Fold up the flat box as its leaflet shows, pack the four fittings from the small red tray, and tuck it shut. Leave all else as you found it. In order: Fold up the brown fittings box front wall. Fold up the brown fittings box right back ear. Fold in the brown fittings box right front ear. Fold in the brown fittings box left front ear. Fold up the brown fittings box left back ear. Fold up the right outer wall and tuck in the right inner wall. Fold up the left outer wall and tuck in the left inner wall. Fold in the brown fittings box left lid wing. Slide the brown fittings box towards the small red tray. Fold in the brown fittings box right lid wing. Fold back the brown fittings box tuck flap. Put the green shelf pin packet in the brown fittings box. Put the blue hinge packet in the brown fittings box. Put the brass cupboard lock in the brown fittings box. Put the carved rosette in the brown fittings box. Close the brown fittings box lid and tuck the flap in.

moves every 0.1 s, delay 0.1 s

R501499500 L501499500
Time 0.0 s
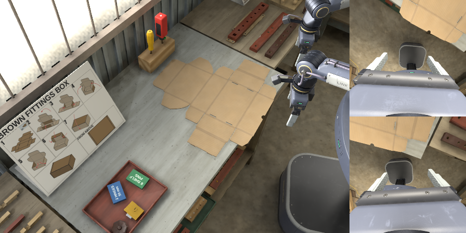C554 R625741501500600500524500597110e700664514 L602740431500600500523500597110e657664378

B504502495
B515506483
B529511466
B542515451
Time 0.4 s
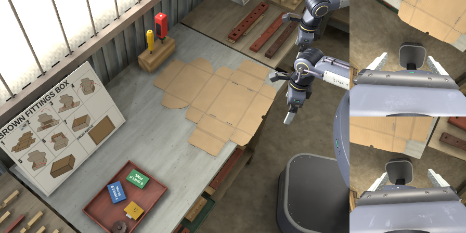C554 R624740503500600500527500596110e699664514 L598740434500600500527500596110e653664379

B550517441
B554519436
B553518437
R502499499 L502499499 B549517442
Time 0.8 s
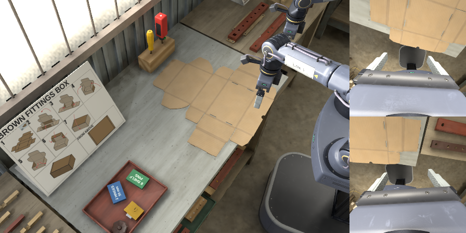C554 R614741516500600500543500590110e691664514 L577740452500600500543500590110e624664388

B540514453
B527510468
B513505485
hold
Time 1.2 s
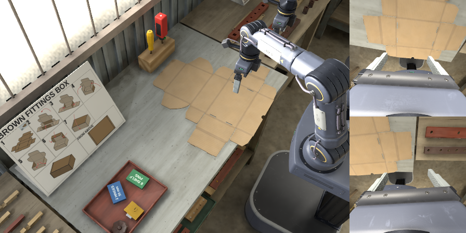C554 R609741527500600500554500584110e685664514 L564740468500600500554500584110e601664399

hold
hold
hold
hold
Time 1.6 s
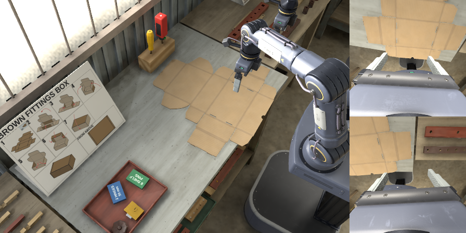C554 R609740526500600500554500584110e684664515 L565740468500600500554500584110e600664399

hold
hold
R501501499 L501501499
R501508499e499508500 L501508499e499508501
R501516500e499517500 L500516499e499517501
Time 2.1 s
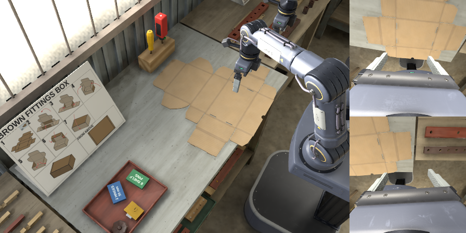C554 R609741526500600500554500584110e684664515 L564741468500600500554500584110e600664400

R500522500e499522501 L500522500e499522501
R500523499e499522501 L501523500e499522501
R501522499e499521500 L501522499e500521501
R501517499e500521499 L501517499e501521500
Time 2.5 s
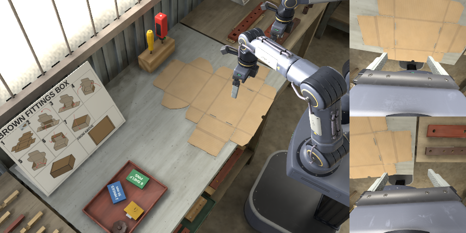C554 R609751526500600500554500584110e684672515 L564751468500600500554500584110e599672400

Re501513500 Le500513500
hold
hold
hold
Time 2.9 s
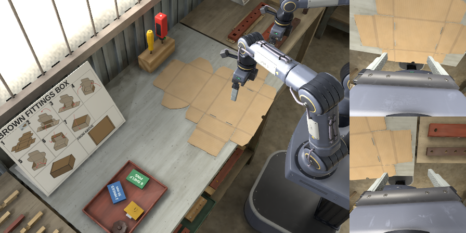C554 R609754526500600500554500584110e684677515 L564753468500600500554500584110e600678400

hold
R486511488499500498500 L509512490503500505500
R471521477498500497500 L517524482506500510500
R463525470498500496500 L519529477508500512500
R464524471498500496500 L519528478508500512500
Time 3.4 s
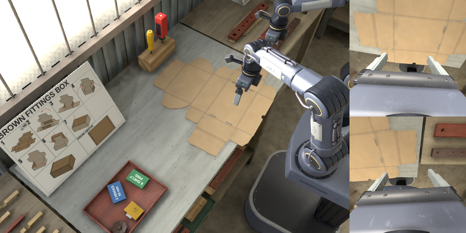C554 R603758522503600498554500584110e676678516 L568759464493600504554500584110e603676394

R464525471497500496500 L520528478507500512500
R463525471497500497500 L522528479507500512500
R464525472498500497500 L524527483507500511500
R464525472498500497500 L528526488506500510500
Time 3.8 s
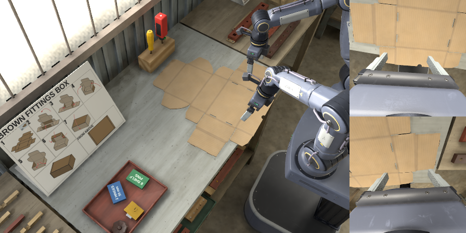C554 R587769510509599495554500584110e655684517 L576771455476596515553500585110e611676382

R464525472497500497500 L531525495506501509500
R464525472497500497500 L534523501505500508500
R464524472497500497500 L536522504505500507500
R467522475498500497500 L533519506504500506500
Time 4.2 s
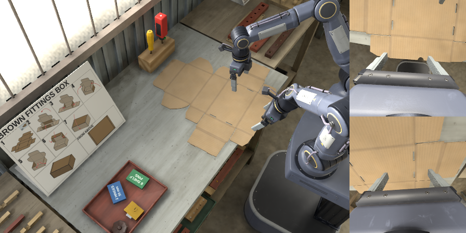C554 R571780498515599491554500584110e635694513 L588782452463590523554500584110e612676381

R480514484 L521511504503500503500
R493505494499500500500 L509504502
hold
hold
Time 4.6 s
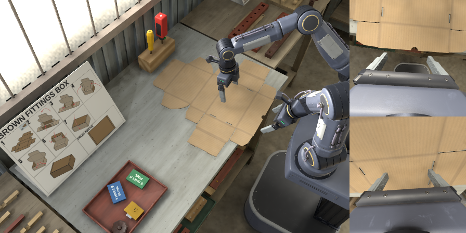C554 R561786491518598489554500584110e624703509 L597787453458587527554500584110e611675391

hold
hold
hold
R502498501
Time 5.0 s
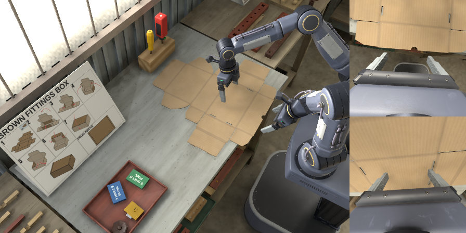C554 R561786491518598488554500584110e624703509 L597787454458587527554500584110e611675391

hold
hold
hold
R501508499 L499514500500500501500
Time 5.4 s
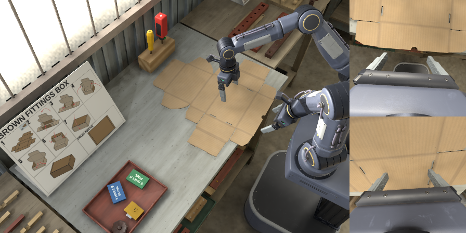C554 R561786492518598488554500584110e625703509 L597787454458587527554500584110e611675391

R501516499 L497527502
R501517501 L493524505
R501512501 L489510507
R501507499 L491495506
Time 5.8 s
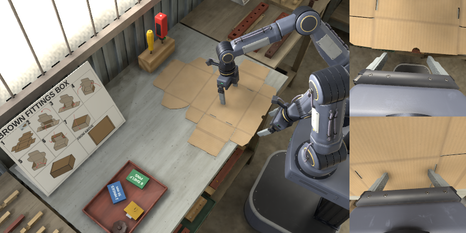C554 R561791492518598489554500584110e623704509 L595796455458587527554500584110e607675405

L495485504
L494477504501500502500
L490473507503500504500
R501507499 L486473510504500507500
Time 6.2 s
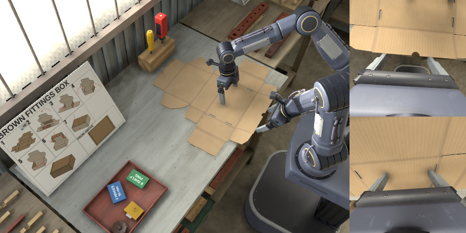C554 R561791492517598489554500584110e623704509 L592789456457586527554500584110e608675399

L482473513505500508500
L479477514507500510500
L476481516508500512500
L474486517507500512500
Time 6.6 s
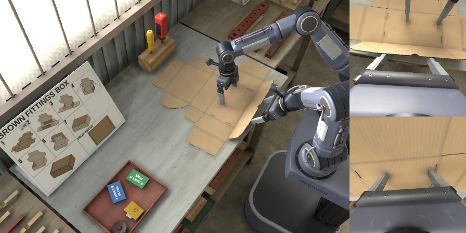C554 R561791492517598489554500584110e623704509 L585780461447578534554500584110e610675391

L473492518506500510500
L474499516505499508500
L474504516505499507500
L476509515504500506500
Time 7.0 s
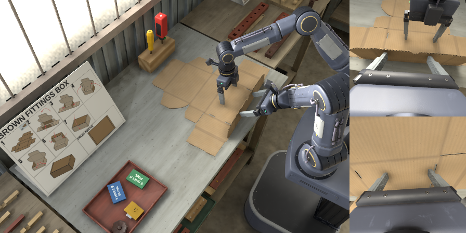C554 R561791492517598489554500584110e623704509 L574777468437567540554500584110e607675397

L479513513503500505500
L484513510
L490511506
L495507503500500501500
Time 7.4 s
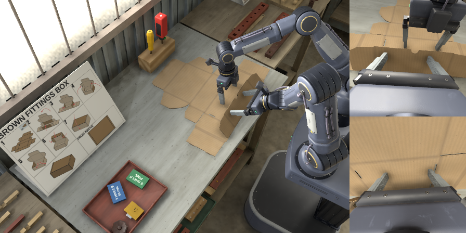C554 R561791492517598489554500584110e623704509 L567782473434562543554500584110e600678409

L497504501499500500500
L505495496497499496500
L515486489494499491460
L524484484491500487460
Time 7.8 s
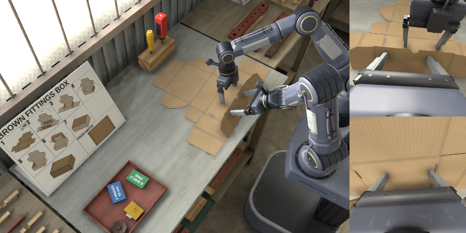C554 R561791492517598489554500584110e623704509 L568781472436565541553500584110e601678408

L528488483490500485460
L528493483490501484500
L524496485489503484500
L518491485488510487461
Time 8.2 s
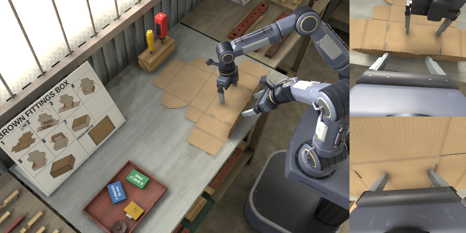C554 R561791492517598489554500584110e623705509 L578777465451582530554501584094e609675392

L511483485487517490500
L507480485487523493500
L504483488487529497500
L500488491488533501500
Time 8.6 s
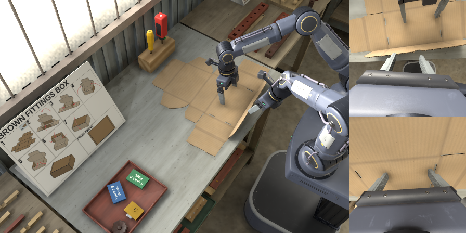C554 R561791492517598489554500584110e623704509 L581770459469592524574508567062e613676380

L497493493490534504500
L497496494491534506500
L496498496492534506500
L495499497493534506500
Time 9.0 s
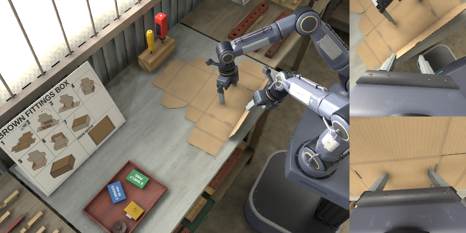C554 R561791492517598489554500584110e623704509 L580768456475594524596520521062e615677376

L495499497493534507500
L496499496493534507500
L496499496493534507500
L496499497494528506500
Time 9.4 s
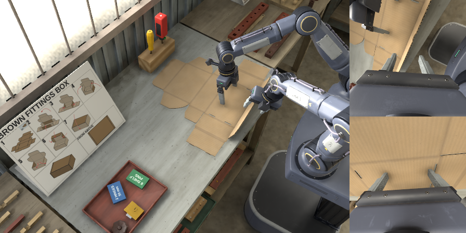C554 R561791492517598489554500584110e623704509 L578768455479594526591529471062e616677375

L498500499496516503500
L500500500499505501500
hold
hold
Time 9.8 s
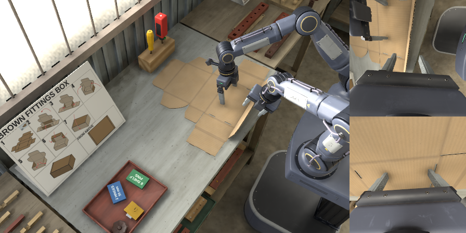C554 R561791492517598489554500584110e623704509 L577768454480594527582531452062e616677375

hold
hold
L502499500
hold
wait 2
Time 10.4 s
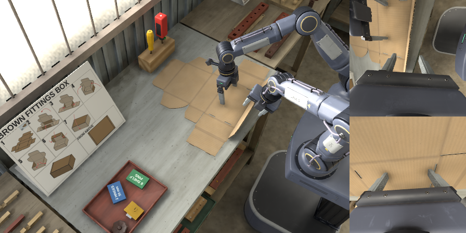C554 R561791492517598489554500584110e623704509 L577768454480594527582531452062e616677374

L497513502501500503500
L493527504502500505464
L492530504502500503500
L493524504
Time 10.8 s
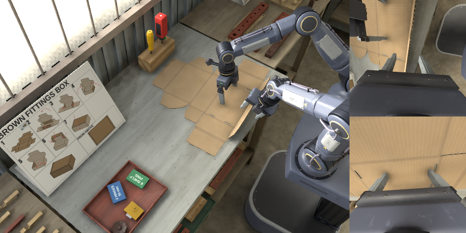C554 R561791492517598489554500584110e623704509 L575775455476593528581535453062e614676378

L496514502
hold
hold
L501499500500500500474
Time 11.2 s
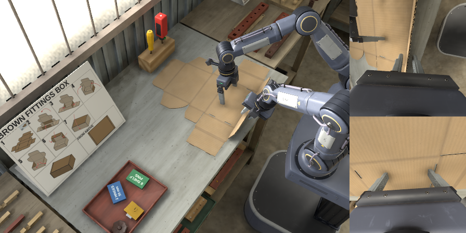C554 R561791492517598489554500584110e623704509 L573780456476593529581535453026e609676383

hold
hold
hold
hold
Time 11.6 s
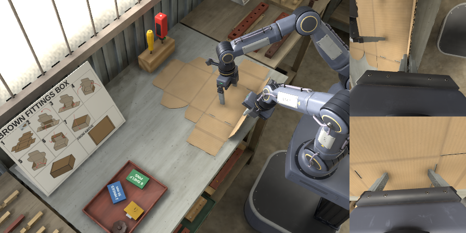C554 R561791492517598489554500584110e623704509 L573780456476593529581535452003e610676383

L499499501497500495500
L496499502494500490500
R503507499 L495499503492500487500
L495499503492500487500
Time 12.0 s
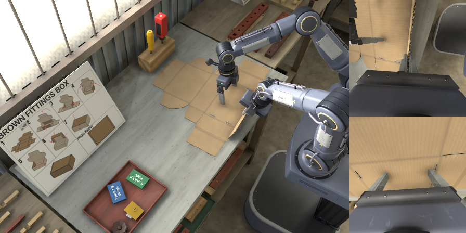C554 R561791492517598489554500584110e623704509 L572779457485596524582525449003e607676385

L495500503492501487500
L496500503493501488500
L497503502e490503516
R502504500499500500460 L499506500498500497500
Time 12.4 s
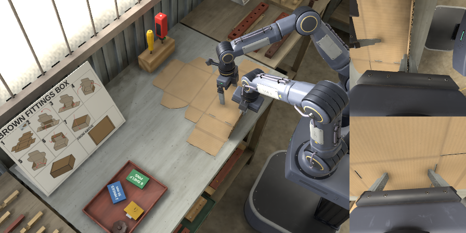C554 R561791492517598489554500584110e623704509 L570779458501599514584506446003e600678392

R501490506498500502460
R499474514496500505460
R497470525494501508500
R496478535494501509466
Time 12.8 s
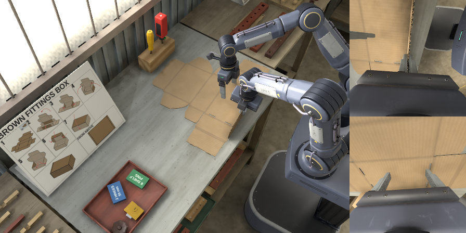C554 R560784496512598486554506584089e626702511 L570779459504599512584503446003e600678394

R497490541495501508500
R497495544495501509500
R498498544495501509500
R498500545495501508500
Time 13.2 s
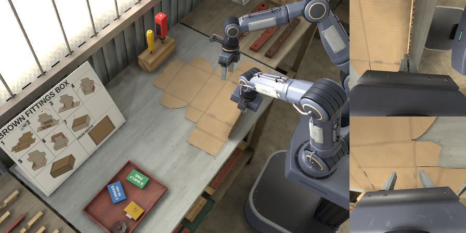C554 R559780513499598478554519582062e634700521 L570779459504599512584503446003e600678394

R500506543495500507500
R503510537495500506500
R504508523496501504500
hold
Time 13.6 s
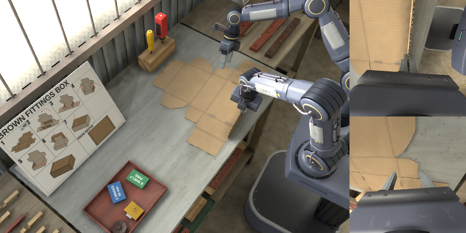C554 R560783530490595471552530580062e639704532 L570779459504599512584503446003e600678394

hold
R500499499
L501506499500500500500
L501504498501500499500
R500501499 L500502498503500498500
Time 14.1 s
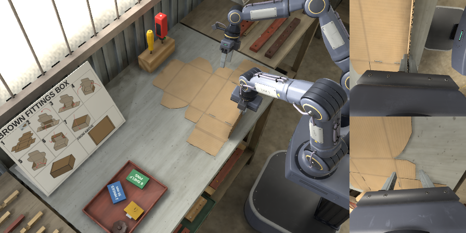C554 R560783531489595470552531579062e640704533 L570779459504599513584504446003e600678394

R500506498 L500499497504500497500
R499510497500499500500 L499498497505500498500
R498509496 L500498498
R497505494
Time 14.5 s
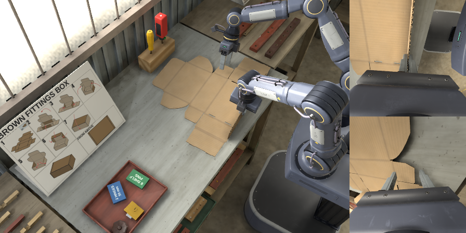C554 R559787530489595470551531580062e639705533 L569778458506598517584504446003e600678392

R497501492501500500500 L501499500501500499500
R497497491502500499500 L501500500500500499500
R497491491502500499500 L501501500498500500500
R495485491502500499500 L502502501497500502500
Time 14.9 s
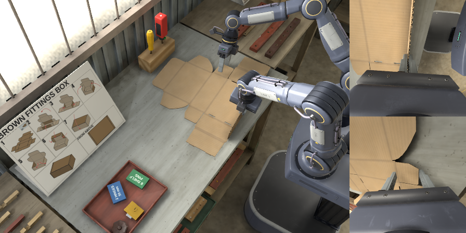C554 R558786527490595472552529580063e637705532 L569778458507598517584504446003e600678392

R493482488503500498500 L502504503497500503500
R491484483504500498500 L503506503498501502500
R489488477503500498500 L502506502499501501500
R486493474503500498500
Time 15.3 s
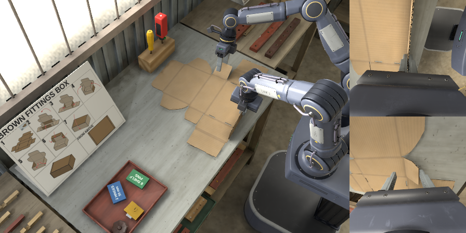C554 R554780522493597477552524582063e634704527 L570779458504599513585504447003e600678393

R483498473
R482502472
R483510473
R485518475500500500500
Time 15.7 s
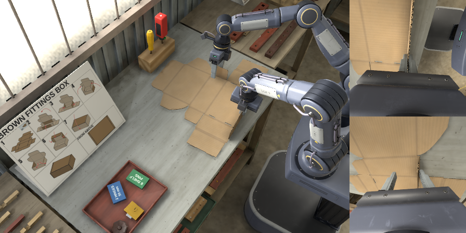C554 R547779511495598479553521582063e628705520 L570779458504599513585504447003e600678394

R490525483
R495525491
R498516496
R501503501
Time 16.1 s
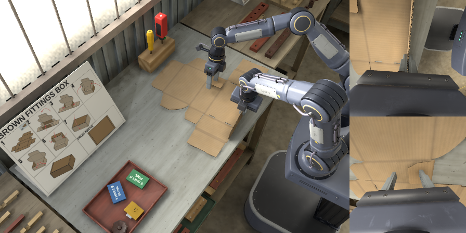C554 R543788505495598479553520582062e622710516 L570779458504599513585504447003e600678394

R506486509
R513469520e517487513
R520460529500500502500 L502506501
R526463530500501502460
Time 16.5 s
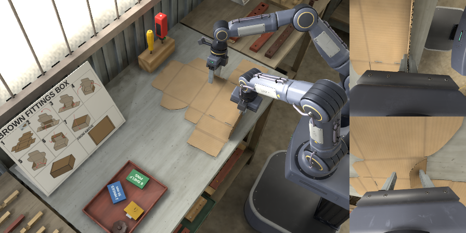C554 R546780510494598479553521582062e625708518 L570779458504599513585504447003e600678394

R534469518501501503460
R543474504502501505460
R552482491502501506500
R557490484502501506460
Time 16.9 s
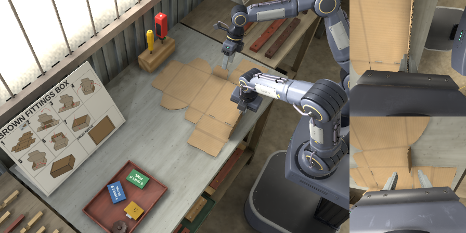C554 R562769515488598482553522582049e641695523 L570779458504599513585504447003e600678394

R558494481502501505460
R559495480502502505473
R557498480502502505500
R553501479501501505500
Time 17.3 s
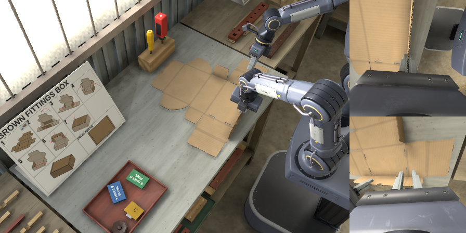C554 R583766508480597485553524582022e668681519 L570779458504599513585504447003e600678394

R550504479501501505500
R546505480501501504500
R529504488501501502500
R510502496500500501500
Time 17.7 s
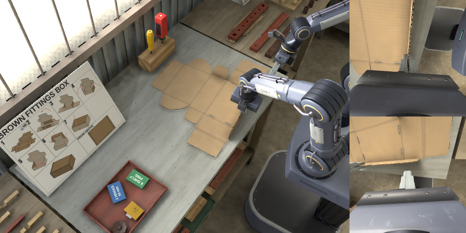C554 R604767499472595488552526581000e690677513 L570779458504599513585504447003e600678394

hold
hold
hold
hold
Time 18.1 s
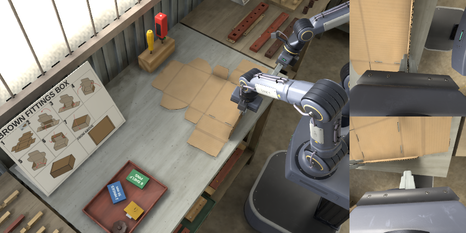C554 R606768498471595488552526581000e693676512 L570779458504599513585504447003e600678394

hold
R500500500
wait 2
R496521504
R491541509500499500500
R487545512
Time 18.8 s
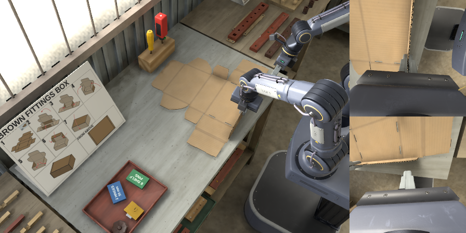C554 R605774499471595488552526581000e690677513 L570779458503599513585504447003e600678394

R483535513500499500500
R477519514
R471505512499499499500
R469496505496499497500
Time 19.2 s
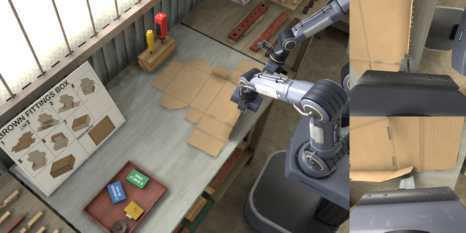C554 R597786505472595487551526582000e674680519 L570779458504599513585504447003e600678394

R468494496494498495500
R471495486491497494500
R476498478489496493500
R486502471488496493500
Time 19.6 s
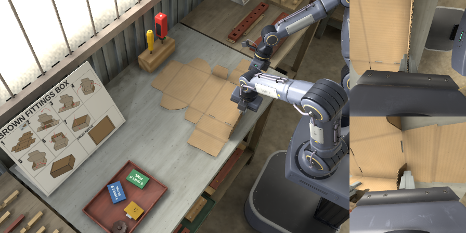C554 R584784502481595475550531581000e662685523 L570779458503599513585504447003e600678394

R494506466488496494500
R505507466491496495500
R512505469495498497500
R511502481498499499500
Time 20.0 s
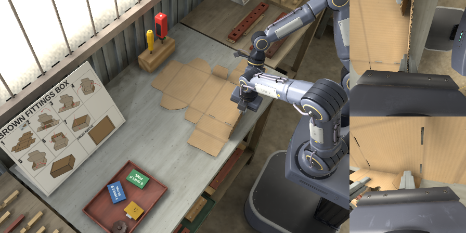C554 R582787489491592461549538578000e652690525 L570779458504599513585504447003e600678394

R505500494
R495498510501501501500
R490495525505502503500
R494491536509503503500e511496502
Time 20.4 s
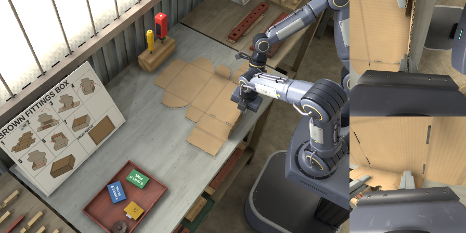C554 R582786489490592462549538578000e652690525 L570779458504599512583503445003e600678394

R504487535511501503540e519491499
R510478526512494504540e523487493
R512469515512485505540
R509468504511477505540
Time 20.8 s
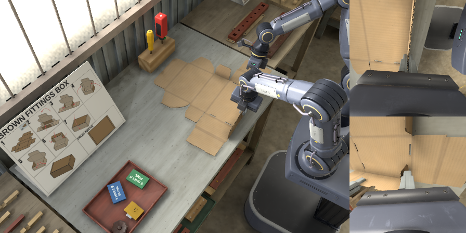C554 R584779502486596477543527586000e659686524 L570779458504599512584503445003e600678394

R506472495510472504540
R503480489508470504535
R502486487507468504500
R502492485506468503500
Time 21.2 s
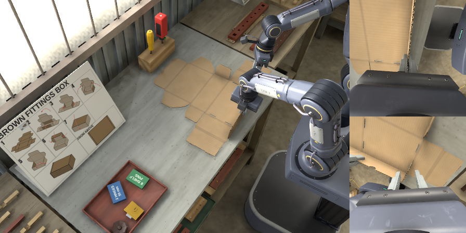C554 R586769500487598484504517599045e665683521 L570779458504599512584503445003e600678394

R501496483506468503500
R501498483506469503500
R502498483505469503500
R502498483505468503500
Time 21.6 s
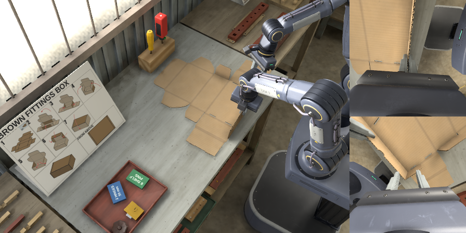C554 R586767493489599488458507591045e664683521 L570779458504599512584503445003e600678394

R501499483505468503500
R501499483505469503500
R501499485505471503500
R501499490504481502500
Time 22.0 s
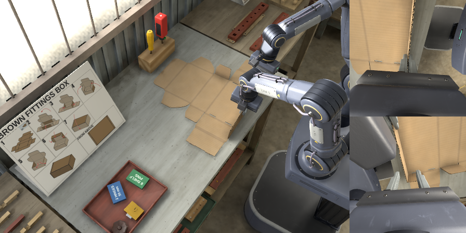C554 R586766486490599490422499562045e661684521 L570779458504599512584503445003e600678394

R501499496
hold
hold
R503514499500503500485
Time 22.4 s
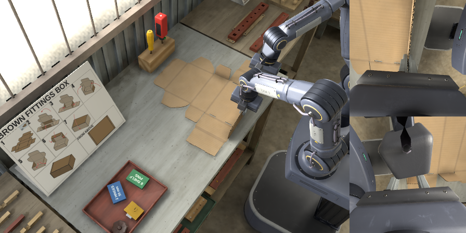C554 R586766484490599492415496553045e660684520 L570779458504599512584503445003e600678394

R505528498500504501481
R504532499500503501500
R501526500500501501463
R500515501
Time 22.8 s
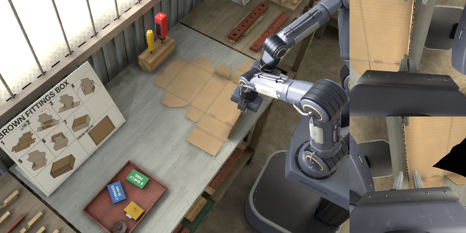C554 R588777483489599492417495556019e657685520 L570779458504599512584503445003e600678394

R501505500
hold
hold
R501501500500501499500
hold
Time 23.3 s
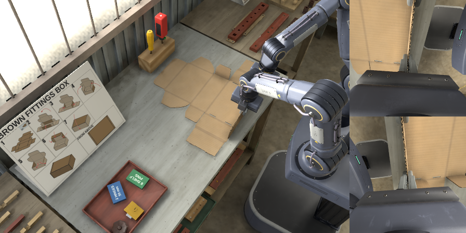C554 R587779483489599492417495556003e656686521 L570779458504599513583504445003e600678394

R501504500500500499500
R501506500 L500506501500499500527
R501507500
hold
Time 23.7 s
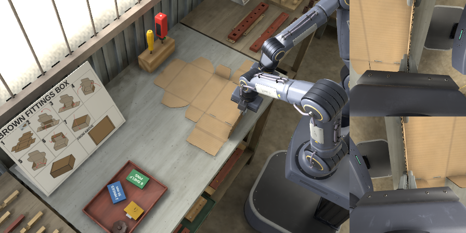C554 R587779484490599492417496556003e655686521 L570779458504599512583504445003e600678394

hold
hold
hold
L501496500
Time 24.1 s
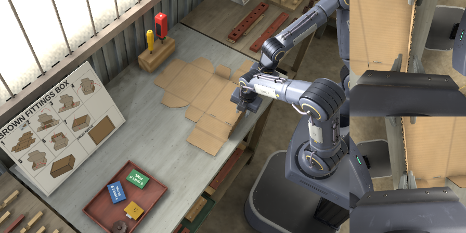C554 R587779483490599492417496556003e655686521 L570781458504599512584503446030e599678395

L501479499
L502463496500499500470
L501465492501491498500
L500478488501482496500
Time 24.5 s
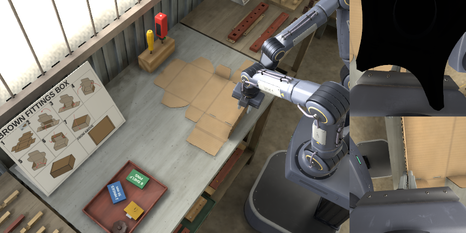C554 R587779483490599492417496556003e655686521 L570771457504599513585504447030e602677391

L498490485502474495500
L497497484502471494500
L497500484502469494500
L497501484502469494500
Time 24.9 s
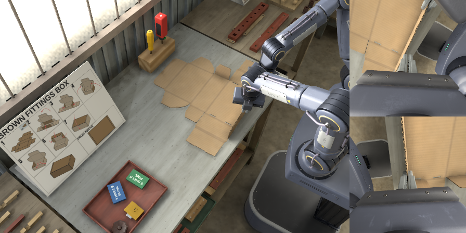C554 R587779483490599492417496556003e655686521 L569767451506598518599497483000e607677384

L497500484503470494500
L497501484503470494500
L497501484503469494500
L498501484502469493500
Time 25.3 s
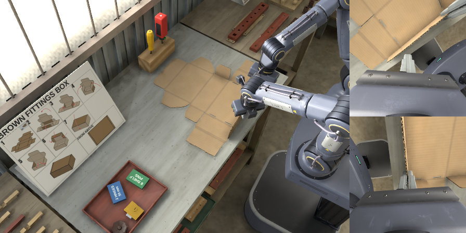C554 R587779483490599492417496556003e655686521 L568768445505597524595488528000e612677379

L497500483502469493500
L497500484502470494500
L497501484502469494500
L497501485502470494500
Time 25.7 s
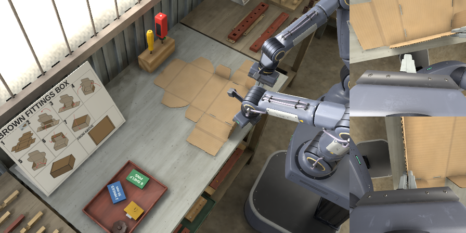C554 R587779483490599492417496556003e655686521 L566768438502596529572478566000e616677374

L499500490502481496500
hold
L500500500
hold
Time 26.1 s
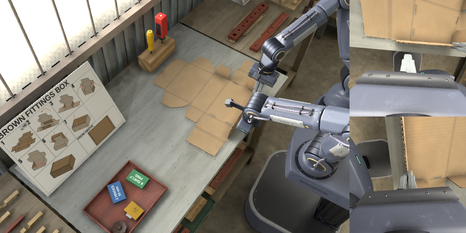C554 R587779483490599492417496556003e655686521 L566768434500595531554474580000e620677372

L499503500
L495521501
L490540503
L485543505
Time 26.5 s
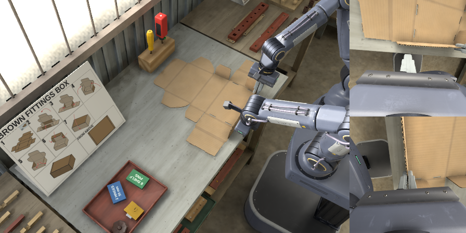C554 R587779483489599492417496556003e655686521 L564774435500595531554474580000e617677374

L481535508
L478519514499500500500
L477504521499500499500
L483495527499501496500
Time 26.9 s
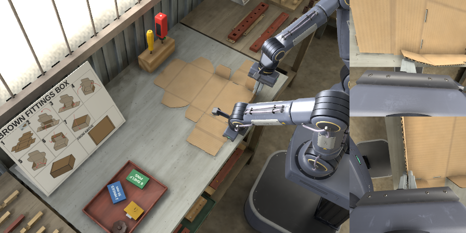C554 R587779483490599492417496556003e655686521 L557786438501595531554474580000e603678385

L489494531498502493500
L500495533498503489500
L510498532499504487500
L520502526499504486500
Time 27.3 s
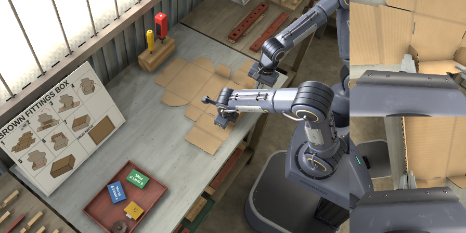C554 R587779484489599492418496557003e655686521 L553784452515595527553469579000e593681395

L528506520499504487500
L533507511500503490500
L533505503500502494500
L522502499500501497500
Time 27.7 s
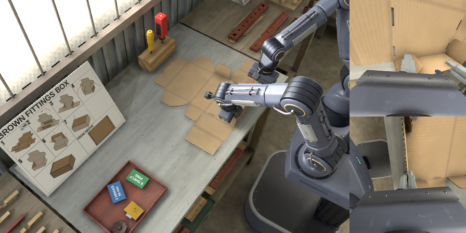C554 R587779484490599492418496557003e655686521 L565787459531592525552462577000e588683401

L508500499
L489498500500499502500
L472495499500498506500
L466491489499497509500
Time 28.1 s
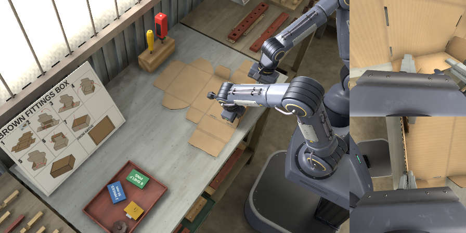C554 R587779483490599492417496555003e655686521 L564786459530592525552462577000e589683401

L467489481498497510540
R500507501500502500500 L466488483498498508540
L461490489497499505540
L457493499498501501540
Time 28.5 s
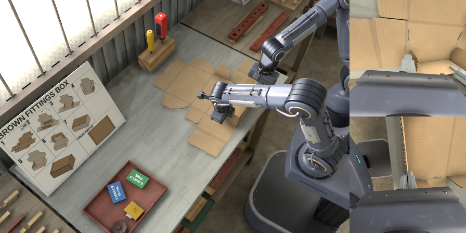C554 R587779483490599492417496555003e655686521 L549782453518596523553471579000e590682399

L454495508499501499540
L455498515499501498540
L457501519500501497540
L459507521501500497540
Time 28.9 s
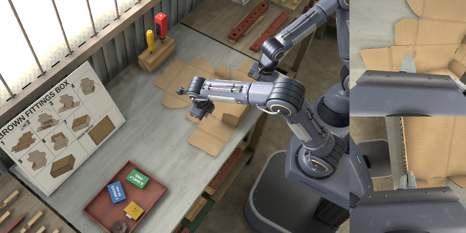C554 R587779483490599492417497555003e655686521 L530780458520596521554471579003e580689407

L463511520501500498540
L478507513500500500538
L492502504
hold
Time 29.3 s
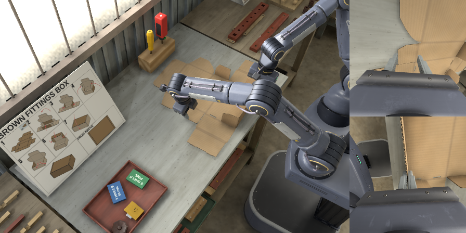C554 R587779484490599491417497556003e655686521 L517784464523595521553469579061e568702416

hold
R501504501498501501500
R502502502497501502500 L501501500
R503500503496501503500 L502506499500499500500
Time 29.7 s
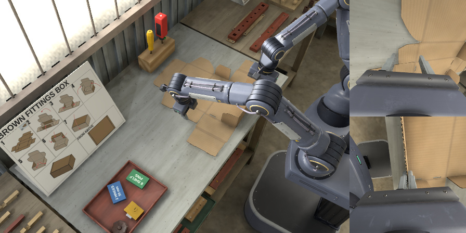C554 R587779484490599490417497556003e656686521 L517784464523595521553469579063e568702416

R503498503496500503500 L504510498
R502498502 L505509500500499500500
L505504504
L506501507
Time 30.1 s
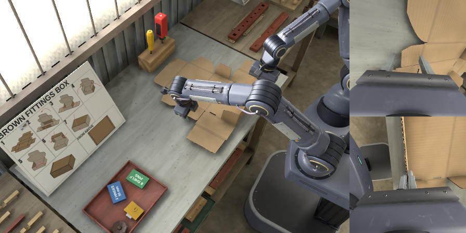C554 R588778484487598487417496556003e659686523 L518787464523595522552469580063e568702415

L507498508499500501500
R500500499501501499500 L507491507498500502500
R500502498503501498500 L507484508497500502500
R500505497504500498500 L509482511497500502500
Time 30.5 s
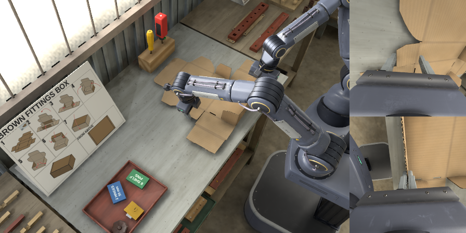C554 R588779484488599488418497557003e658686522 L520785467521596520553472580063e570700417

R499506497503499499500 L511484515497500502500
R500506498 L515488520497500502500
L517493525497500501500
L518499528498500500500
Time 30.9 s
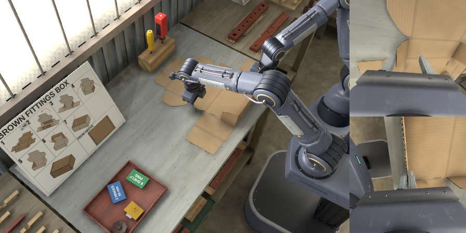C554 R588779484490599492418496557003e656686521 L525779474517597515554478582063e574697420

L517502529
L516510527
L515518524
L511524516
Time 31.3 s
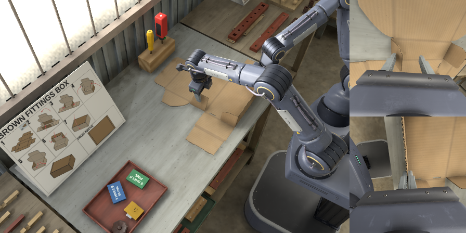C554 R588779484490599492418496557003e656686521 L532782486517598513554479582063e577698427

L507525509e499507512
L503517503
L501503499499500500500
L496489492495500499500
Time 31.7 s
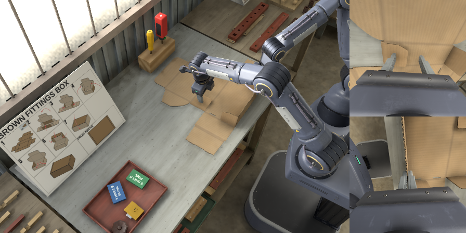C554 R588779484489599492418496557003e656686521 L534788489517598513554480582062e577700432

L490476483492501498460
L485479477491501497460
L484492475490501496460
L484503477489501495500
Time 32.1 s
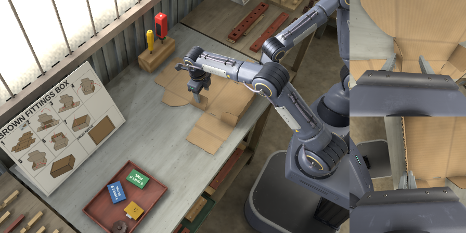C554 R588779484490599492418496557003e656686521 L530782482520598501554488583063e576701433

L483504478489501495500
L487507484489501495467
L491509490489500495500
L496507496493500497500
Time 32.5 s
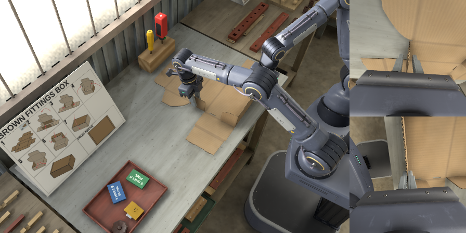C554 R588779484490599492418496557003e656686521 L524784475527595486555497584023e570711437

L499503498497500499500
hold
L501500500500500500480
hold
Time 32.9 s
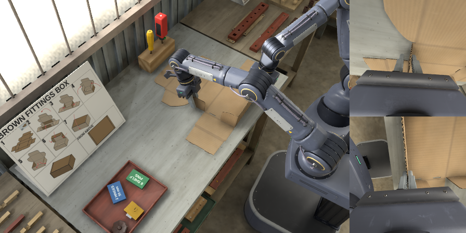C554 R588779484490599492418496557003e656686521 L523786474529594481555500584014e568716440

R501506499
hold
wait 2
L500496497505499509504
L503492495510499518500
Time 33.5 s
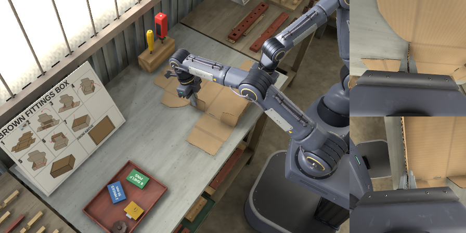C554 R587779484489599492417495556003e656686521 L523786475529594482555499584003e568716440

L505489494513499523500
L506489494514500522500
L507489494514500522500
L509491493514500522500
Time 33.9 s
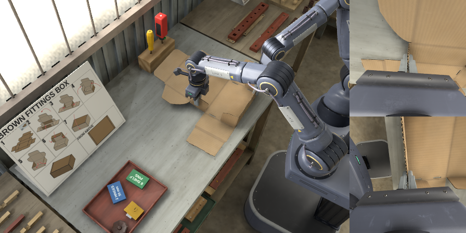C554 R587779484489599491417495556003e656686521 L525782473502600498555500584003e580695428

L510492493514500522500
L511493493514500521500
L512494492514500521500
L514496491513501521500
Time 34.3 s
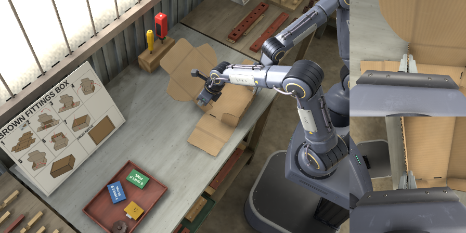C554 R587779484489599491417496555003e656686521 L528779471470593519554501584003e594682415

L517499491512501519500
R501506500501502499500 L520502491511501517500
L522505491510501514500e536498532
L520508491507502510500e523502527
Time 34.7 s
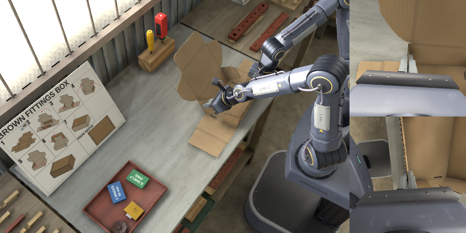C554 R587779483490599491417497555003e655686521 L533778467444575535554500584003e610676418

L518510491504501507500e513505522
L517514492502501504500e506506520
L513513494501501502500e502506516
hold
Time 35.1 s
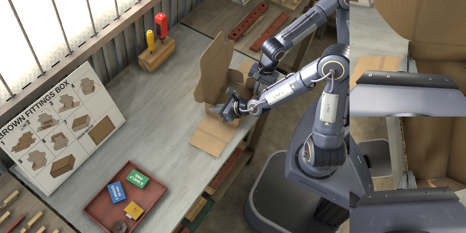C554 R588779483491599491417497555003e655686521 L539780463434562542554500584003e618678429

hold
hold
R499506501500502500527 L503505499498500497500
R499503500 L504506499498499497500
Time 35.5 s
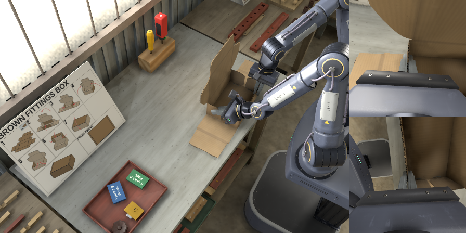C554 R588779483491599491417497555003e655686521 L540782463434561543554500584003e619679431

R501485500500501501500 L504506499498499497500
R505464501500501502488 L503505499
R511462513498510503500
R515477526495522504500
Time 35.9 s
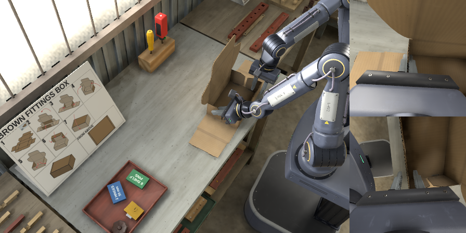C554 R588773484490599491417497556030e659684520 L541782462435564541553500585003e620678430

R517490534492529505500
R517496537492532506500
R517499537492532505500
R516501537491532505500
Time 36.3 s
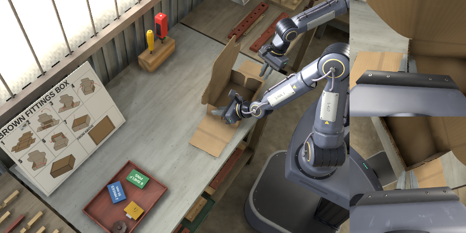C554 R595766497479597488444498583003e678680520 L541782462435564541553500585003e619678430

R514505539490532505500
R510509540489531505500
R506515543487531505500
R502520544486530506500
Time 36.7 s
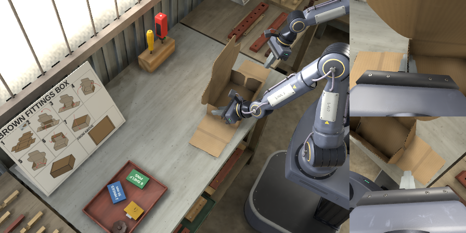C554 R601768513465593487488509599000e690678516 L541782462435564541553500585003e619678430

R499524546484529506500
R496527548483529506500
R495528547483528506500
R496526544485527505500
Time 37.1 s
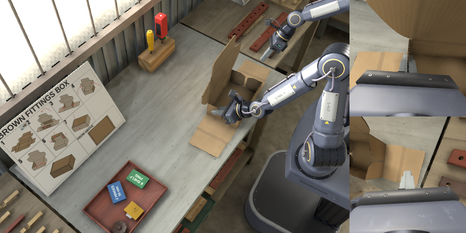C554 R601777530453587484523530593000e689681523 L541782462435564541553500585003e619678430

R498516528491517504500
R500505510497506502500
hold
R500499498
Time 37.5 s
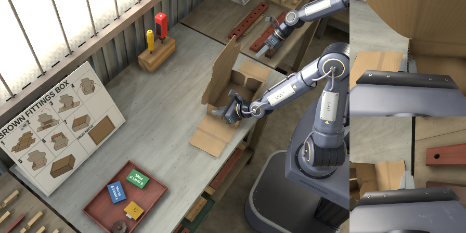C554 R599786545443581485547547575000e686686531 L541782462435564541553500585003e619678430

L502504499500501499490
L501504499501501498500
L501503498502500498500
L501503498503500497500
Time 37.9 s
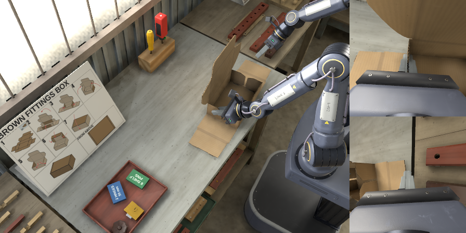C554 R600786545443581485547547575000e686686531 L541782462435564541553499585003e619678429

L500503498504500497500
R499501496499500500500 L500503498504500497500
R498503493498501501500 L501503498504500497500
R495503489498501501500
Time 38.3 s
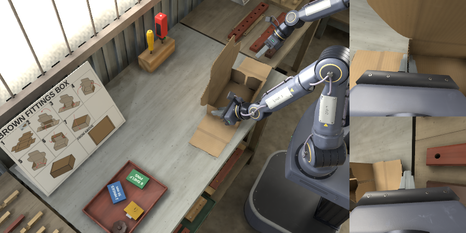C554 R599786545443580485547547575000e686686531 L540782462437564544553493585003e615677425

R493498486498500502540 L501503499
R492489486496500503540
R493479486494499503540
R491471482490499506540e511498497 L502504501499501500500
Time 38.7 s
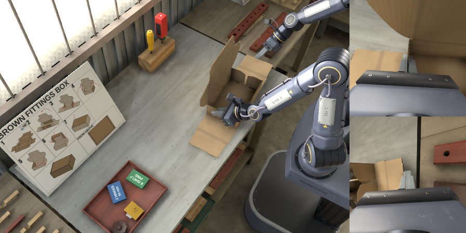C554 R597785541440578483547551572000e686686532 L540782461438564545552491585003e614677423

R490469479487499508540 L503504502497501501500
R487473478488500508540 L503504503495501502500
R483481472490499506540 L503504503495501502500
R480493467494499504532 L503504502497501501500
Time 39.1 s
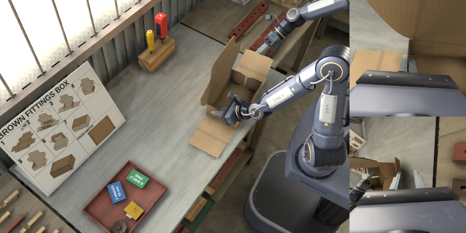C554 R593773534433569471541566563040e690685530 L540782462435564542552497585003e617678428

R479502465
R480505465
R481505466500500500500
R483502469501500499500
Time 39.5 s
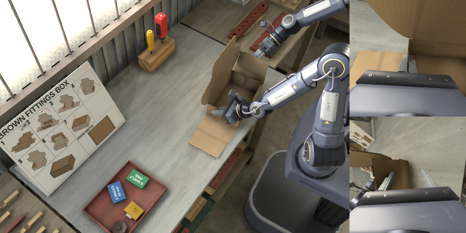C554 R584773520431565467538571560072e685687532 L541782462435564540552500585003e619678430

R482498470502500499500
R483495471503500499500
R484494472504500498487
R487498476508500495500
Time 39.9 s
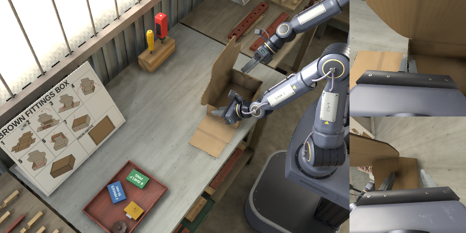C554 R576773508432566469539569561071e678686530 L541782462435564540552499585003e619678429

R491503484512500492478
R496508492515500491500e479486462
R500512499517500490476
R500514499517499490500
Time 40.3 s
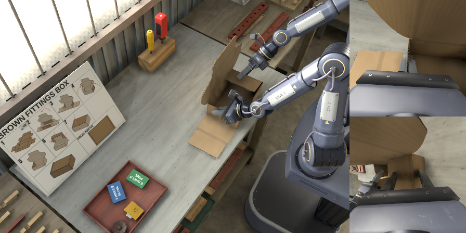C554 R572774502439577480545554571054e669680517 L541782462435564540552500585003e619678430

R499518498517499489492
R500522499518500488500
R500526499518500488500
R501525500517500489500
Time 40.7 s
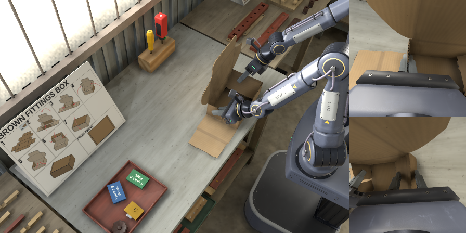C554 R573779503453588502552526581037e660676498 L541782462434564540552500585003e619678430

R502520502517500490463
R502513503511500493500
hold
hold
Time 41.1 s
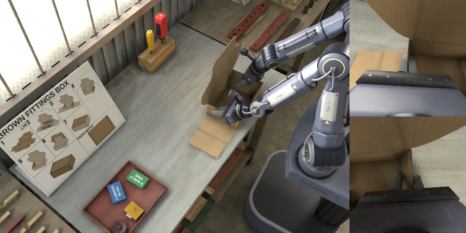C554 R573785503465591522554501584027e651679482 L541782462435564540552500585003e619678430

R501506500
R502506501
R502505503
R503503504
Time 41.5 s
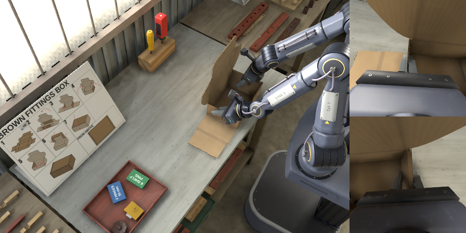C554 R573785503465591521554501584026e651679482 L541782462435564540552500585003e619678430

R504502506
R505501506
R505501507
hold
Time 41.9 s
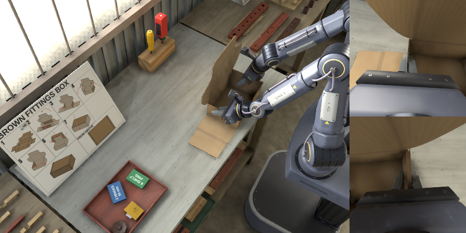C554 R574785504464591520554503584020e652678484 L541782462435564540553500585003e619678430

hold
hold
hold
hold
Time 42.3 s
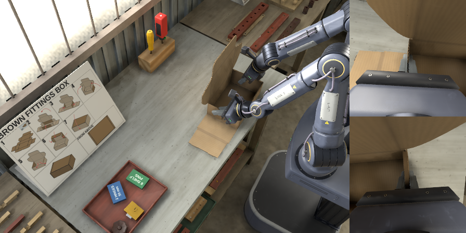C554 R575785506466591522554500584009e652678483 L541782462435564541553500585002e619678429

R501507500500499500497
R501512500
R501516500
R501519500500500500507
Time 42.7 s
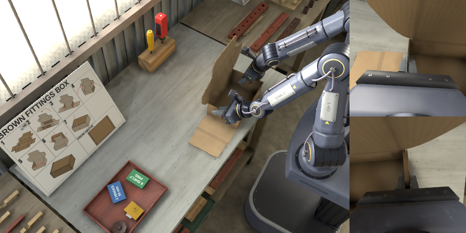C554 R575786506465591522554500584010e651678483 L541782462435564541553500585002e619678430

R501518500
R501514501
hold
R501510501500499500500
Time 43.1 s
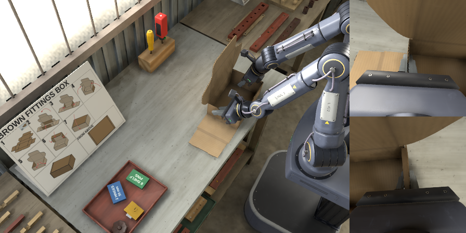C554 R575789506466592522554500584010e649680482 L541782462435564541553500585002e619678430

R500510501
hold
L500500500
hold
hold
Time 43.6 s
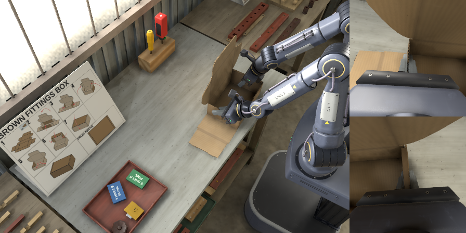C554 R575789506467592521554500584010e649680483 L541782462435565540553500585002e619678429

hold
R500507501501499501490 L500500500500500500524
R500505501 L501497500500500499500
L506484497496501493500
L512470494492501487500
L514469491488501482500
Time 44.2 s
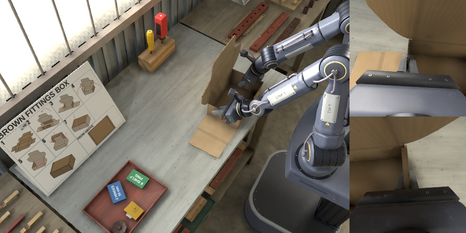C554 R575789505467592521553500585009e649680483 L542780462438568539553500585013e620676423

R501505501 L513475489486500478474
L507480481489500476500
L501485473494501477500
L491492464502502481500
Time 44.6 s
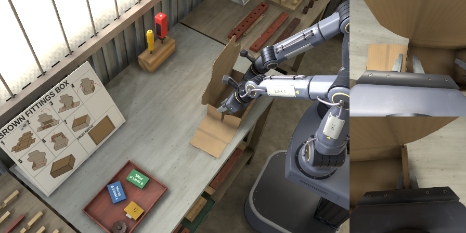C554 R575789505467592521553500585009e649680483 L546769456461589526554499584026e616673397

L481500459510501487500
L475509455514500491500
L473516457514499493500
L473523461513499495500
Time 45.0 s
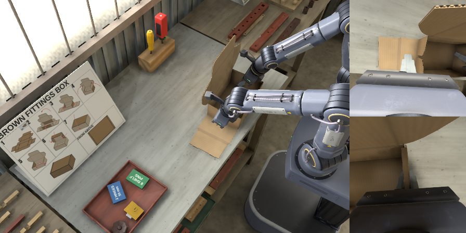C554 R575789505467592521553500585009e649680483 L539768440482592536553478582000e610675388

L473530464513499496500
L474533466513499497500
L476531467512499497500
L484520478508499498500
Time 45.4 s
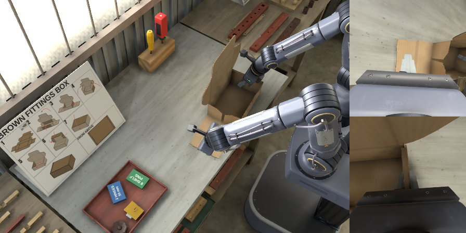C554 R575789505467592521553500585009e649680483 L527780424488584553549459577000e594680392

Le487507503
L501500500
hold
hold
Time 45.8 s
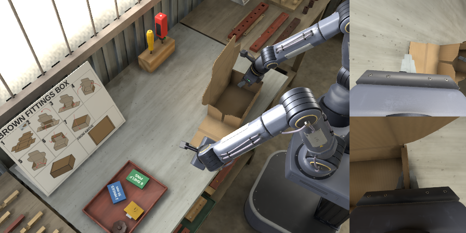C554 R575789505467592521553500585009e649680483 L523785419489580559548452574000e586685393

R501504502499501502500
R501503502498501503500 L501499500
R501502502497501504500
R501500502497501504500
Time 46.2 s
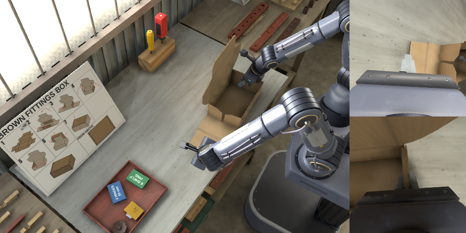C554 R575789505466592519553502585009e649679484 L523786419489580558548453574000e586685393

R501499502496501504500 L504501501500499500500
R501499502496500504500 L508503502501498499500
L510503506502499499500
L510499510502499499540
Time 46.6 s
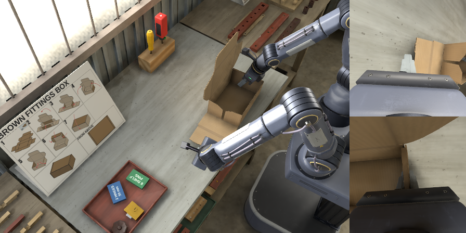C554 R575789506462591515553509584009e651679489 L524786419489580559547452574000e586684393

R501499500 L509490513504500498540
L509480513506500497540
R500499499502500500500 L510472513509500495540
R498499497503500499500 L512468518513501492540
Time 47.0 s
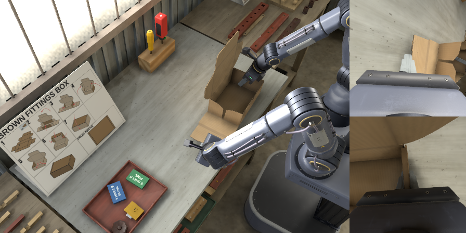C554 R576789507462591515554508584009e651679489 L527783423490577563544447572006e589683391

R499502498504500498500 L514472523513501492540
R500505499505500498500 L517480528511500494536
R501505499504500499500 L521491534507500496500
L522502535
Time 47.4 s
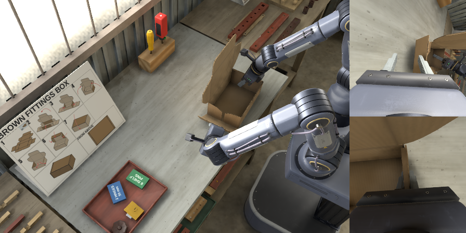C554 R575789506466592520554501584009e649679484 L533772432498566575538431562065e593681389

L522506534
L521505533
L519501531499500501500
L519499529498500501500
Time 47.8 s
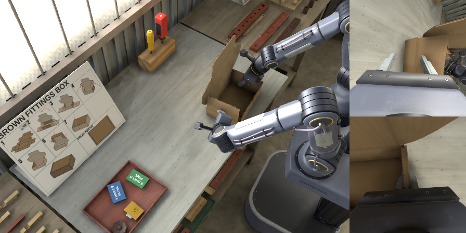C554 R575789506467592521553500585009e649680483 L541773444499565576537429560072e596680390

L519495528497500502500
L518494528496501503488
L516498524492501505500
L510503515488500507479
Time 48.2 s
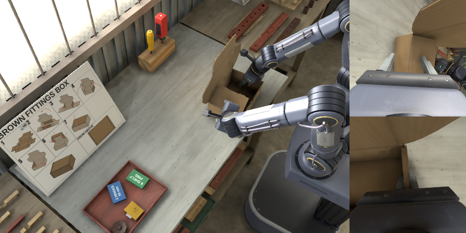C554 R575789506466592520553501585009e649680484 L549772457498568574539433563071e601678389

L506508508485500509500
L502511502484500509470e508496512
L500514499483500510500e508496518
L502516501483501510487e507496525
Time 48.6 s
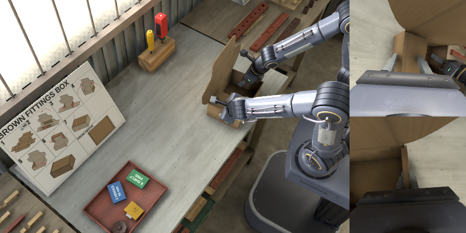C554 R575789506467592521554500584009e649680483 L551775461488580559546452575049e605676391

L502520501482501510500
L503524501482501510500
L501524500482500510500
L500520498483500510490
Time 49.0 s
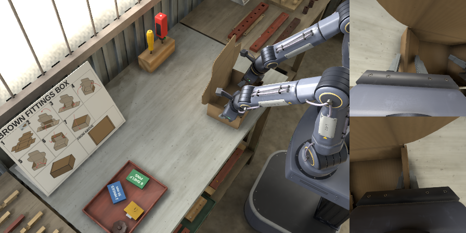C554 R575789506467592521554500584009e648680483 L551781460474589537552481583038e610674404

L499513498488500507490
L501507500496500502490
L501504500499500499490
L501503500499500499490
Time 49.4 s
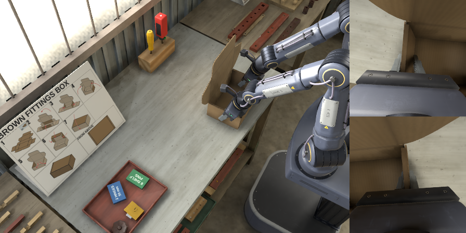C554 R575789506467592521554500584009e649680483 L550786459465591522553500585028e616675419

L500503499499500500490
L499502497499500500490
L498501495
L497499494
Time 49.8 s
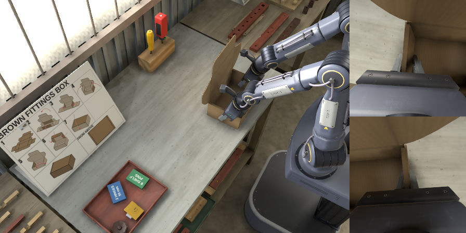C554 R575789506467592521554500584009e649680483 L550786459465591523553499585026e615675418

L497499493
L497499494498500501490
L497499495498500500490
L498499496498500500490
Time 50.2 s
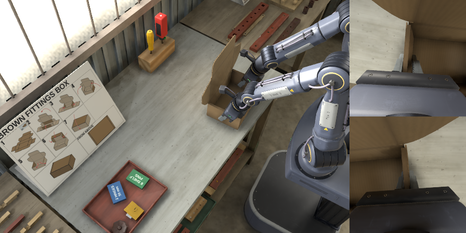C554 R575789505467592521553501585009e649680483 L549785458466591523553498585020e615675416

L499500498498500501491
L500500498499499501493
L500500499499499501493
L501500500499500500495
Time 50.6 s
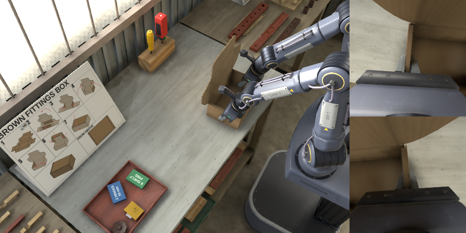C554 R575789505467592521553500585009e649680483 L549785457465591522553499585010e615675417

L501500500499500500495
L501500500500500500495
hold
hold
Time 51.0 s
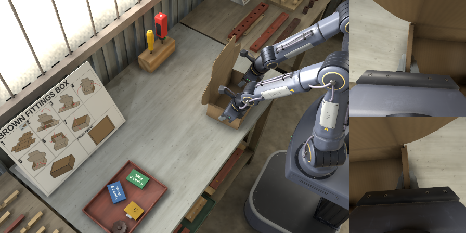C554 R575789505467592521553500585009e649680483 L549785457465591522553500585009e615675417

L501506500500500500507
L502511500
L502515500
L502517499
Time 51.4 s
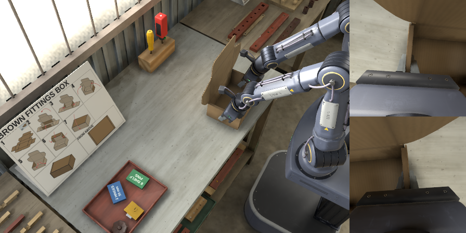C554 R575789505467592521553500585009e648680483 L549786457465591522553500585009e615675417

L501516500
L501513500
L500511500
hold
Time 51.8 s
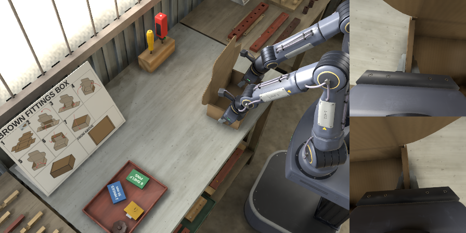C554 R575789505467592521554500584009e648680483 L549789457466592521553500585010e612676419

hold
L500500500500500500500
hold
hold
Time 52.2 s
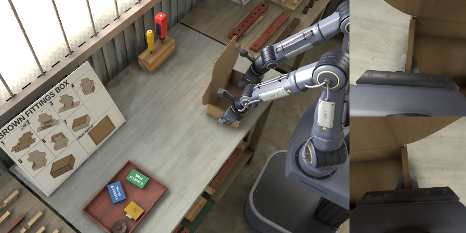C554 R575789505467592521554500584009e649680483 L549789456467592521553500585010e612676419

hold
hold
L501499500500500500500
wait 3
L500500500500500501521
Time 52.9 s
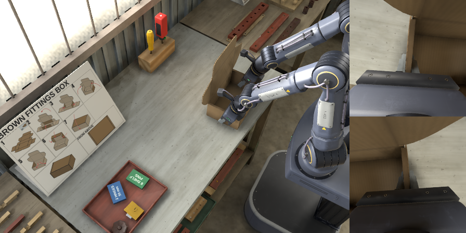C554 R575789505467592521554500584009e649680483 L549789457468592521554500584010e612676419

hold
hold
hold
hold
L501500500
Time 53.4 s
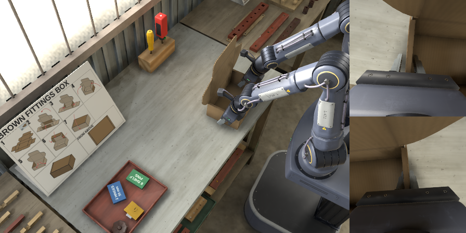C554 R575789505467592521554500584009e649680483 L549789457468592521554500584031e612676419

L501497500501500501500
L502484499501499502500
L503467497501499502500
L504455497
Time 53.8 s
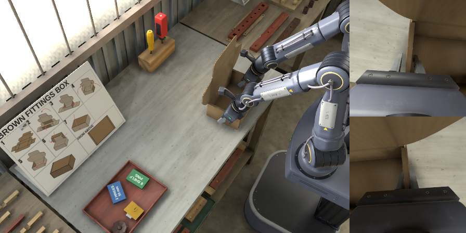C554 R575789505467592521554500584009e649680483 L549785456466592521553500585031e614675417

L500452494500501499470
L486459486500501492500
L471467476501501485500e477502481
L462476473501501481500e466507506
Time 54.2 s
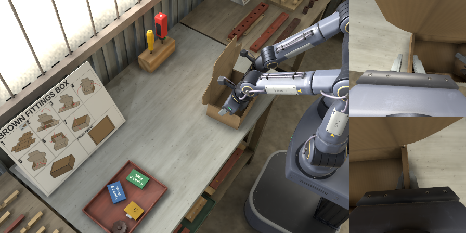C554 R575789505467592521554500584009e649680483 L546766452473594522554496584023e621672404

L460481477500502481500e459511525
L459485491498502481500e450519540
L461489506497503481500e443529546
L470492519496504481500
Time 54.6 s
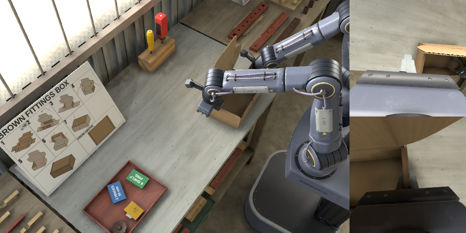C554 R575789505467592521553500585009e649680483 L529759445501598521553482583000e604677412

L490495530496503485500
L510496530499501491500
L524496512503499499500
L532497496507498505500
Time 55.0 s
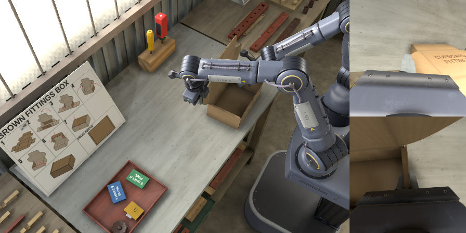C554 R575789505467592521553500585009e649679483 L526757456520596517552475582000e589688426

L536498494509497509500
L537499502510496510500
L536500511510496511500e539481462
L532500518509495512500
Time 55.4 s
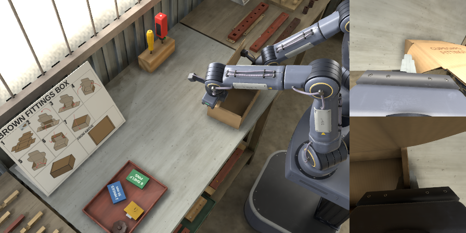C554 R575789505466592520553501585009e649679484 L540756455506595531551470581000e604677412

L526499526508495514500
L519499531507495515500
L509499535504496516500
L498499537502496516500
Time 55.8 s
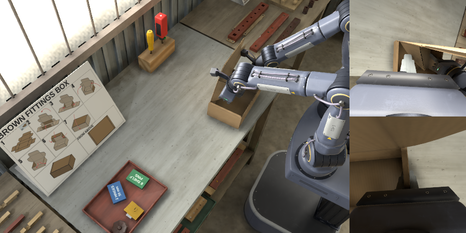C554 R575789505466592520553501585009e649679484 L549757465484590541551472581000e616673399

L489499537499497515500
L485500530498498511500
L491500518499500506500
L500499499
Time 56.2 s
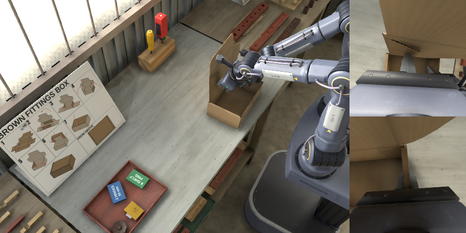C554 R575789506467592521554501584009e649680483 L545757479466586539552483583000e620673411

L511498479502500498500
L514498464503500496500
L507499457e500499455
L501502456499500499540e500502459
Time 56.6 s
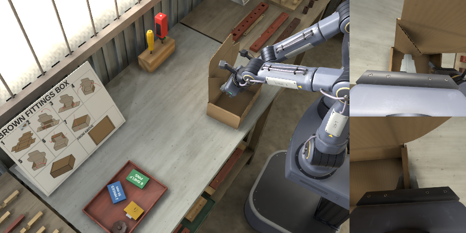C554 R575789506467592521554500584009e649680483 L548756469469586542552479583000e621672402

L502506460496500502500e502504464
L506512466493500506500e502504468
L514523482489500509500e512498502
L518530498487500510500
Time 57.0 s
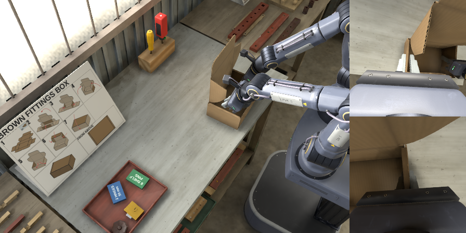C554 R575789505467592521554500584009e649680483 L549760453465586536553487583017e621673385

L514522503491499507500
hold
L501501499499500500500
hold
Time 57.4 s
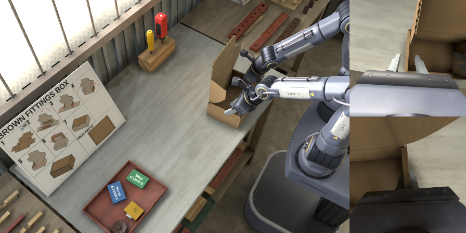C554 R575789505467592521553500584009e649680483 L554767454457586527553500585040e628672397

hold
L501515500500500500490
L501532500
L501540500
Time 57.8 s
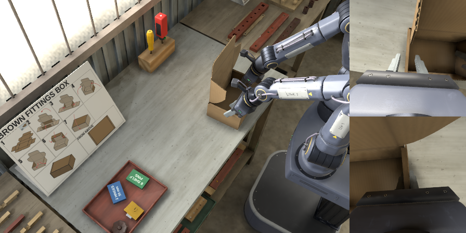C554 R575789505467592521553500585009e649680483 L554772454458587526553500585040e627672399

L501536500
L501523499501500500465
L501507500
L502500500
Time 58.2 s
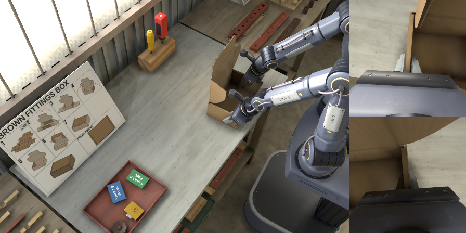C554 R575789505467592521553500585009e649680483 L554785454457586527553500585010e619673410

hold
hold
L501500500
L501502500
R500505501501500501521 L501505500
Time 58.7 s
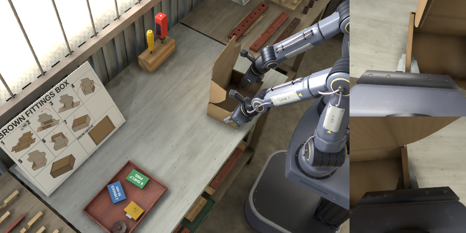C554 R575789505467592521553500585009e649680483 L554785454457586527553500585009e619673410

hold
hold
hold
hold
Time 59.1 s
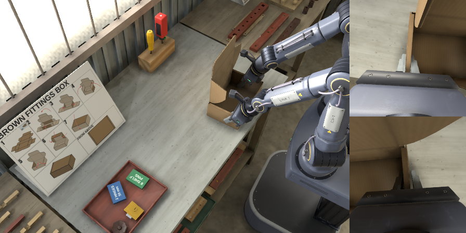C554 R575789505467592521553500585028e648680483 L554785454457586527553500585009e619673410

hold
R501501502
R503483501
R505463500
R505451499
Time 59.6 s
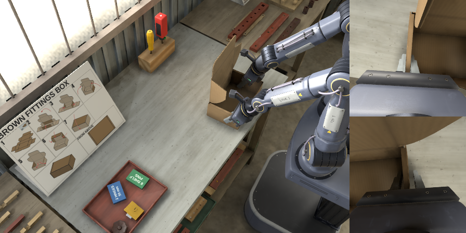C554 R576787506467592521553500585030e651679484 L554785454457586527553500585009e619673410

R507450504498500500470
R511458520492500497500
R514469537486500493500
R511477547482499490500
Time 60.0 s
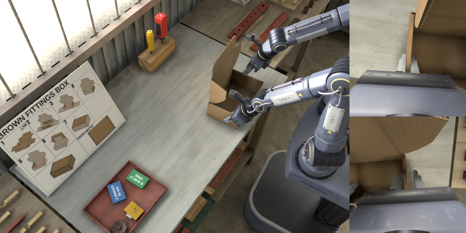C554 R579767508467593517553504585030e665674491 L554785454457586527553500585009e619673410

R504480547479498489500
R487485538481497489500
R472490530483496488500
R468495510487496489500 L501505500
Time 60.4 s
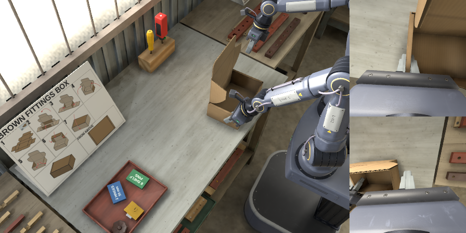C554 R580759527481598489553519583000e660678506 L554785454457586527553500585009e619673410

R471497487491497492500
R488497471496499499500
R510498473500502506500
R522498473503504510500
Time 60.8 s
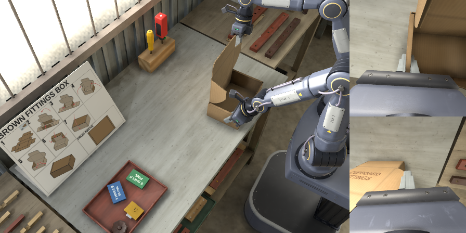C554 R569757525492596475552525582000e644686509 L554785454457586527553500585009e619673410

R519499471504504512500
R511498465504503513500
R503498463505504514500 L501505500499500500500
R494498464508505514500
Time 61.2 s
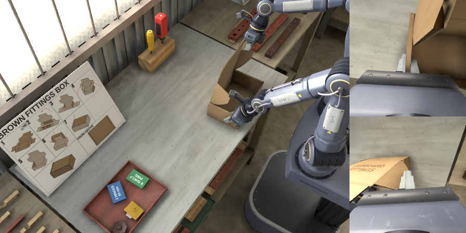C554 R576756513475595481551530581000e662677504 L554785454458586528554499584009e618673409

R486499467510505514500e512493478
R477500473511505512500
R470500478513504510500
R465500488513503508500
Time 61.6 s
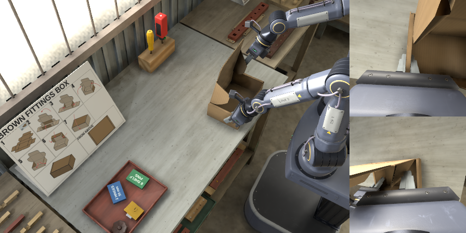C554 R571756501457590496552528581000e668674496 L554785454458586528554499584009e618673409

R462501497513502506500
R470501501509502503500
R486500501
R508499501500500501500
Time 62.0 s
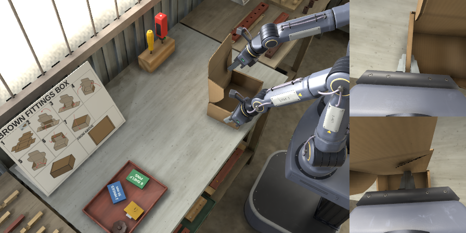C554 R557757498450586513553518583000e658676485 L554785454457586527554500584009e619673410

R530498500497499501500
R540498506496499500500
R540499516497500499540
R537495521501496498540
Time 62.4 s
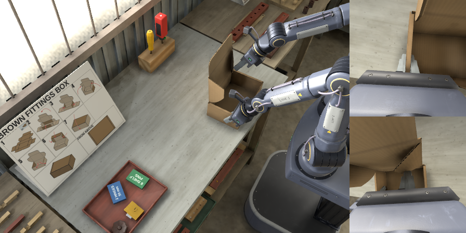C554 R566756499450586510552521583000e667673489 L554785454457586527554500584009e619673410

R536488519506489496540
R531479511511481494540
R521471499515475492535
R508467491517472492500
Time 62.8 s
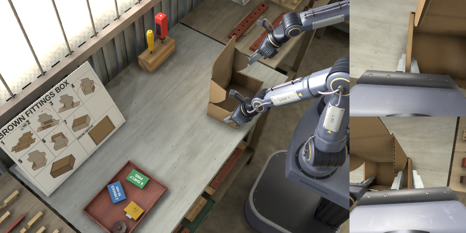C554 R581751506452587509540512591034e682672498 L554785454457586527554500584009e619673410

R495466488518471492500
R487465487518470492500
R485465486517470492500
R485466486516470492500
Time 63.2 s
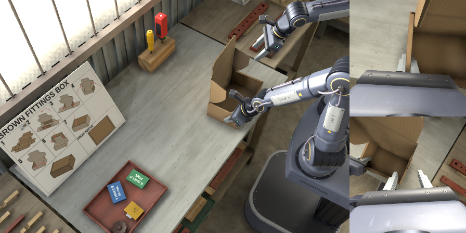C554 R581737502458590513499485599055e682672498 L554785454457586527554500584009e619673410

R484467487516470493500
R478469488516470492500
R470471489515470490500
R464477491512472489500
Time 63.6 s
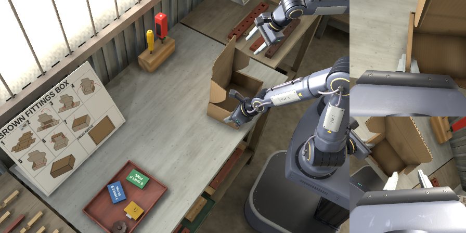C554 R573723496462591517455466583055e673673494 L554785454457586527554500584009e619673410

R461483494509476489500
R460487496507478489500
R473493498504486493500
R489498500
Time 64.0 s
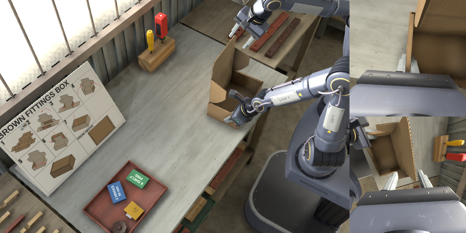C554 R557715494472594517423467555055e649679488 L554785454457586527554500584009e619673410

hold
hold
hold
R496515502500500500485
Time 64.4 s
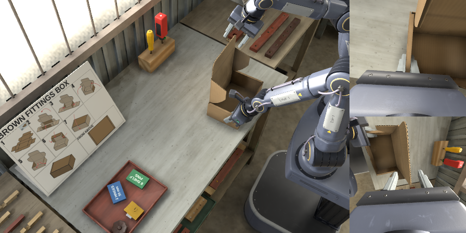C554 R555714494473595517420468551055e645682488 L554785454457586527554500584009e619673410

R491531505500500499500e497502500
R489540507e494504500
R490535506499499499500e493504503
R495523504e495504509
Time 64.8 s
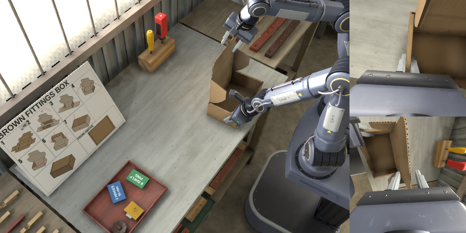C554 R551725495474595517420469551040e644682488 L554785454457586527554500584009e619673410

Re498502513
Re499502515
Re498502515
Re497503514
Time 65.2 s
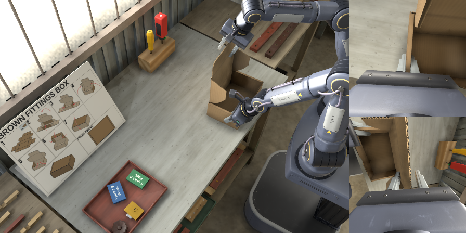C554 R550731496474595516419470551040e642684493 L554785454457586527554500584009e619673410

Re497503515
R503500498500500500460
R510502494e508496507
R513503492
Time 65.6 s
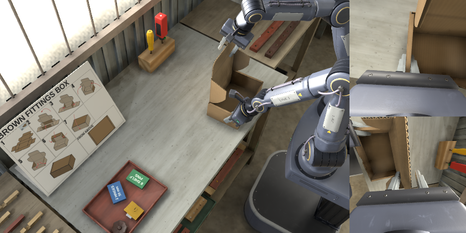C554 R550731496475595516419470551040e642685498 L554785454457586527554500584009e619673410

hold
R500502500503500505500
R491503505508500514500
R487504508513500521500
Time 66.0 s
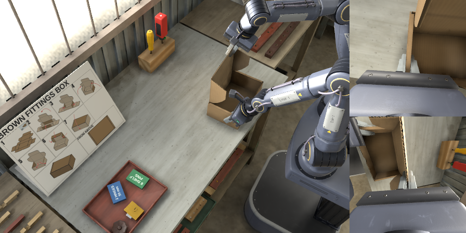C554 R553732494473595517420468550003e646683499 L554785454457586527554500584009e619673410

R485507510515500523500
R485509510515500524500
R485511510515501524500
R485514510515501523500
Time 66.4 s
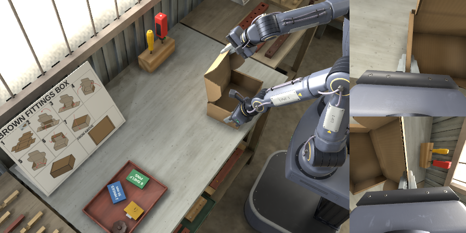C554 R547734498445576534435435541002e655678497 L554785454457586527554500584009e619673410

R485516510515501523500
R486518510514501521500
R488519510513501520500
R489521509513502519500
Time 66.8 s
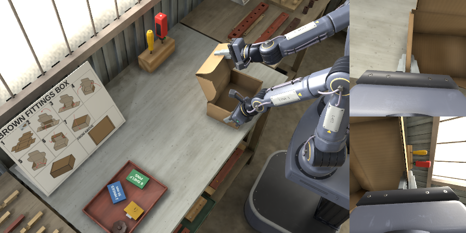C554 R541739502423544547463410524002e654677485 L553785454457586527553500585009e619673410

R489523510513502520500
R490521508512501518500
R495513504507501511500
R502503501501501501500
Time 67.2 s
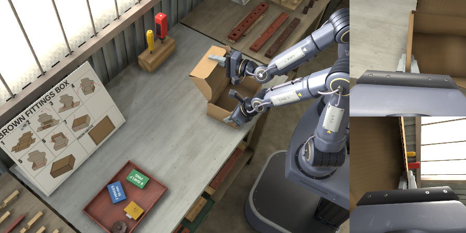C554 R536747505415511552491401506002e640685476 L553785454457586527553500584009e619673410

R508492498494502489500
R513484495489502481500
R515481493487501478500e538479521
R514482493487501479500e529486530
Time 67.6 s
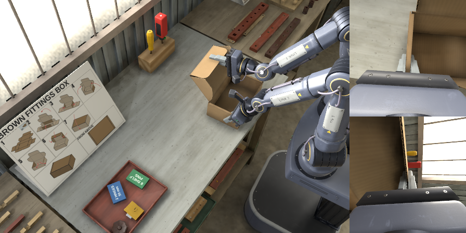C554 R538745504418523552480403512002e646681477 L553785454457586527554500584009e618673410

R513483493487500479500e520492533
R513485492488500481528
R508490495492499488500
R503496498
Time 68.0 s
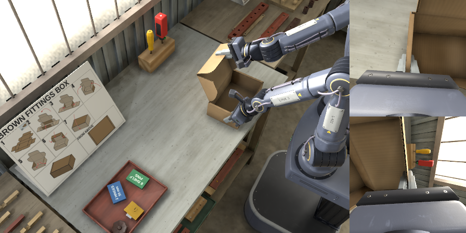C554 R543738501429553546455415528002e656677489 L553785454457586527554500584009e619673410

hold
hold
hold
R503498499
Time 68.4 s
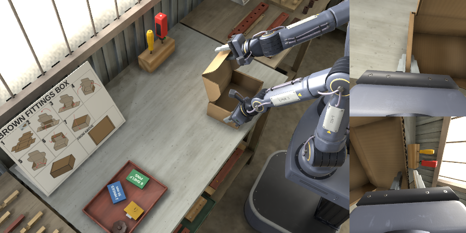C554 R544737500433560542449420532030e657677491 L553785454457586527554500584009e619673410

R513489493
R524479486
R530474482
R529476482
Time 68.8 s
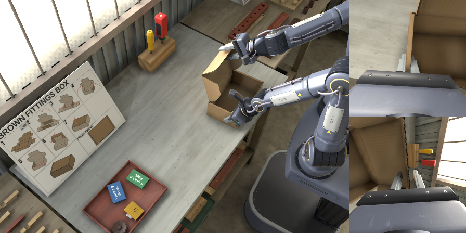C554 R549733497432560542449420532030e662675492 L553785454457586527554500584009e618673410

R518486489
R506495496
hold
hold
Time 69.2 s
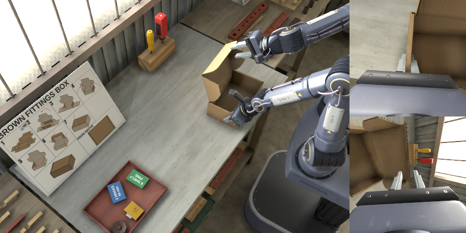C554 R557726492432560542449420532030e669674493 L553785454457586527554500584009e619673410

R526503504494504495530
R552507508489507490500 L501503498
R565508511486508487500 L495496492
R565509511485508486500 L487489485
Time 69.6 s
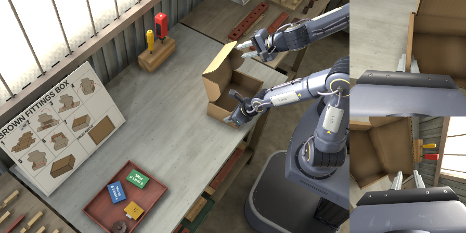C554 R567727493438568541446426540030e675673496 L553785454458586527554500584009e618673410

R565509509485509486500 L476487475500501500500
R565509509486509486500 L470491468
R564509509486508487500 L466496464501501500500
R566509510485508486500 L463498463
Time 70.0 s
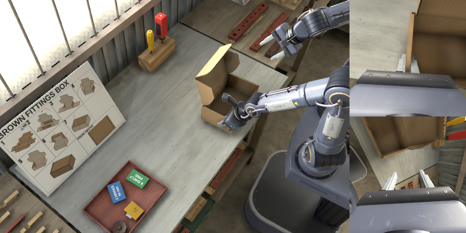C554 R594731497457585531440448561060e692675505 L545781445458587527555500583009e614673399

R564509510485509486500 L464499464500501500500
R560509509486508487500 L464499462500501501500
R539506505492505492500 L464499462500501501500
R515502501497502496500 L464499462500501500500
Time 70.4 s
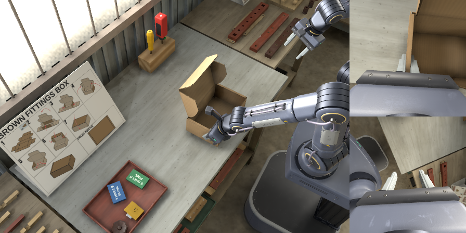C554 R620735501476596515441473576060e710680512 L529781430459587528557500582009e605676389

R502500500 L463500462500502500500
L464499463
L464499462501501501500
L464499463501501500500
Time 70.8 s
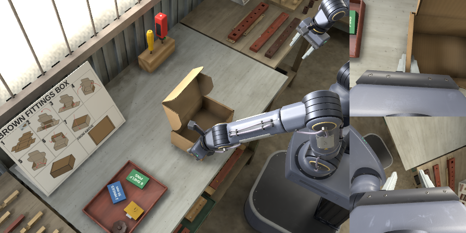C554 R623736501480597513441477578060e712681512 L513781414460587529559500581009e596680386

L465500464500502500500
L467501466e474516499
L475506473e477515499
L482510481500500501521
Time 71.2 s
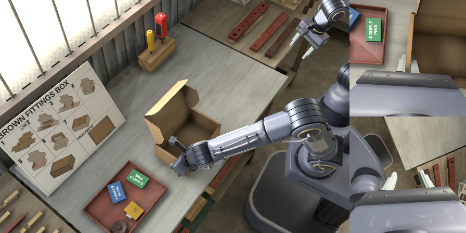C554 R623736501480597513441477578060e711681512 L497781400461587530561500579009e585686385

L492507491
hold
L501499500500500500500
hold
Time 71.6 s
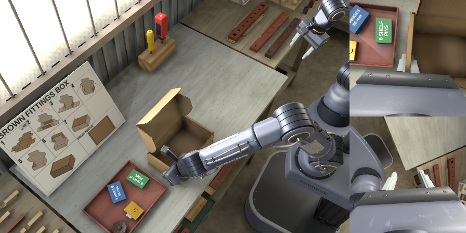C554 R623736501480597513441477578060e711681512 L492784394460587531561500579010e581690384

L501499500
L502496500
L504484498498500498500
L505470497497500496500
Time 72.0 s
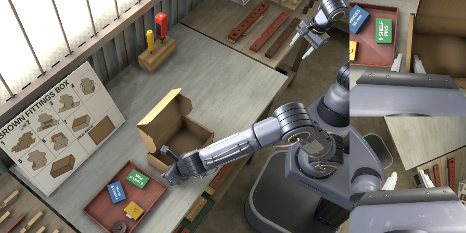C554 R623736501480597513441477578060e711681512 L492784394461587531561500579030e581690384

L506461496496500495500
L507462494495500493500
L511469488491501488500
L514476483488501485500
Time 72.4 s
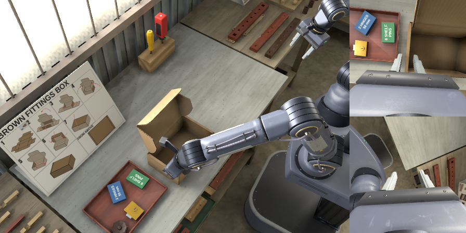C554 R623736501480597513441477578060e711681512 L494770393467591526561500579030e585686386

L511487487492500489500
L505495495
L502499499
hold
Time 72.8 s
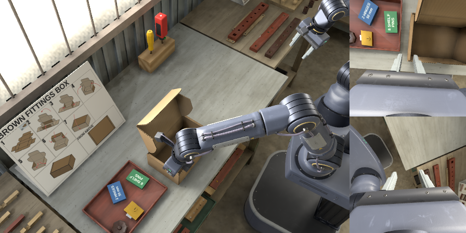C554 R623736502480597513441477578060e711681512 L498763388481597515561500579030e584686389

hold
hold
R502500500
R503500500
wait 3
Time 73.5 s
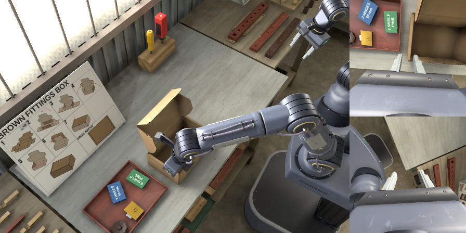C554 R624736501480597513441477578060e712681512 L498764388481597515562500579030e584686389

B501504499
B503514495
B506528491
L499501498500500500500 B509542486
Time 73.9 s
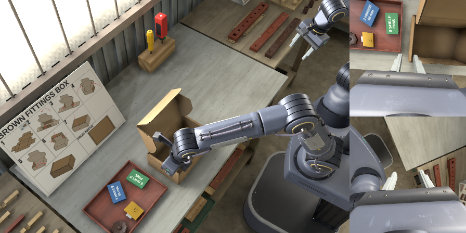C554 R622736500480597513442478578060e711681511 L496763387481597515562500578030e582686388

B511553483
B512558482
B513558481
B512553483
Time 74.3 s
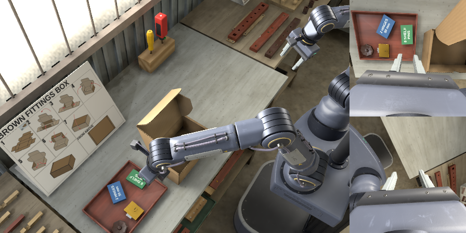C554 R609736485480597514446477581060e699681494 L477764379482597516566500575030e566686377

B509543486
B506530490
B503516495
hold
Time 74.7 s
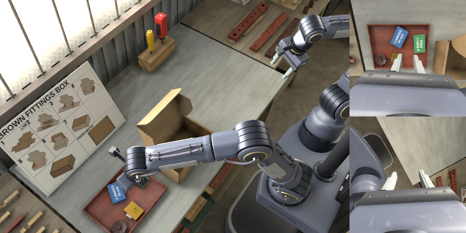C554 R599736476481597515449477583060e689681479 L463764375483597517569500572030e550686368

hold
hold
hold
hold
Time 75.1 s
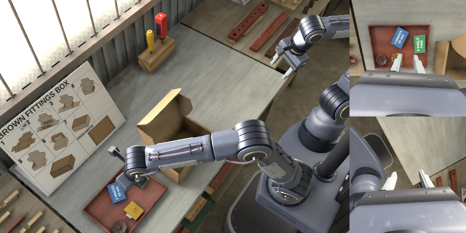C554 R599736476481597515449477583060e688681478 L463763375482597517569500573030e549686368

hold
hold
L502499505500514500540
L503499511500527500540
L503500513500533500540
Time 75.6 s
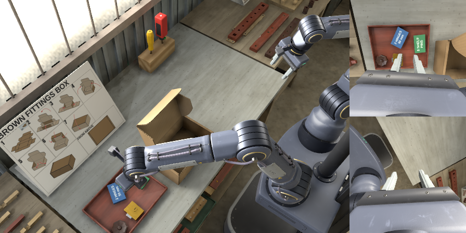C554 R599736476481597515449477583060e687681478 L463764375484597518574500567030e548687367

L503501513500533500540
L503503512500533500540
L503506513500533500528
L503507513500533500500
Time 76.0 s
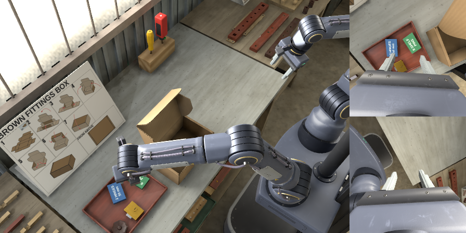C554 R599736476481597515449477583060e688681478 L464765381494597523597500525070e544690367

L503507513500532500500
L504507513500533500500
L504509512500532500500
L503517511501529500500
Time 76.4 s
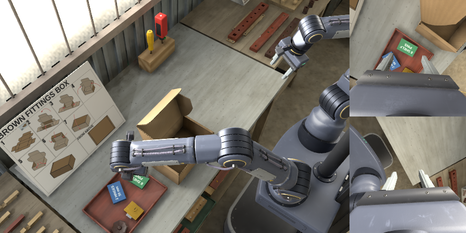C554 R599736476481597515449477583060e688681478 L465767386505597524598500483078e538695368

L502524510501524500500
L502518506500514501500
L502506502500505501500
hold
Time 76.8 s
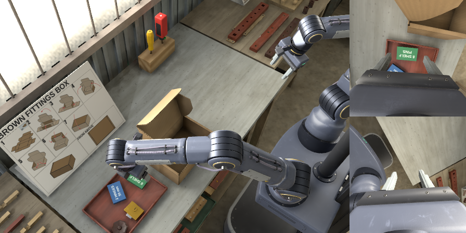C554 R599736476481597515449477583060e688681478 L465776391513597520584500445089e533700369

hold
L500514500500500500500
L500528500500501500500
L500532500
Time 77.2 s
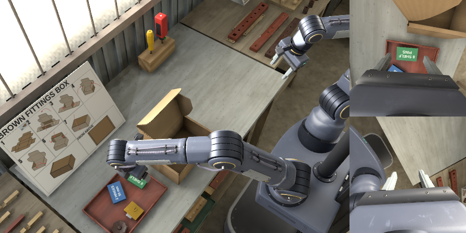C554 R599736476481597515449477583060e688681478 L466778391513597520583500444089e533700369

L501525500500501500460
L501514500500500500460
L501504500500500501460
L501499500
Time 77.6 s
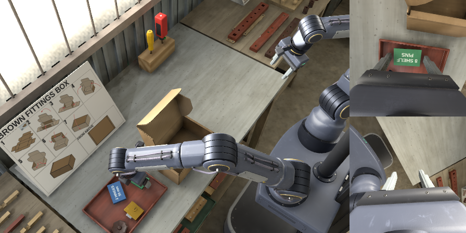C554 R599736476481597515449477583060e688681478 L465789390514597520582500443089e530704369

L502498500500500500460
L501499500500500500490
L501495500500500500490
L502474500500500500490e506492503
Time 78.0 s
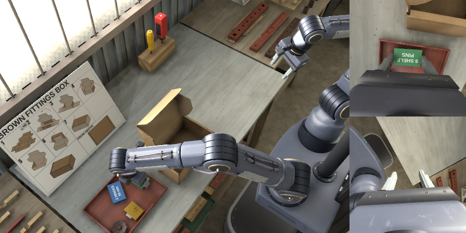C554 R599736476481597515449477583060e688681478 L465789391514597520582500443074e530704369

L504452499500498500500
L516444495500493500500
L529451491500487500500
L542461487500482500500
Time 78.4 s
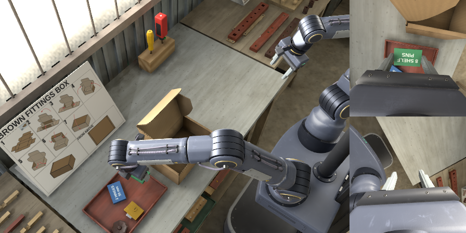C554 R599736476481597515449477583060e688681478 L466776390513597520584500445074e536697369

L549470485500479499500
L553473484500477499500
L553474486500475500500
L552478493500473500500
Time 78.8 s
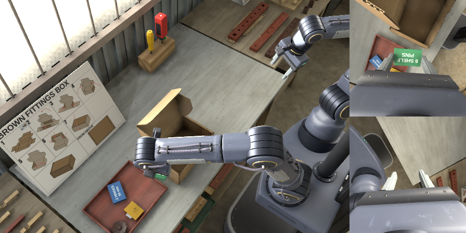C554 R599736476481597515449478583060e687681478 L487759383506597524597500475074e559681360

L551482502500470499500
L544490517500468499500
L536498531500467499500
L525508544500469499500
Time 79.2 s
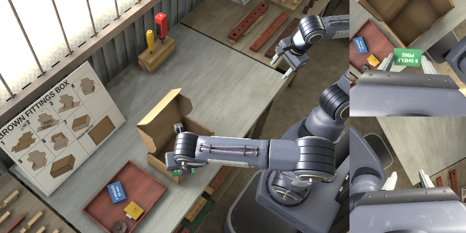C554 R599736476481597515449478583060e687681478 L507752384495597524598501517074e583676348

L515515553500470500500
L507519555500473500500
L504519555501475500500
L503520556501476500500
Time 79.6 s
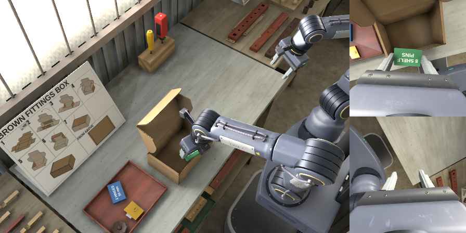C554 R599736476481597515449477583060e687681478 L515758405486597519582501557074e582677348

L503519552501477500500
L503512533501485500500
L502503512
hold
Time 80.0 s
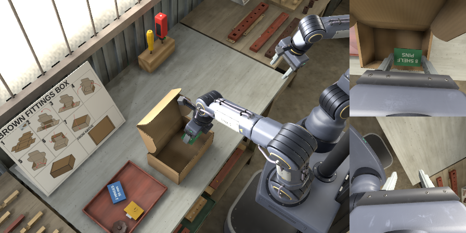C554 R599736476481597515449477583060e687681478 L516766425481597514562501579074e570677358

hold
hold
hold
L500499499
L500499498
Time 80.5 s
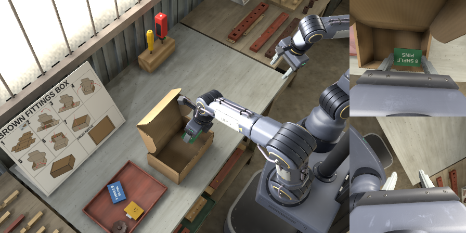C554 R599736476481597515449477583060e687681478 L516765425481597515561500579074e570677358

hold
hold
hold
L500519500
L500538500
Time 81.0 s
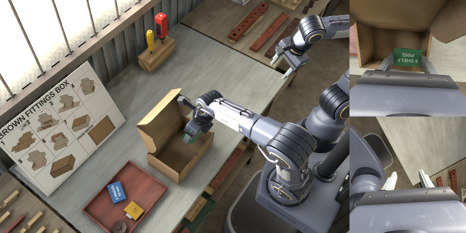C554 R599736476481597515449477583060e687681478 L516765425481597515561500579074e570677358

L501548499
L501545499
L501534499
L501522500500500500510
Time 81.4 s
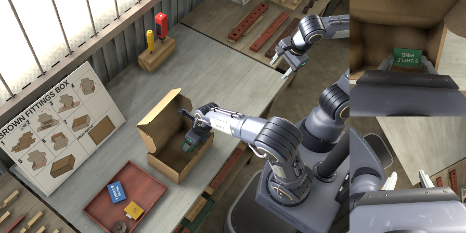C554 R599736476481597515449477583060e687681478 L516783425481597515561500579074e563679365

L501510499500500500508
hold
hold
L501499500
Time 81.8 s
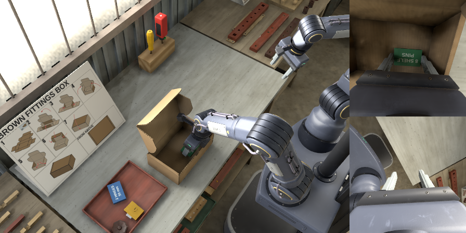C554 R599736476481597515449477583060e687681478 L516790425481597515561500579079e559680368

hold
hold
hold
L501473499
L500448498500500500480
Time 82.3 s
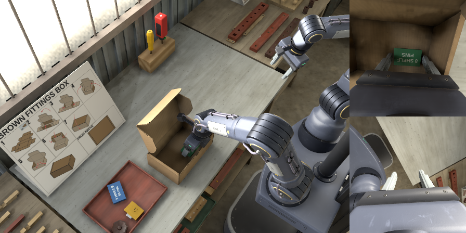C554 R599736476481597515449478583060e687681478 L516789425481597514561500579082e559680368

L497440491500502500500
L492449480500504500500
L484467463499506499500
L478487450498508499500
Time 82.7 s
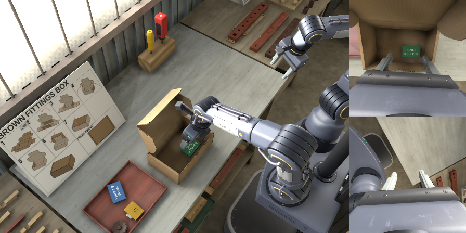C554 R599736476481597515449478583060e687681478 L514766419481597516564500577080e570677357

L474496443498509499500
L472498443498509499500
L467498447498510499500
L460500451498511499500
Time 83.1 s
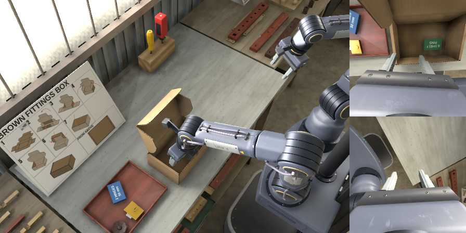C554 R599736476481597515449477583060e687681478 L502764396485598515573500568062e574677353

L454503461498511499500
L448505469498510499500
L443506479498510499500
L441507487498510499500
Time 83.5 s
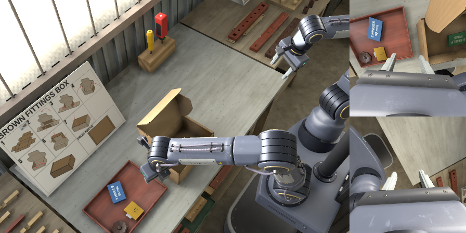C554 R599736476481597515449477583060e688681478 L481766381490598515583500556062e562681357

L439508492498510499500
L442510495498509500500
L449518497498507500500
L460525498499506500500
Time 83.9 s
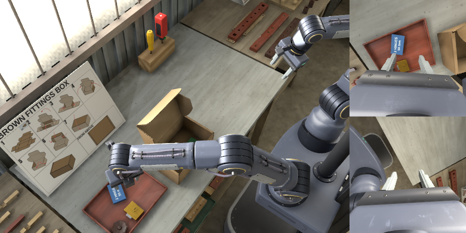C554 R599736476481597515449477583060e688681478 L456770378494599513590500543062e538695363

L476519499
L493506500
hold
hold
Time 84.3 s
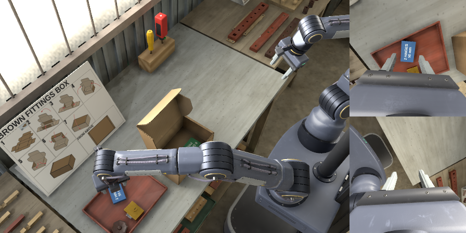C554 R599736476481597515449477583060e688681478 L447777377495599513592499539062e527707366

hold
hold
L501498501
hold
hold
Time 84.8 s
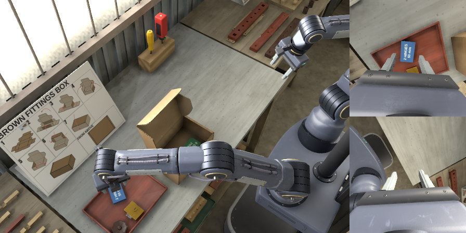C554 R599736476481597515449477583060e688681478 L447776378495599513592500540062e528707366

hold
L501514501
L501528501
L501531500
L501524500
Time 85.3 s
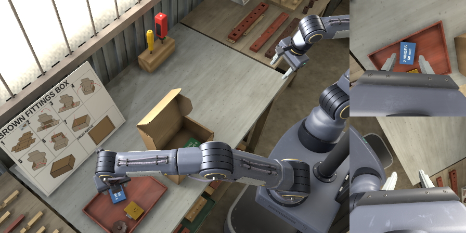C554 R599736476481597515449477583060e688681478 L447782378495599513592500540062e527708366

L502514500
hold
L501499500
L501499500500500500460
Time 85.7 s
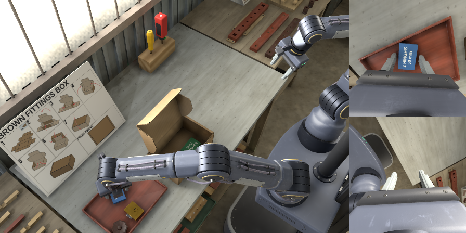C554 R599736476481597515449477583060e688681478 L447789378495599513592500540062e526710365

L501499500500500500460
L501499500500500500460
hold
L501498500500500500460
L501498500500500501490
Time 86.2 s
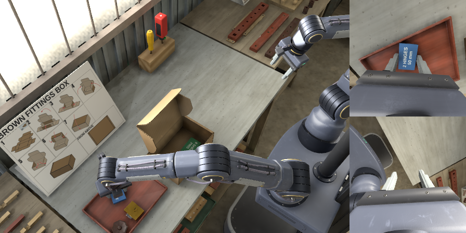C554 R599736476481597515449477583060e688681478 L447789378495599513592500540048e526710365

L501495500500500501490
L502475500500500500490
L505454501500499500500
L519449502500496500500
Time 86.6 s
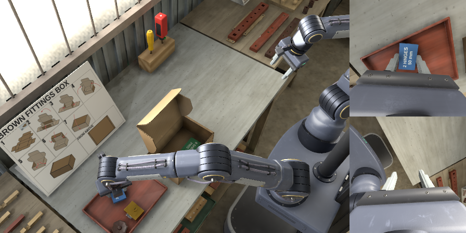C554 R599736476481597515449477583060e688681478 L447786378494599513592500540047e526709365

L535459503500493500500
L548475503500491500500
L555486504500489499500
L559491504500488499500
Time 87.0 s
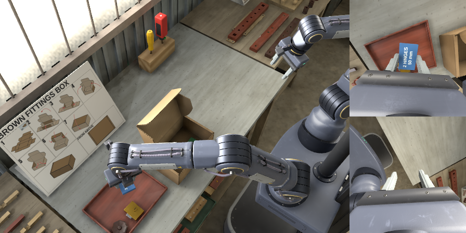C554 R599736476481597515449477583060e688681478 L459769379493599513588500548047e540694363

L559492504500488499500
L559492504500488500500
L558492505500488500500
L555492512500488499500
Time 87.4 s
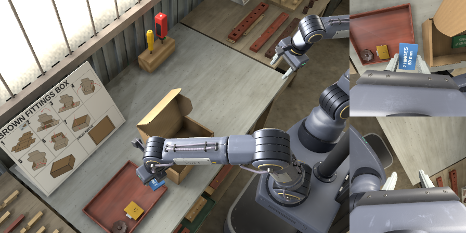C554 R599736476481597515449478583060e687681478 L484766380491599511578500563047e561681358

L548493522500489499500
L532495537500490499500
L515497549500492499500
L501502554500494499500
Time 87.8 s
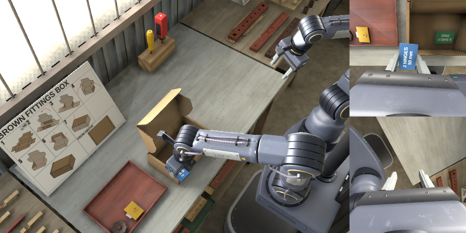C554 R599736476481597515449477583060e687681478 L503763389489599510566500575047e576677352

L495506549500496500500
L497505531
L499501510
hold
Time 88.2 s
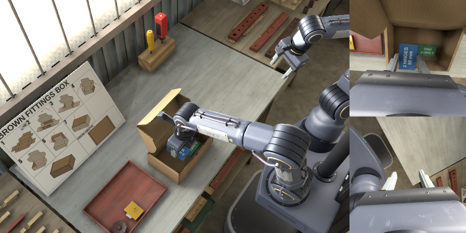C554 R599736476481597515449478583060e687681478 L503765408489599508561500579047e567678359

L501499499500499500500
hold
hold
hold
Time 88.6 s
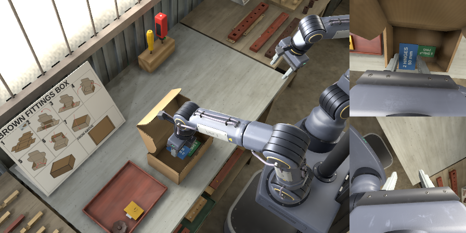C554 R599736476481597515449477583060e687681478 L503765408489599508561500579047e567678359

hold
L500499499
L500499498
hold
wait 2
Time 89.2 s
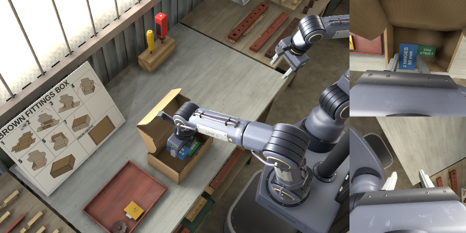C554 R599736476481597515449477583060e687681478 L503765408489599508561500579047e567678359

L501519500
L501539499
L501548499
L501545499
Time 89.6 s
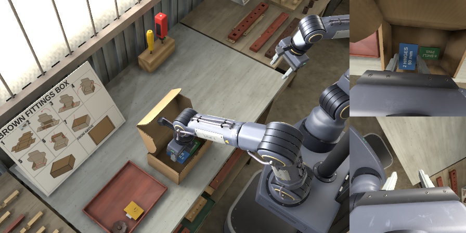C554 R599736476481597515449477583060e687681478 L503776408489599508561500579047e564679361

L501534500
L501521500501500501510
L501510499500500501508
L502503499500500500500
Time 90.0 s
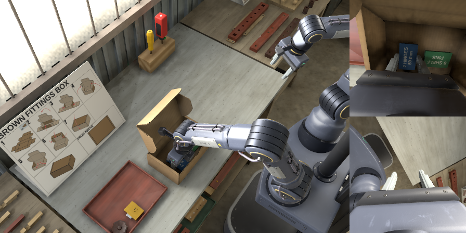C554 R599736476481597515449477583060e687681478 L503789408489599509561500579047e557681365

L501499500
hold
hold
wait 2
L500474500
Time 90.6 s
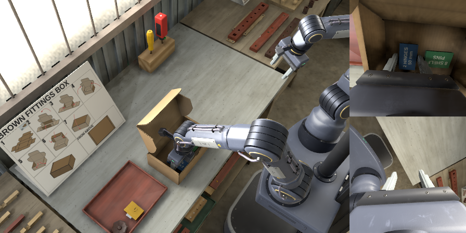C554 R599736476481597515449477583060e687681478 L503790408489599509561500579055e557682365

L500449499500500500510
L499437496
L494444490500501500500
L480463475
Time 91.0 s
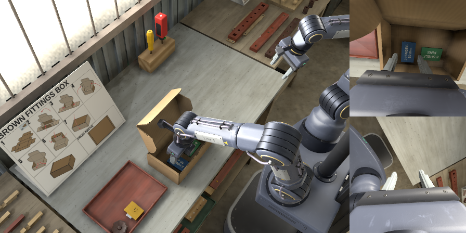C554 R599736476481597515449477583060e688681478 L503773407489599509561500579055e565679360

L469486460500501500500
L462500451500502499500
L462505451
L463507452499502500500
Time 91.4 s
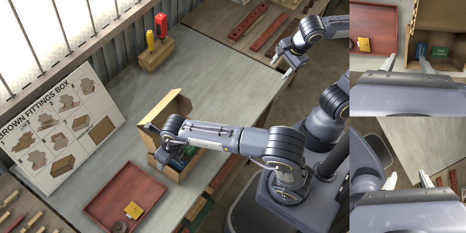C554 R599736476481597515449477583060e687681478 L491764393489599509562499578065e564679358

L462509451
L462509452500502501500
L463511452
L468519458500501501500
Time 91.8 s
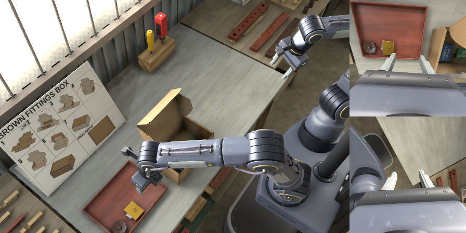C554 R599736476481597515449477583060e688681478 L474768373490599509565499576065e554684359

L476526468
L487518483
L496506494
hold
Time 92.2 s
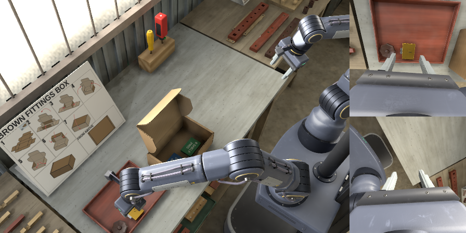C554 R599736476481597515449477583060e688681478 L463776359490599509565499576065e543692357

hold
hold
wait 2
L502498501
hold
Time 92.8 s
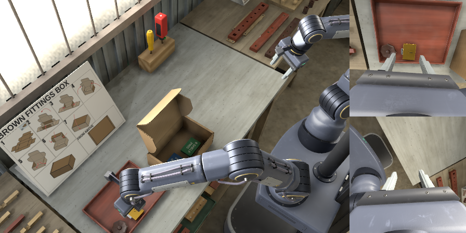C554 R599736476481597515449477583060e687681478 L463776359489599509565500576065e543692357

L501499501
hold
hold
L501513501
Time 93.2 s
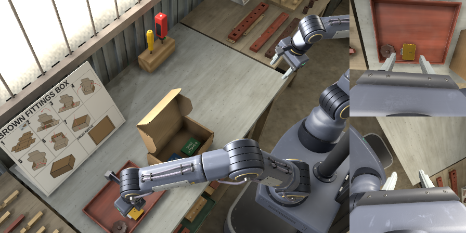C554 R599736476481597515449477583060e687681478 L463776359489599509565500576065e543692357

L501527502500499500500
L501531501
L501526500500500500460
L501514499500500500460
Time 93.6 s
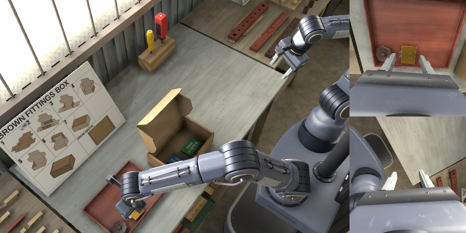C554 R599736476481597515449477583060e687681478 L463785360490599509565500576065e540695358

L501504500500500500460
hold
hold
L501499500500500501460
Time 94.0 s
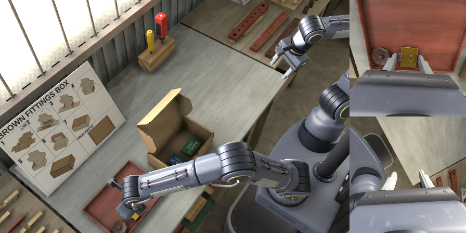C554 R599736476481597515449477583060e688681478 L463789360490599509565500576051e539696358

L501494500500500501490
L502474501500500500490
L505452503500500500490
L517449511
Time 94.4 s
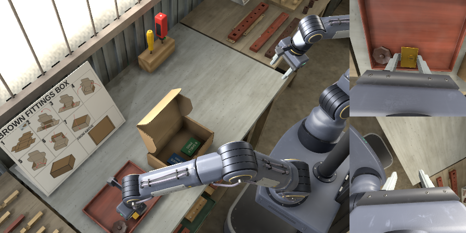C554 R599736476481597515449477583060e688681478 L463785360489599509565500576051e541694358

L531459520500499500500
L542474528
L548483533
L549489536500499500500
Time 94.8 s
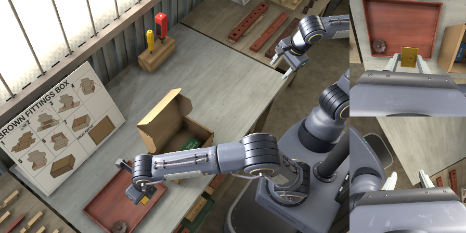C554 R599736476481597515449477583060e687681478 L474768368489599509564500577051e555684358

L548491539
L545492544500499499500
L540494546
L536495550500499499500
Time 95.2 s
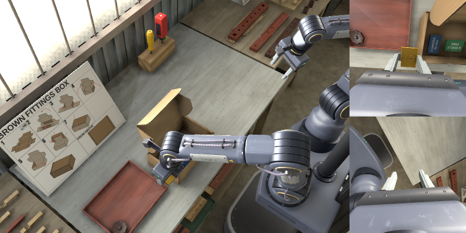C554 R599736476481597515449478583060e687681478 L494764384488599508563501578051e569678355

L532496552501499500500
L528498555
L525500555500499500500
L523503554
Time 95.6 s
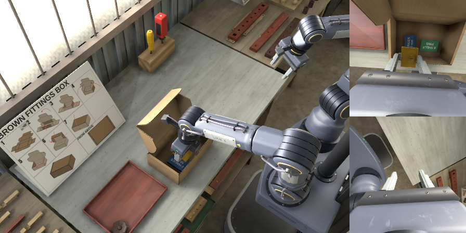C554 R599736476481597515449477583060e687681478 L508763405489599509562500579051e572677355

L520506547
L512505528
hold
hold
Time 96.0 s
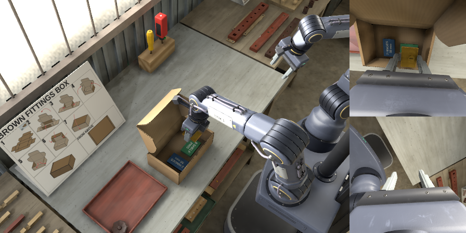C554 R599736476481597515449477583060e687681478 L516765424489599508561501579051e566678362

hold
hold
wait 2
L500499498
hold
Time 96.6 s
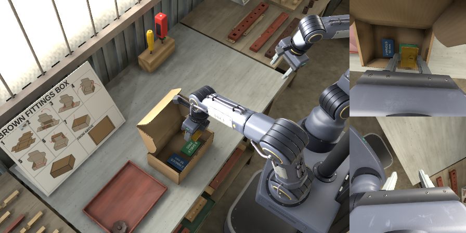C554 R599736476481597515449477583060e687681478 L516765424489599508561500579051e566678362

hold
hold
L501517500
L501535500
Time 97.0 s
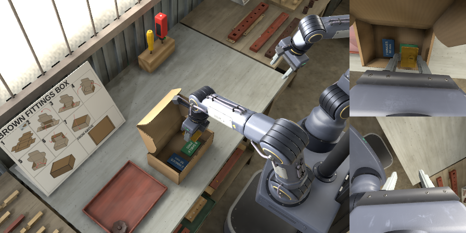C554 R599736476481597515449477583060e687681478 L515765424489599508561500579051e567678362

L501543499
L501540499
L501530499
L501519499501500500510
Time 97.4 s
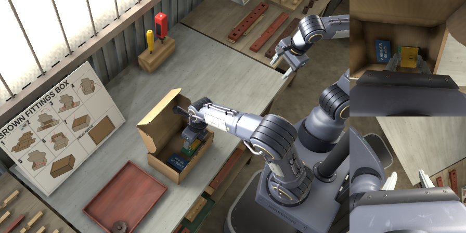C554 R599736476481597515449477583060e687681478 L515782424489599508561500579051e560680367

L501508500501500500509
L501502500
hold
hold
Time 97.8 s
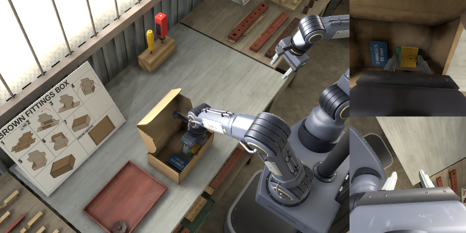C554 R599736476481597515449477583060e688681478 L515787424489599509561500579060e558681369

hold
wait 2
L501475499
L500451497500499500504
L496444488500494500500
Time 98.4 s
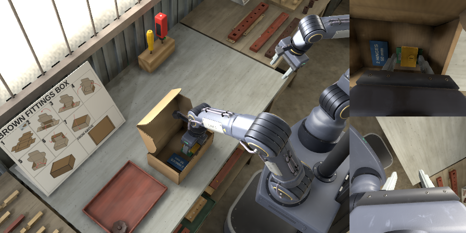C554 R599736476481597515449478583060e687681478 L515784424489599509561500579060e560680368

L491455476500489500500
L483473462500482500500
L478489450499476500500
L475497445499474499500
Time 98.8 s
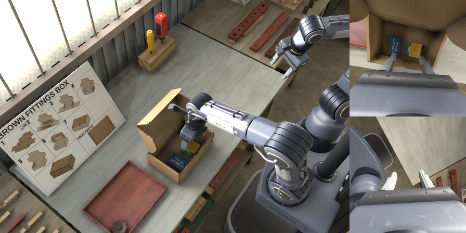C554 R599736476481597515449478583060e687681478 L511765415487599507548500588064e569677358

L474498444500473500500
L472498444500473500500
L471499447500473500500
L467501449500473500500
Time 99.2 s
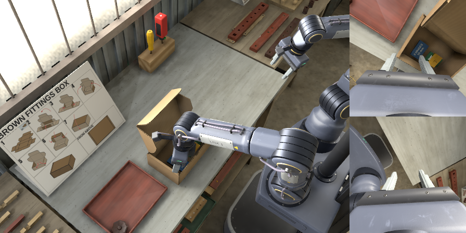C554 R599736476481597515449477583060e687681478 L500764392486599502511499599064e571677355

L464502451499473501500
L461503454499473501500
L459505457499473500500
L457506460500474500500
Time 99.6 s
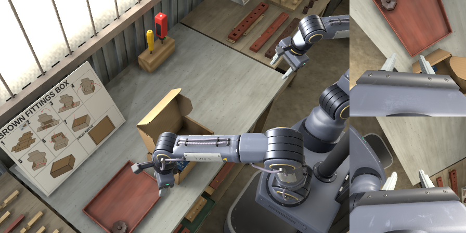C554 R599736476481597515449477583060e688681478 L484765371487599496472500596064e564680358

L456507462500474501500
L454507462500474501500
L455509465500475501500
L461517469500478501500
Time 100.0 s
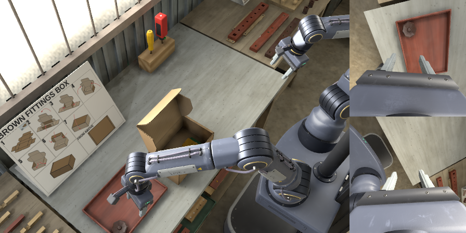C554 R599736476481597515449477583060e688681478 L465768355490599492438500578064e546689363

L471524476499483500500
L483518486499490500500
L494507496500497501500
hold
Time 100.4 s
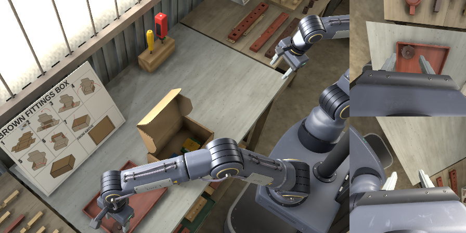C554 R599736476481597515449477583060e688681478 L452776345493599489420501561064e532702364

hold
hold
hold
L502498501
hold
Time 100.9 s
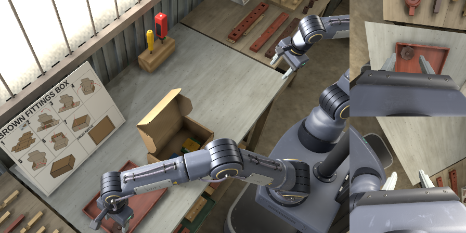C554 R599736476481597515449477583060e688681478 L451776345492599489420500560064e532702363

L501498501
hold
hold
hold
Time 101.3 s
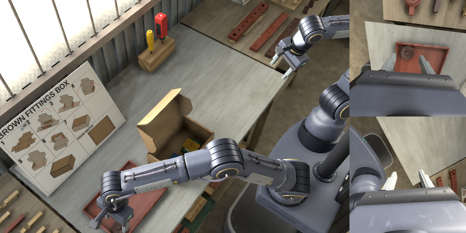C554 R599736476481597515449477583060e688681478 L451776345492599489420500560064e532702364

L502504501500488500496
L502509503500476500500
L502512504500471500500
L502511503500472500500
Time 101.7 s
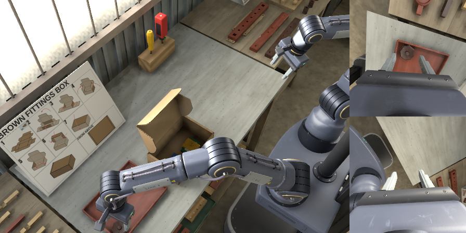C554 R599736476481597515449477583060e688681478 L452779346494599488409500541063e531703365

L502511503500472500500
L502511503500473500500
L501506502500483500500
hold
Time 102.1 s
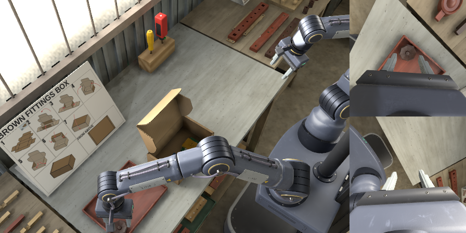C554 R599736476481597515449477583060e688681478 L452784347499599487400500506060e527707368

hold
hold
hold
L501504500
L501509500
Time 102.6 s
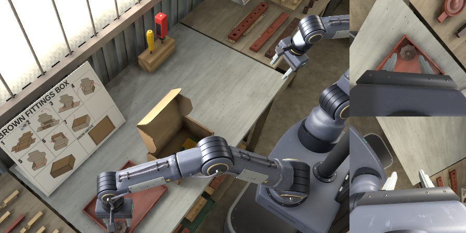C554 R599736476481597515449477583060e688681478 L452784347500599487400500501060e527708369

L502511500
L501510500500500501460
L501506500500500501460
L501502500500500500460
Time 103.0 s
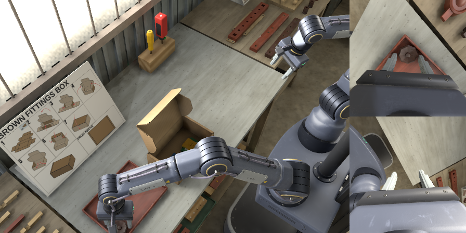C554 R599736476481597515449477583060e688681478 L452789347500599487400500501059e526709369

L501499500500500500460
L501495500500500500490
L502474501500500500490
L505452502500503500490
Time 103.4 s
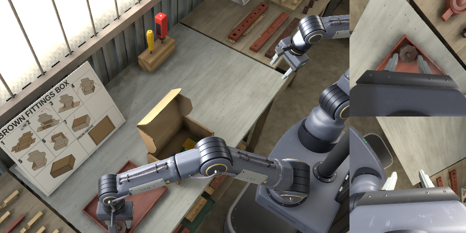C554 R599736476481597515449477583060e688681478 L452788347500599487400500501053e526709369

L518446505500512501500
L532455509500522500500
L542469513499529500500
L547479515499532500500
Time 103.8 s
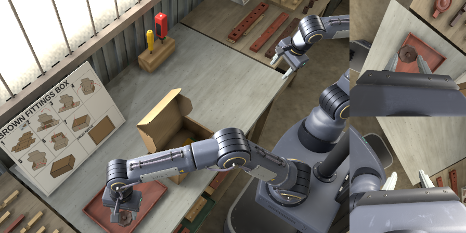C554 R599736476481597515449477583060e688681478 L461768350496599487403499523053e537696368

L548485516500533499500
L546486517500534499500
L544487520500534499500
L540489523500534499500
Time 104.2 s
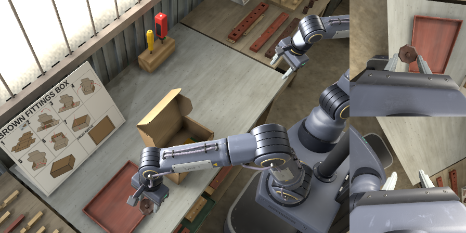C554 R599736476481597515449478583060e687681478 L478762356491599489421500562053e559681361

L535493527500534499500
L530496530500533500500
L525498535500534500500
L521501539500534499500
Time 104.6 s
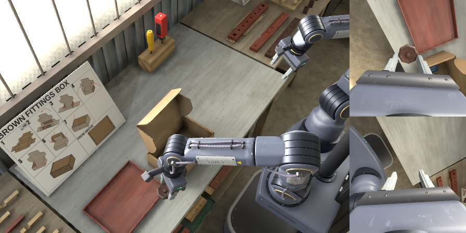C554 R599736476481597515449478583060e687681478 L495759368486599495467500594053e574677354

L516504542500534499500
L513506546501534500500
L509508547501533500500
L508509549500534500500
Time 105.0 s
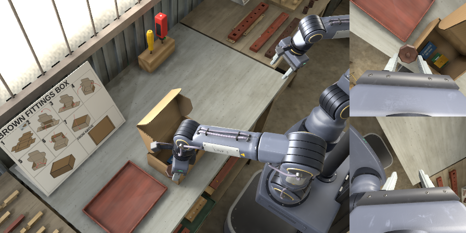C554 R599736476481597515449477583060e687681478 L501761386486599502516500599053e576677352

L508509551500535500500
L507508546501531500500
L505505529501520500500
hold
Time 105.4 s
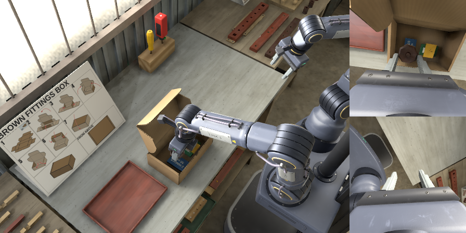C554 R599736476481597515449477583060e687681478 L504765406489599508559500581053e570677358

hold
hold
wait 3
L500500499
hold
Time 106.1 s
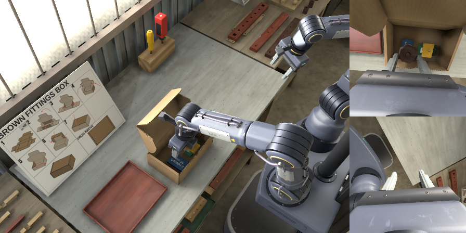C554 R599736476481597515449477583060e687681478 L504765407489599509561500579053e569677359

hold
L501499499
hold
L501509499
L501526500
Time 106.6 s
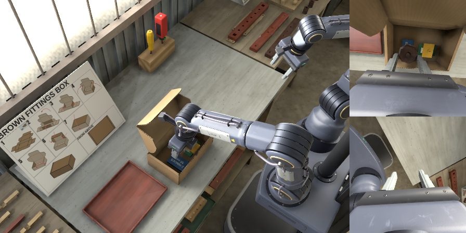C554 R599736476481597515449477583060e687681478 L504766407489599509561500579053e569677359

L500538500
L500542499
L501536499
L502524500
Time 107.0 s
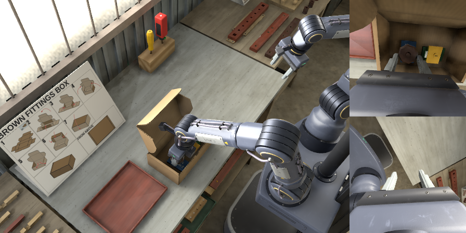C554 R599736476481597515449477583060e687681478 L504782407489599509561500579053e563679363

L501513500500500500510
L501505499500500500509
hold
hold
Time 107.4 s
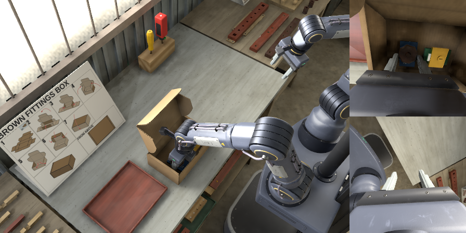C554 R599736476481597515449477583060e687681478 L504787407489599509561500579053e560680365

hold
hold
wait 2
L500473500
L501448500500502501494
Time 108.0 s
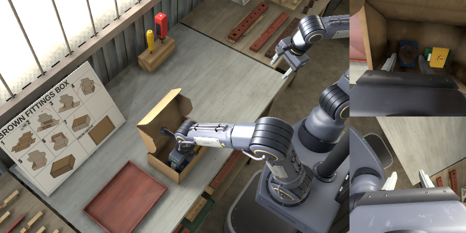C554 R599736476481597515449477583060e687681478 L504787407489599509561500579062e560680365

L503436502499508502500
L505438504498515503500
L505446507498524505500
L507451509498531507500
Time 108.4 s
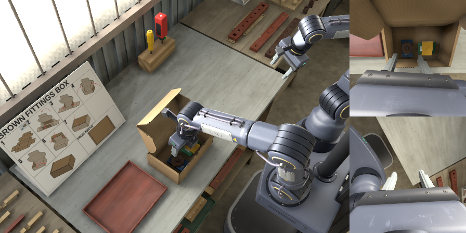C554 R599736476481597515449478583060e687681478 L505761408487599509572503569056e570677358

L507457509497534507500
L506458509497534507500
L503458508496535507500
L500461507495534506500
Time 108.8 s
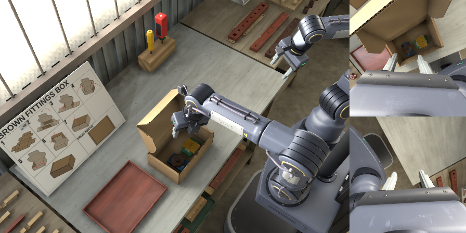C554 R599736476481597515449477583060e687681478 L507742412482597513595514526056e576677353

L496463505495534506500
L492464505494534505500
L487465506493534505500
L480469510493533505500
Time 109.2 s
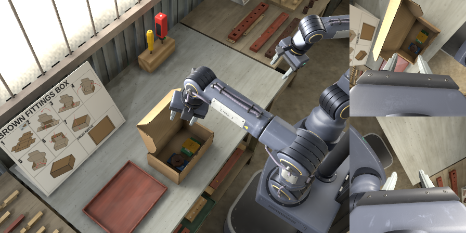C554 R599736476481597515449477583060e687681478 L505726414481597515594522476056e575677354

L468479520495526503500
L457490530496518501500
L451499536496511500500
L453503535497506500500
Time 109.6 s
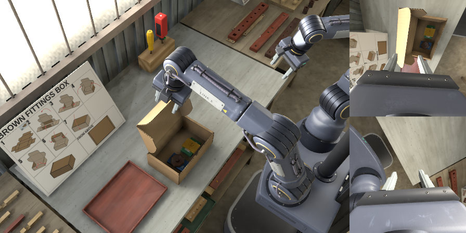C554 R599736476481597515449477583060e688681478 L490719424483598514580522444056e563679366

L471503522
L490501507
L500499499501500501500
hold
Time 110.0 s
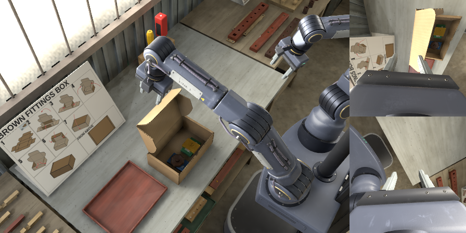C554 R599736476481597515449477583060e688681478 L480720432484598512578520440056e550685381

L500500500
L500502500
L501513500499500499500
L503523498498500497500
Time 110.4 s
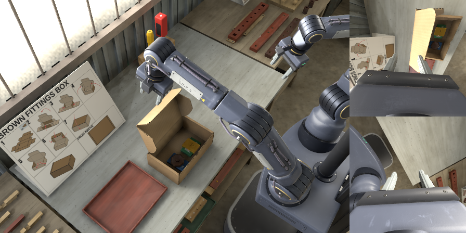C554 R599736476481597515449477583060e688681478 L480721432484598513577521440056e551685380

L510525492496500496500
L518519486496500495500
L524515483496500495500
L525516482496500495500
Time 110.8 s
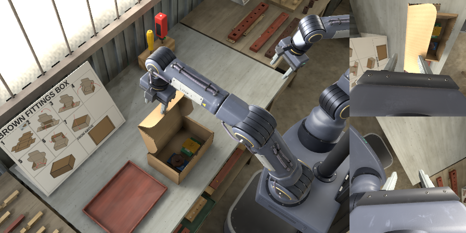C554 R599736476481597515449478583060e688681478 L485730428490599508578513439055e552684378

L524518483496500495500
L522520484496500494500
L521522485497500495500
L519523486498500497500
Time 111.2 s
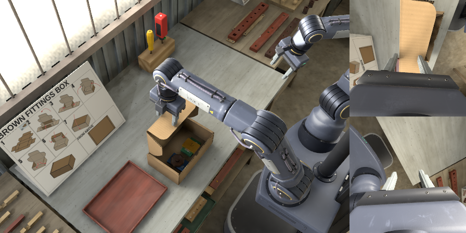C554 R599736476481597515449478583060e688681478 L494738421497600502579503439055e556681372

L518524486500500500500
L517523487502500503500
L517522487506500507500
L516521488509500511500
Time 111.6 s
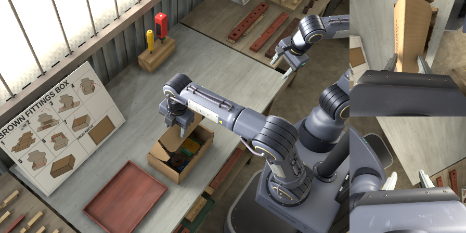C554 R599736476481597515449478583060e688681478 L501748416496600503579505439056e562679365

L515521489510500514500
L513523490510500514500
L511525491510500514500
L509523493510500513500
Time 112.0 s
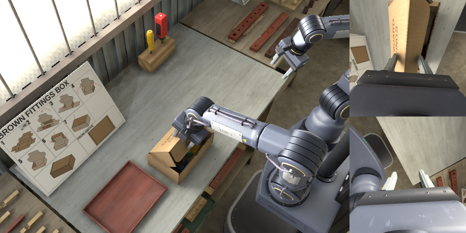C554 R599736476481597515449478583060e687681478 L507758411476595518576530442057e575677353

L507520495508500511500
L507516495506500507528
L508510494500500500500
L509505493495500494500
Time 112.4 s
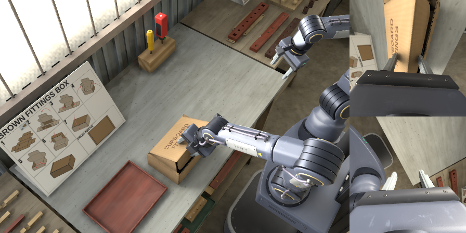C554 R599736476481597515449478583060e687681478 L510765409464589528570546446057e583677347

L509502493493500491500
L509501494493500490500
L509504494491500488500
L509508493490500487500
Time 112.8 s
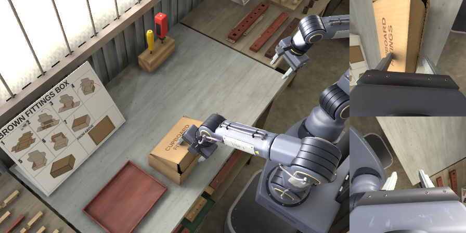C554 R599736476481597515449477583060e687681478 L514766406475595519575532442085e582677348

L508511494491500489500
L506512496494500492500
L505513497496500495500
L504512497497500496500
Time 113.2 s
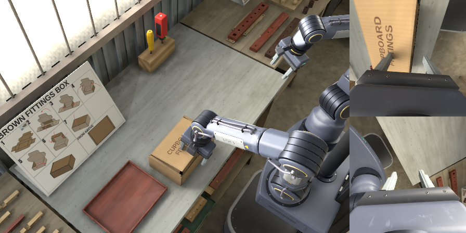C554 R599736476481597515449477583060e687681478 L516771404489599509579514440085e576677353

L503507497
hold
L501500499
hold
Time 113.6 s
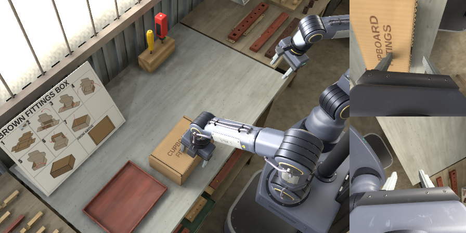C554 R599736476481597515449477583060e687681478 L517773403491599507579511439085e573677354

L501497500
L501483500
L503466499500500500525
L512455494501498501500
L521453489502496502500
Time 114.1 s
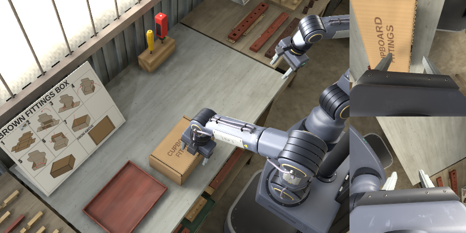C554 R599736476481597515449478583060e687681478 L517767403491599507579511440085e576677352

L528454486503495503500
L530458486504494503500
L520474490
hold
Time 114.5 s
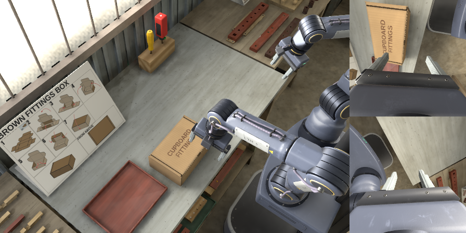C554 R599736476481597515449478583060e687681478 L527748398487599510582517446110e592678340

hold
hold
L501500500
hold
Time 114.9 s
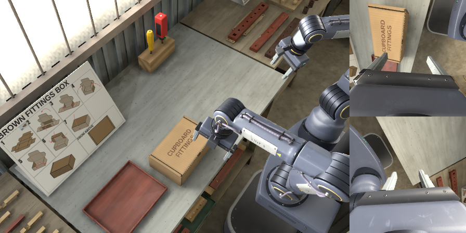C554 R599736476481597515449477583060e687681478 L529745397486598511583517447110e595679338

hold
hold
hold
hold
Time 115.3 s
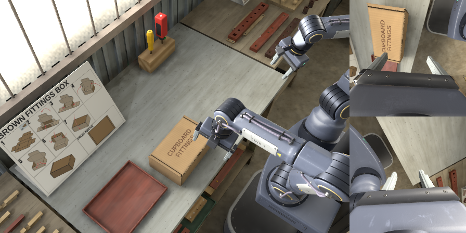C554 R599736476481597515449477583060e687681478 L529745397487599511583517447110e595679338

hold
hold
hold
hold
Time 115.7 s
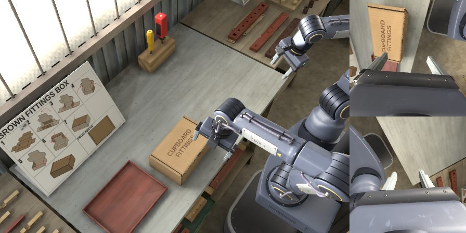C554 R599736476481597515449477583060e687681478 L529745397487599511583517447110e595679338

done
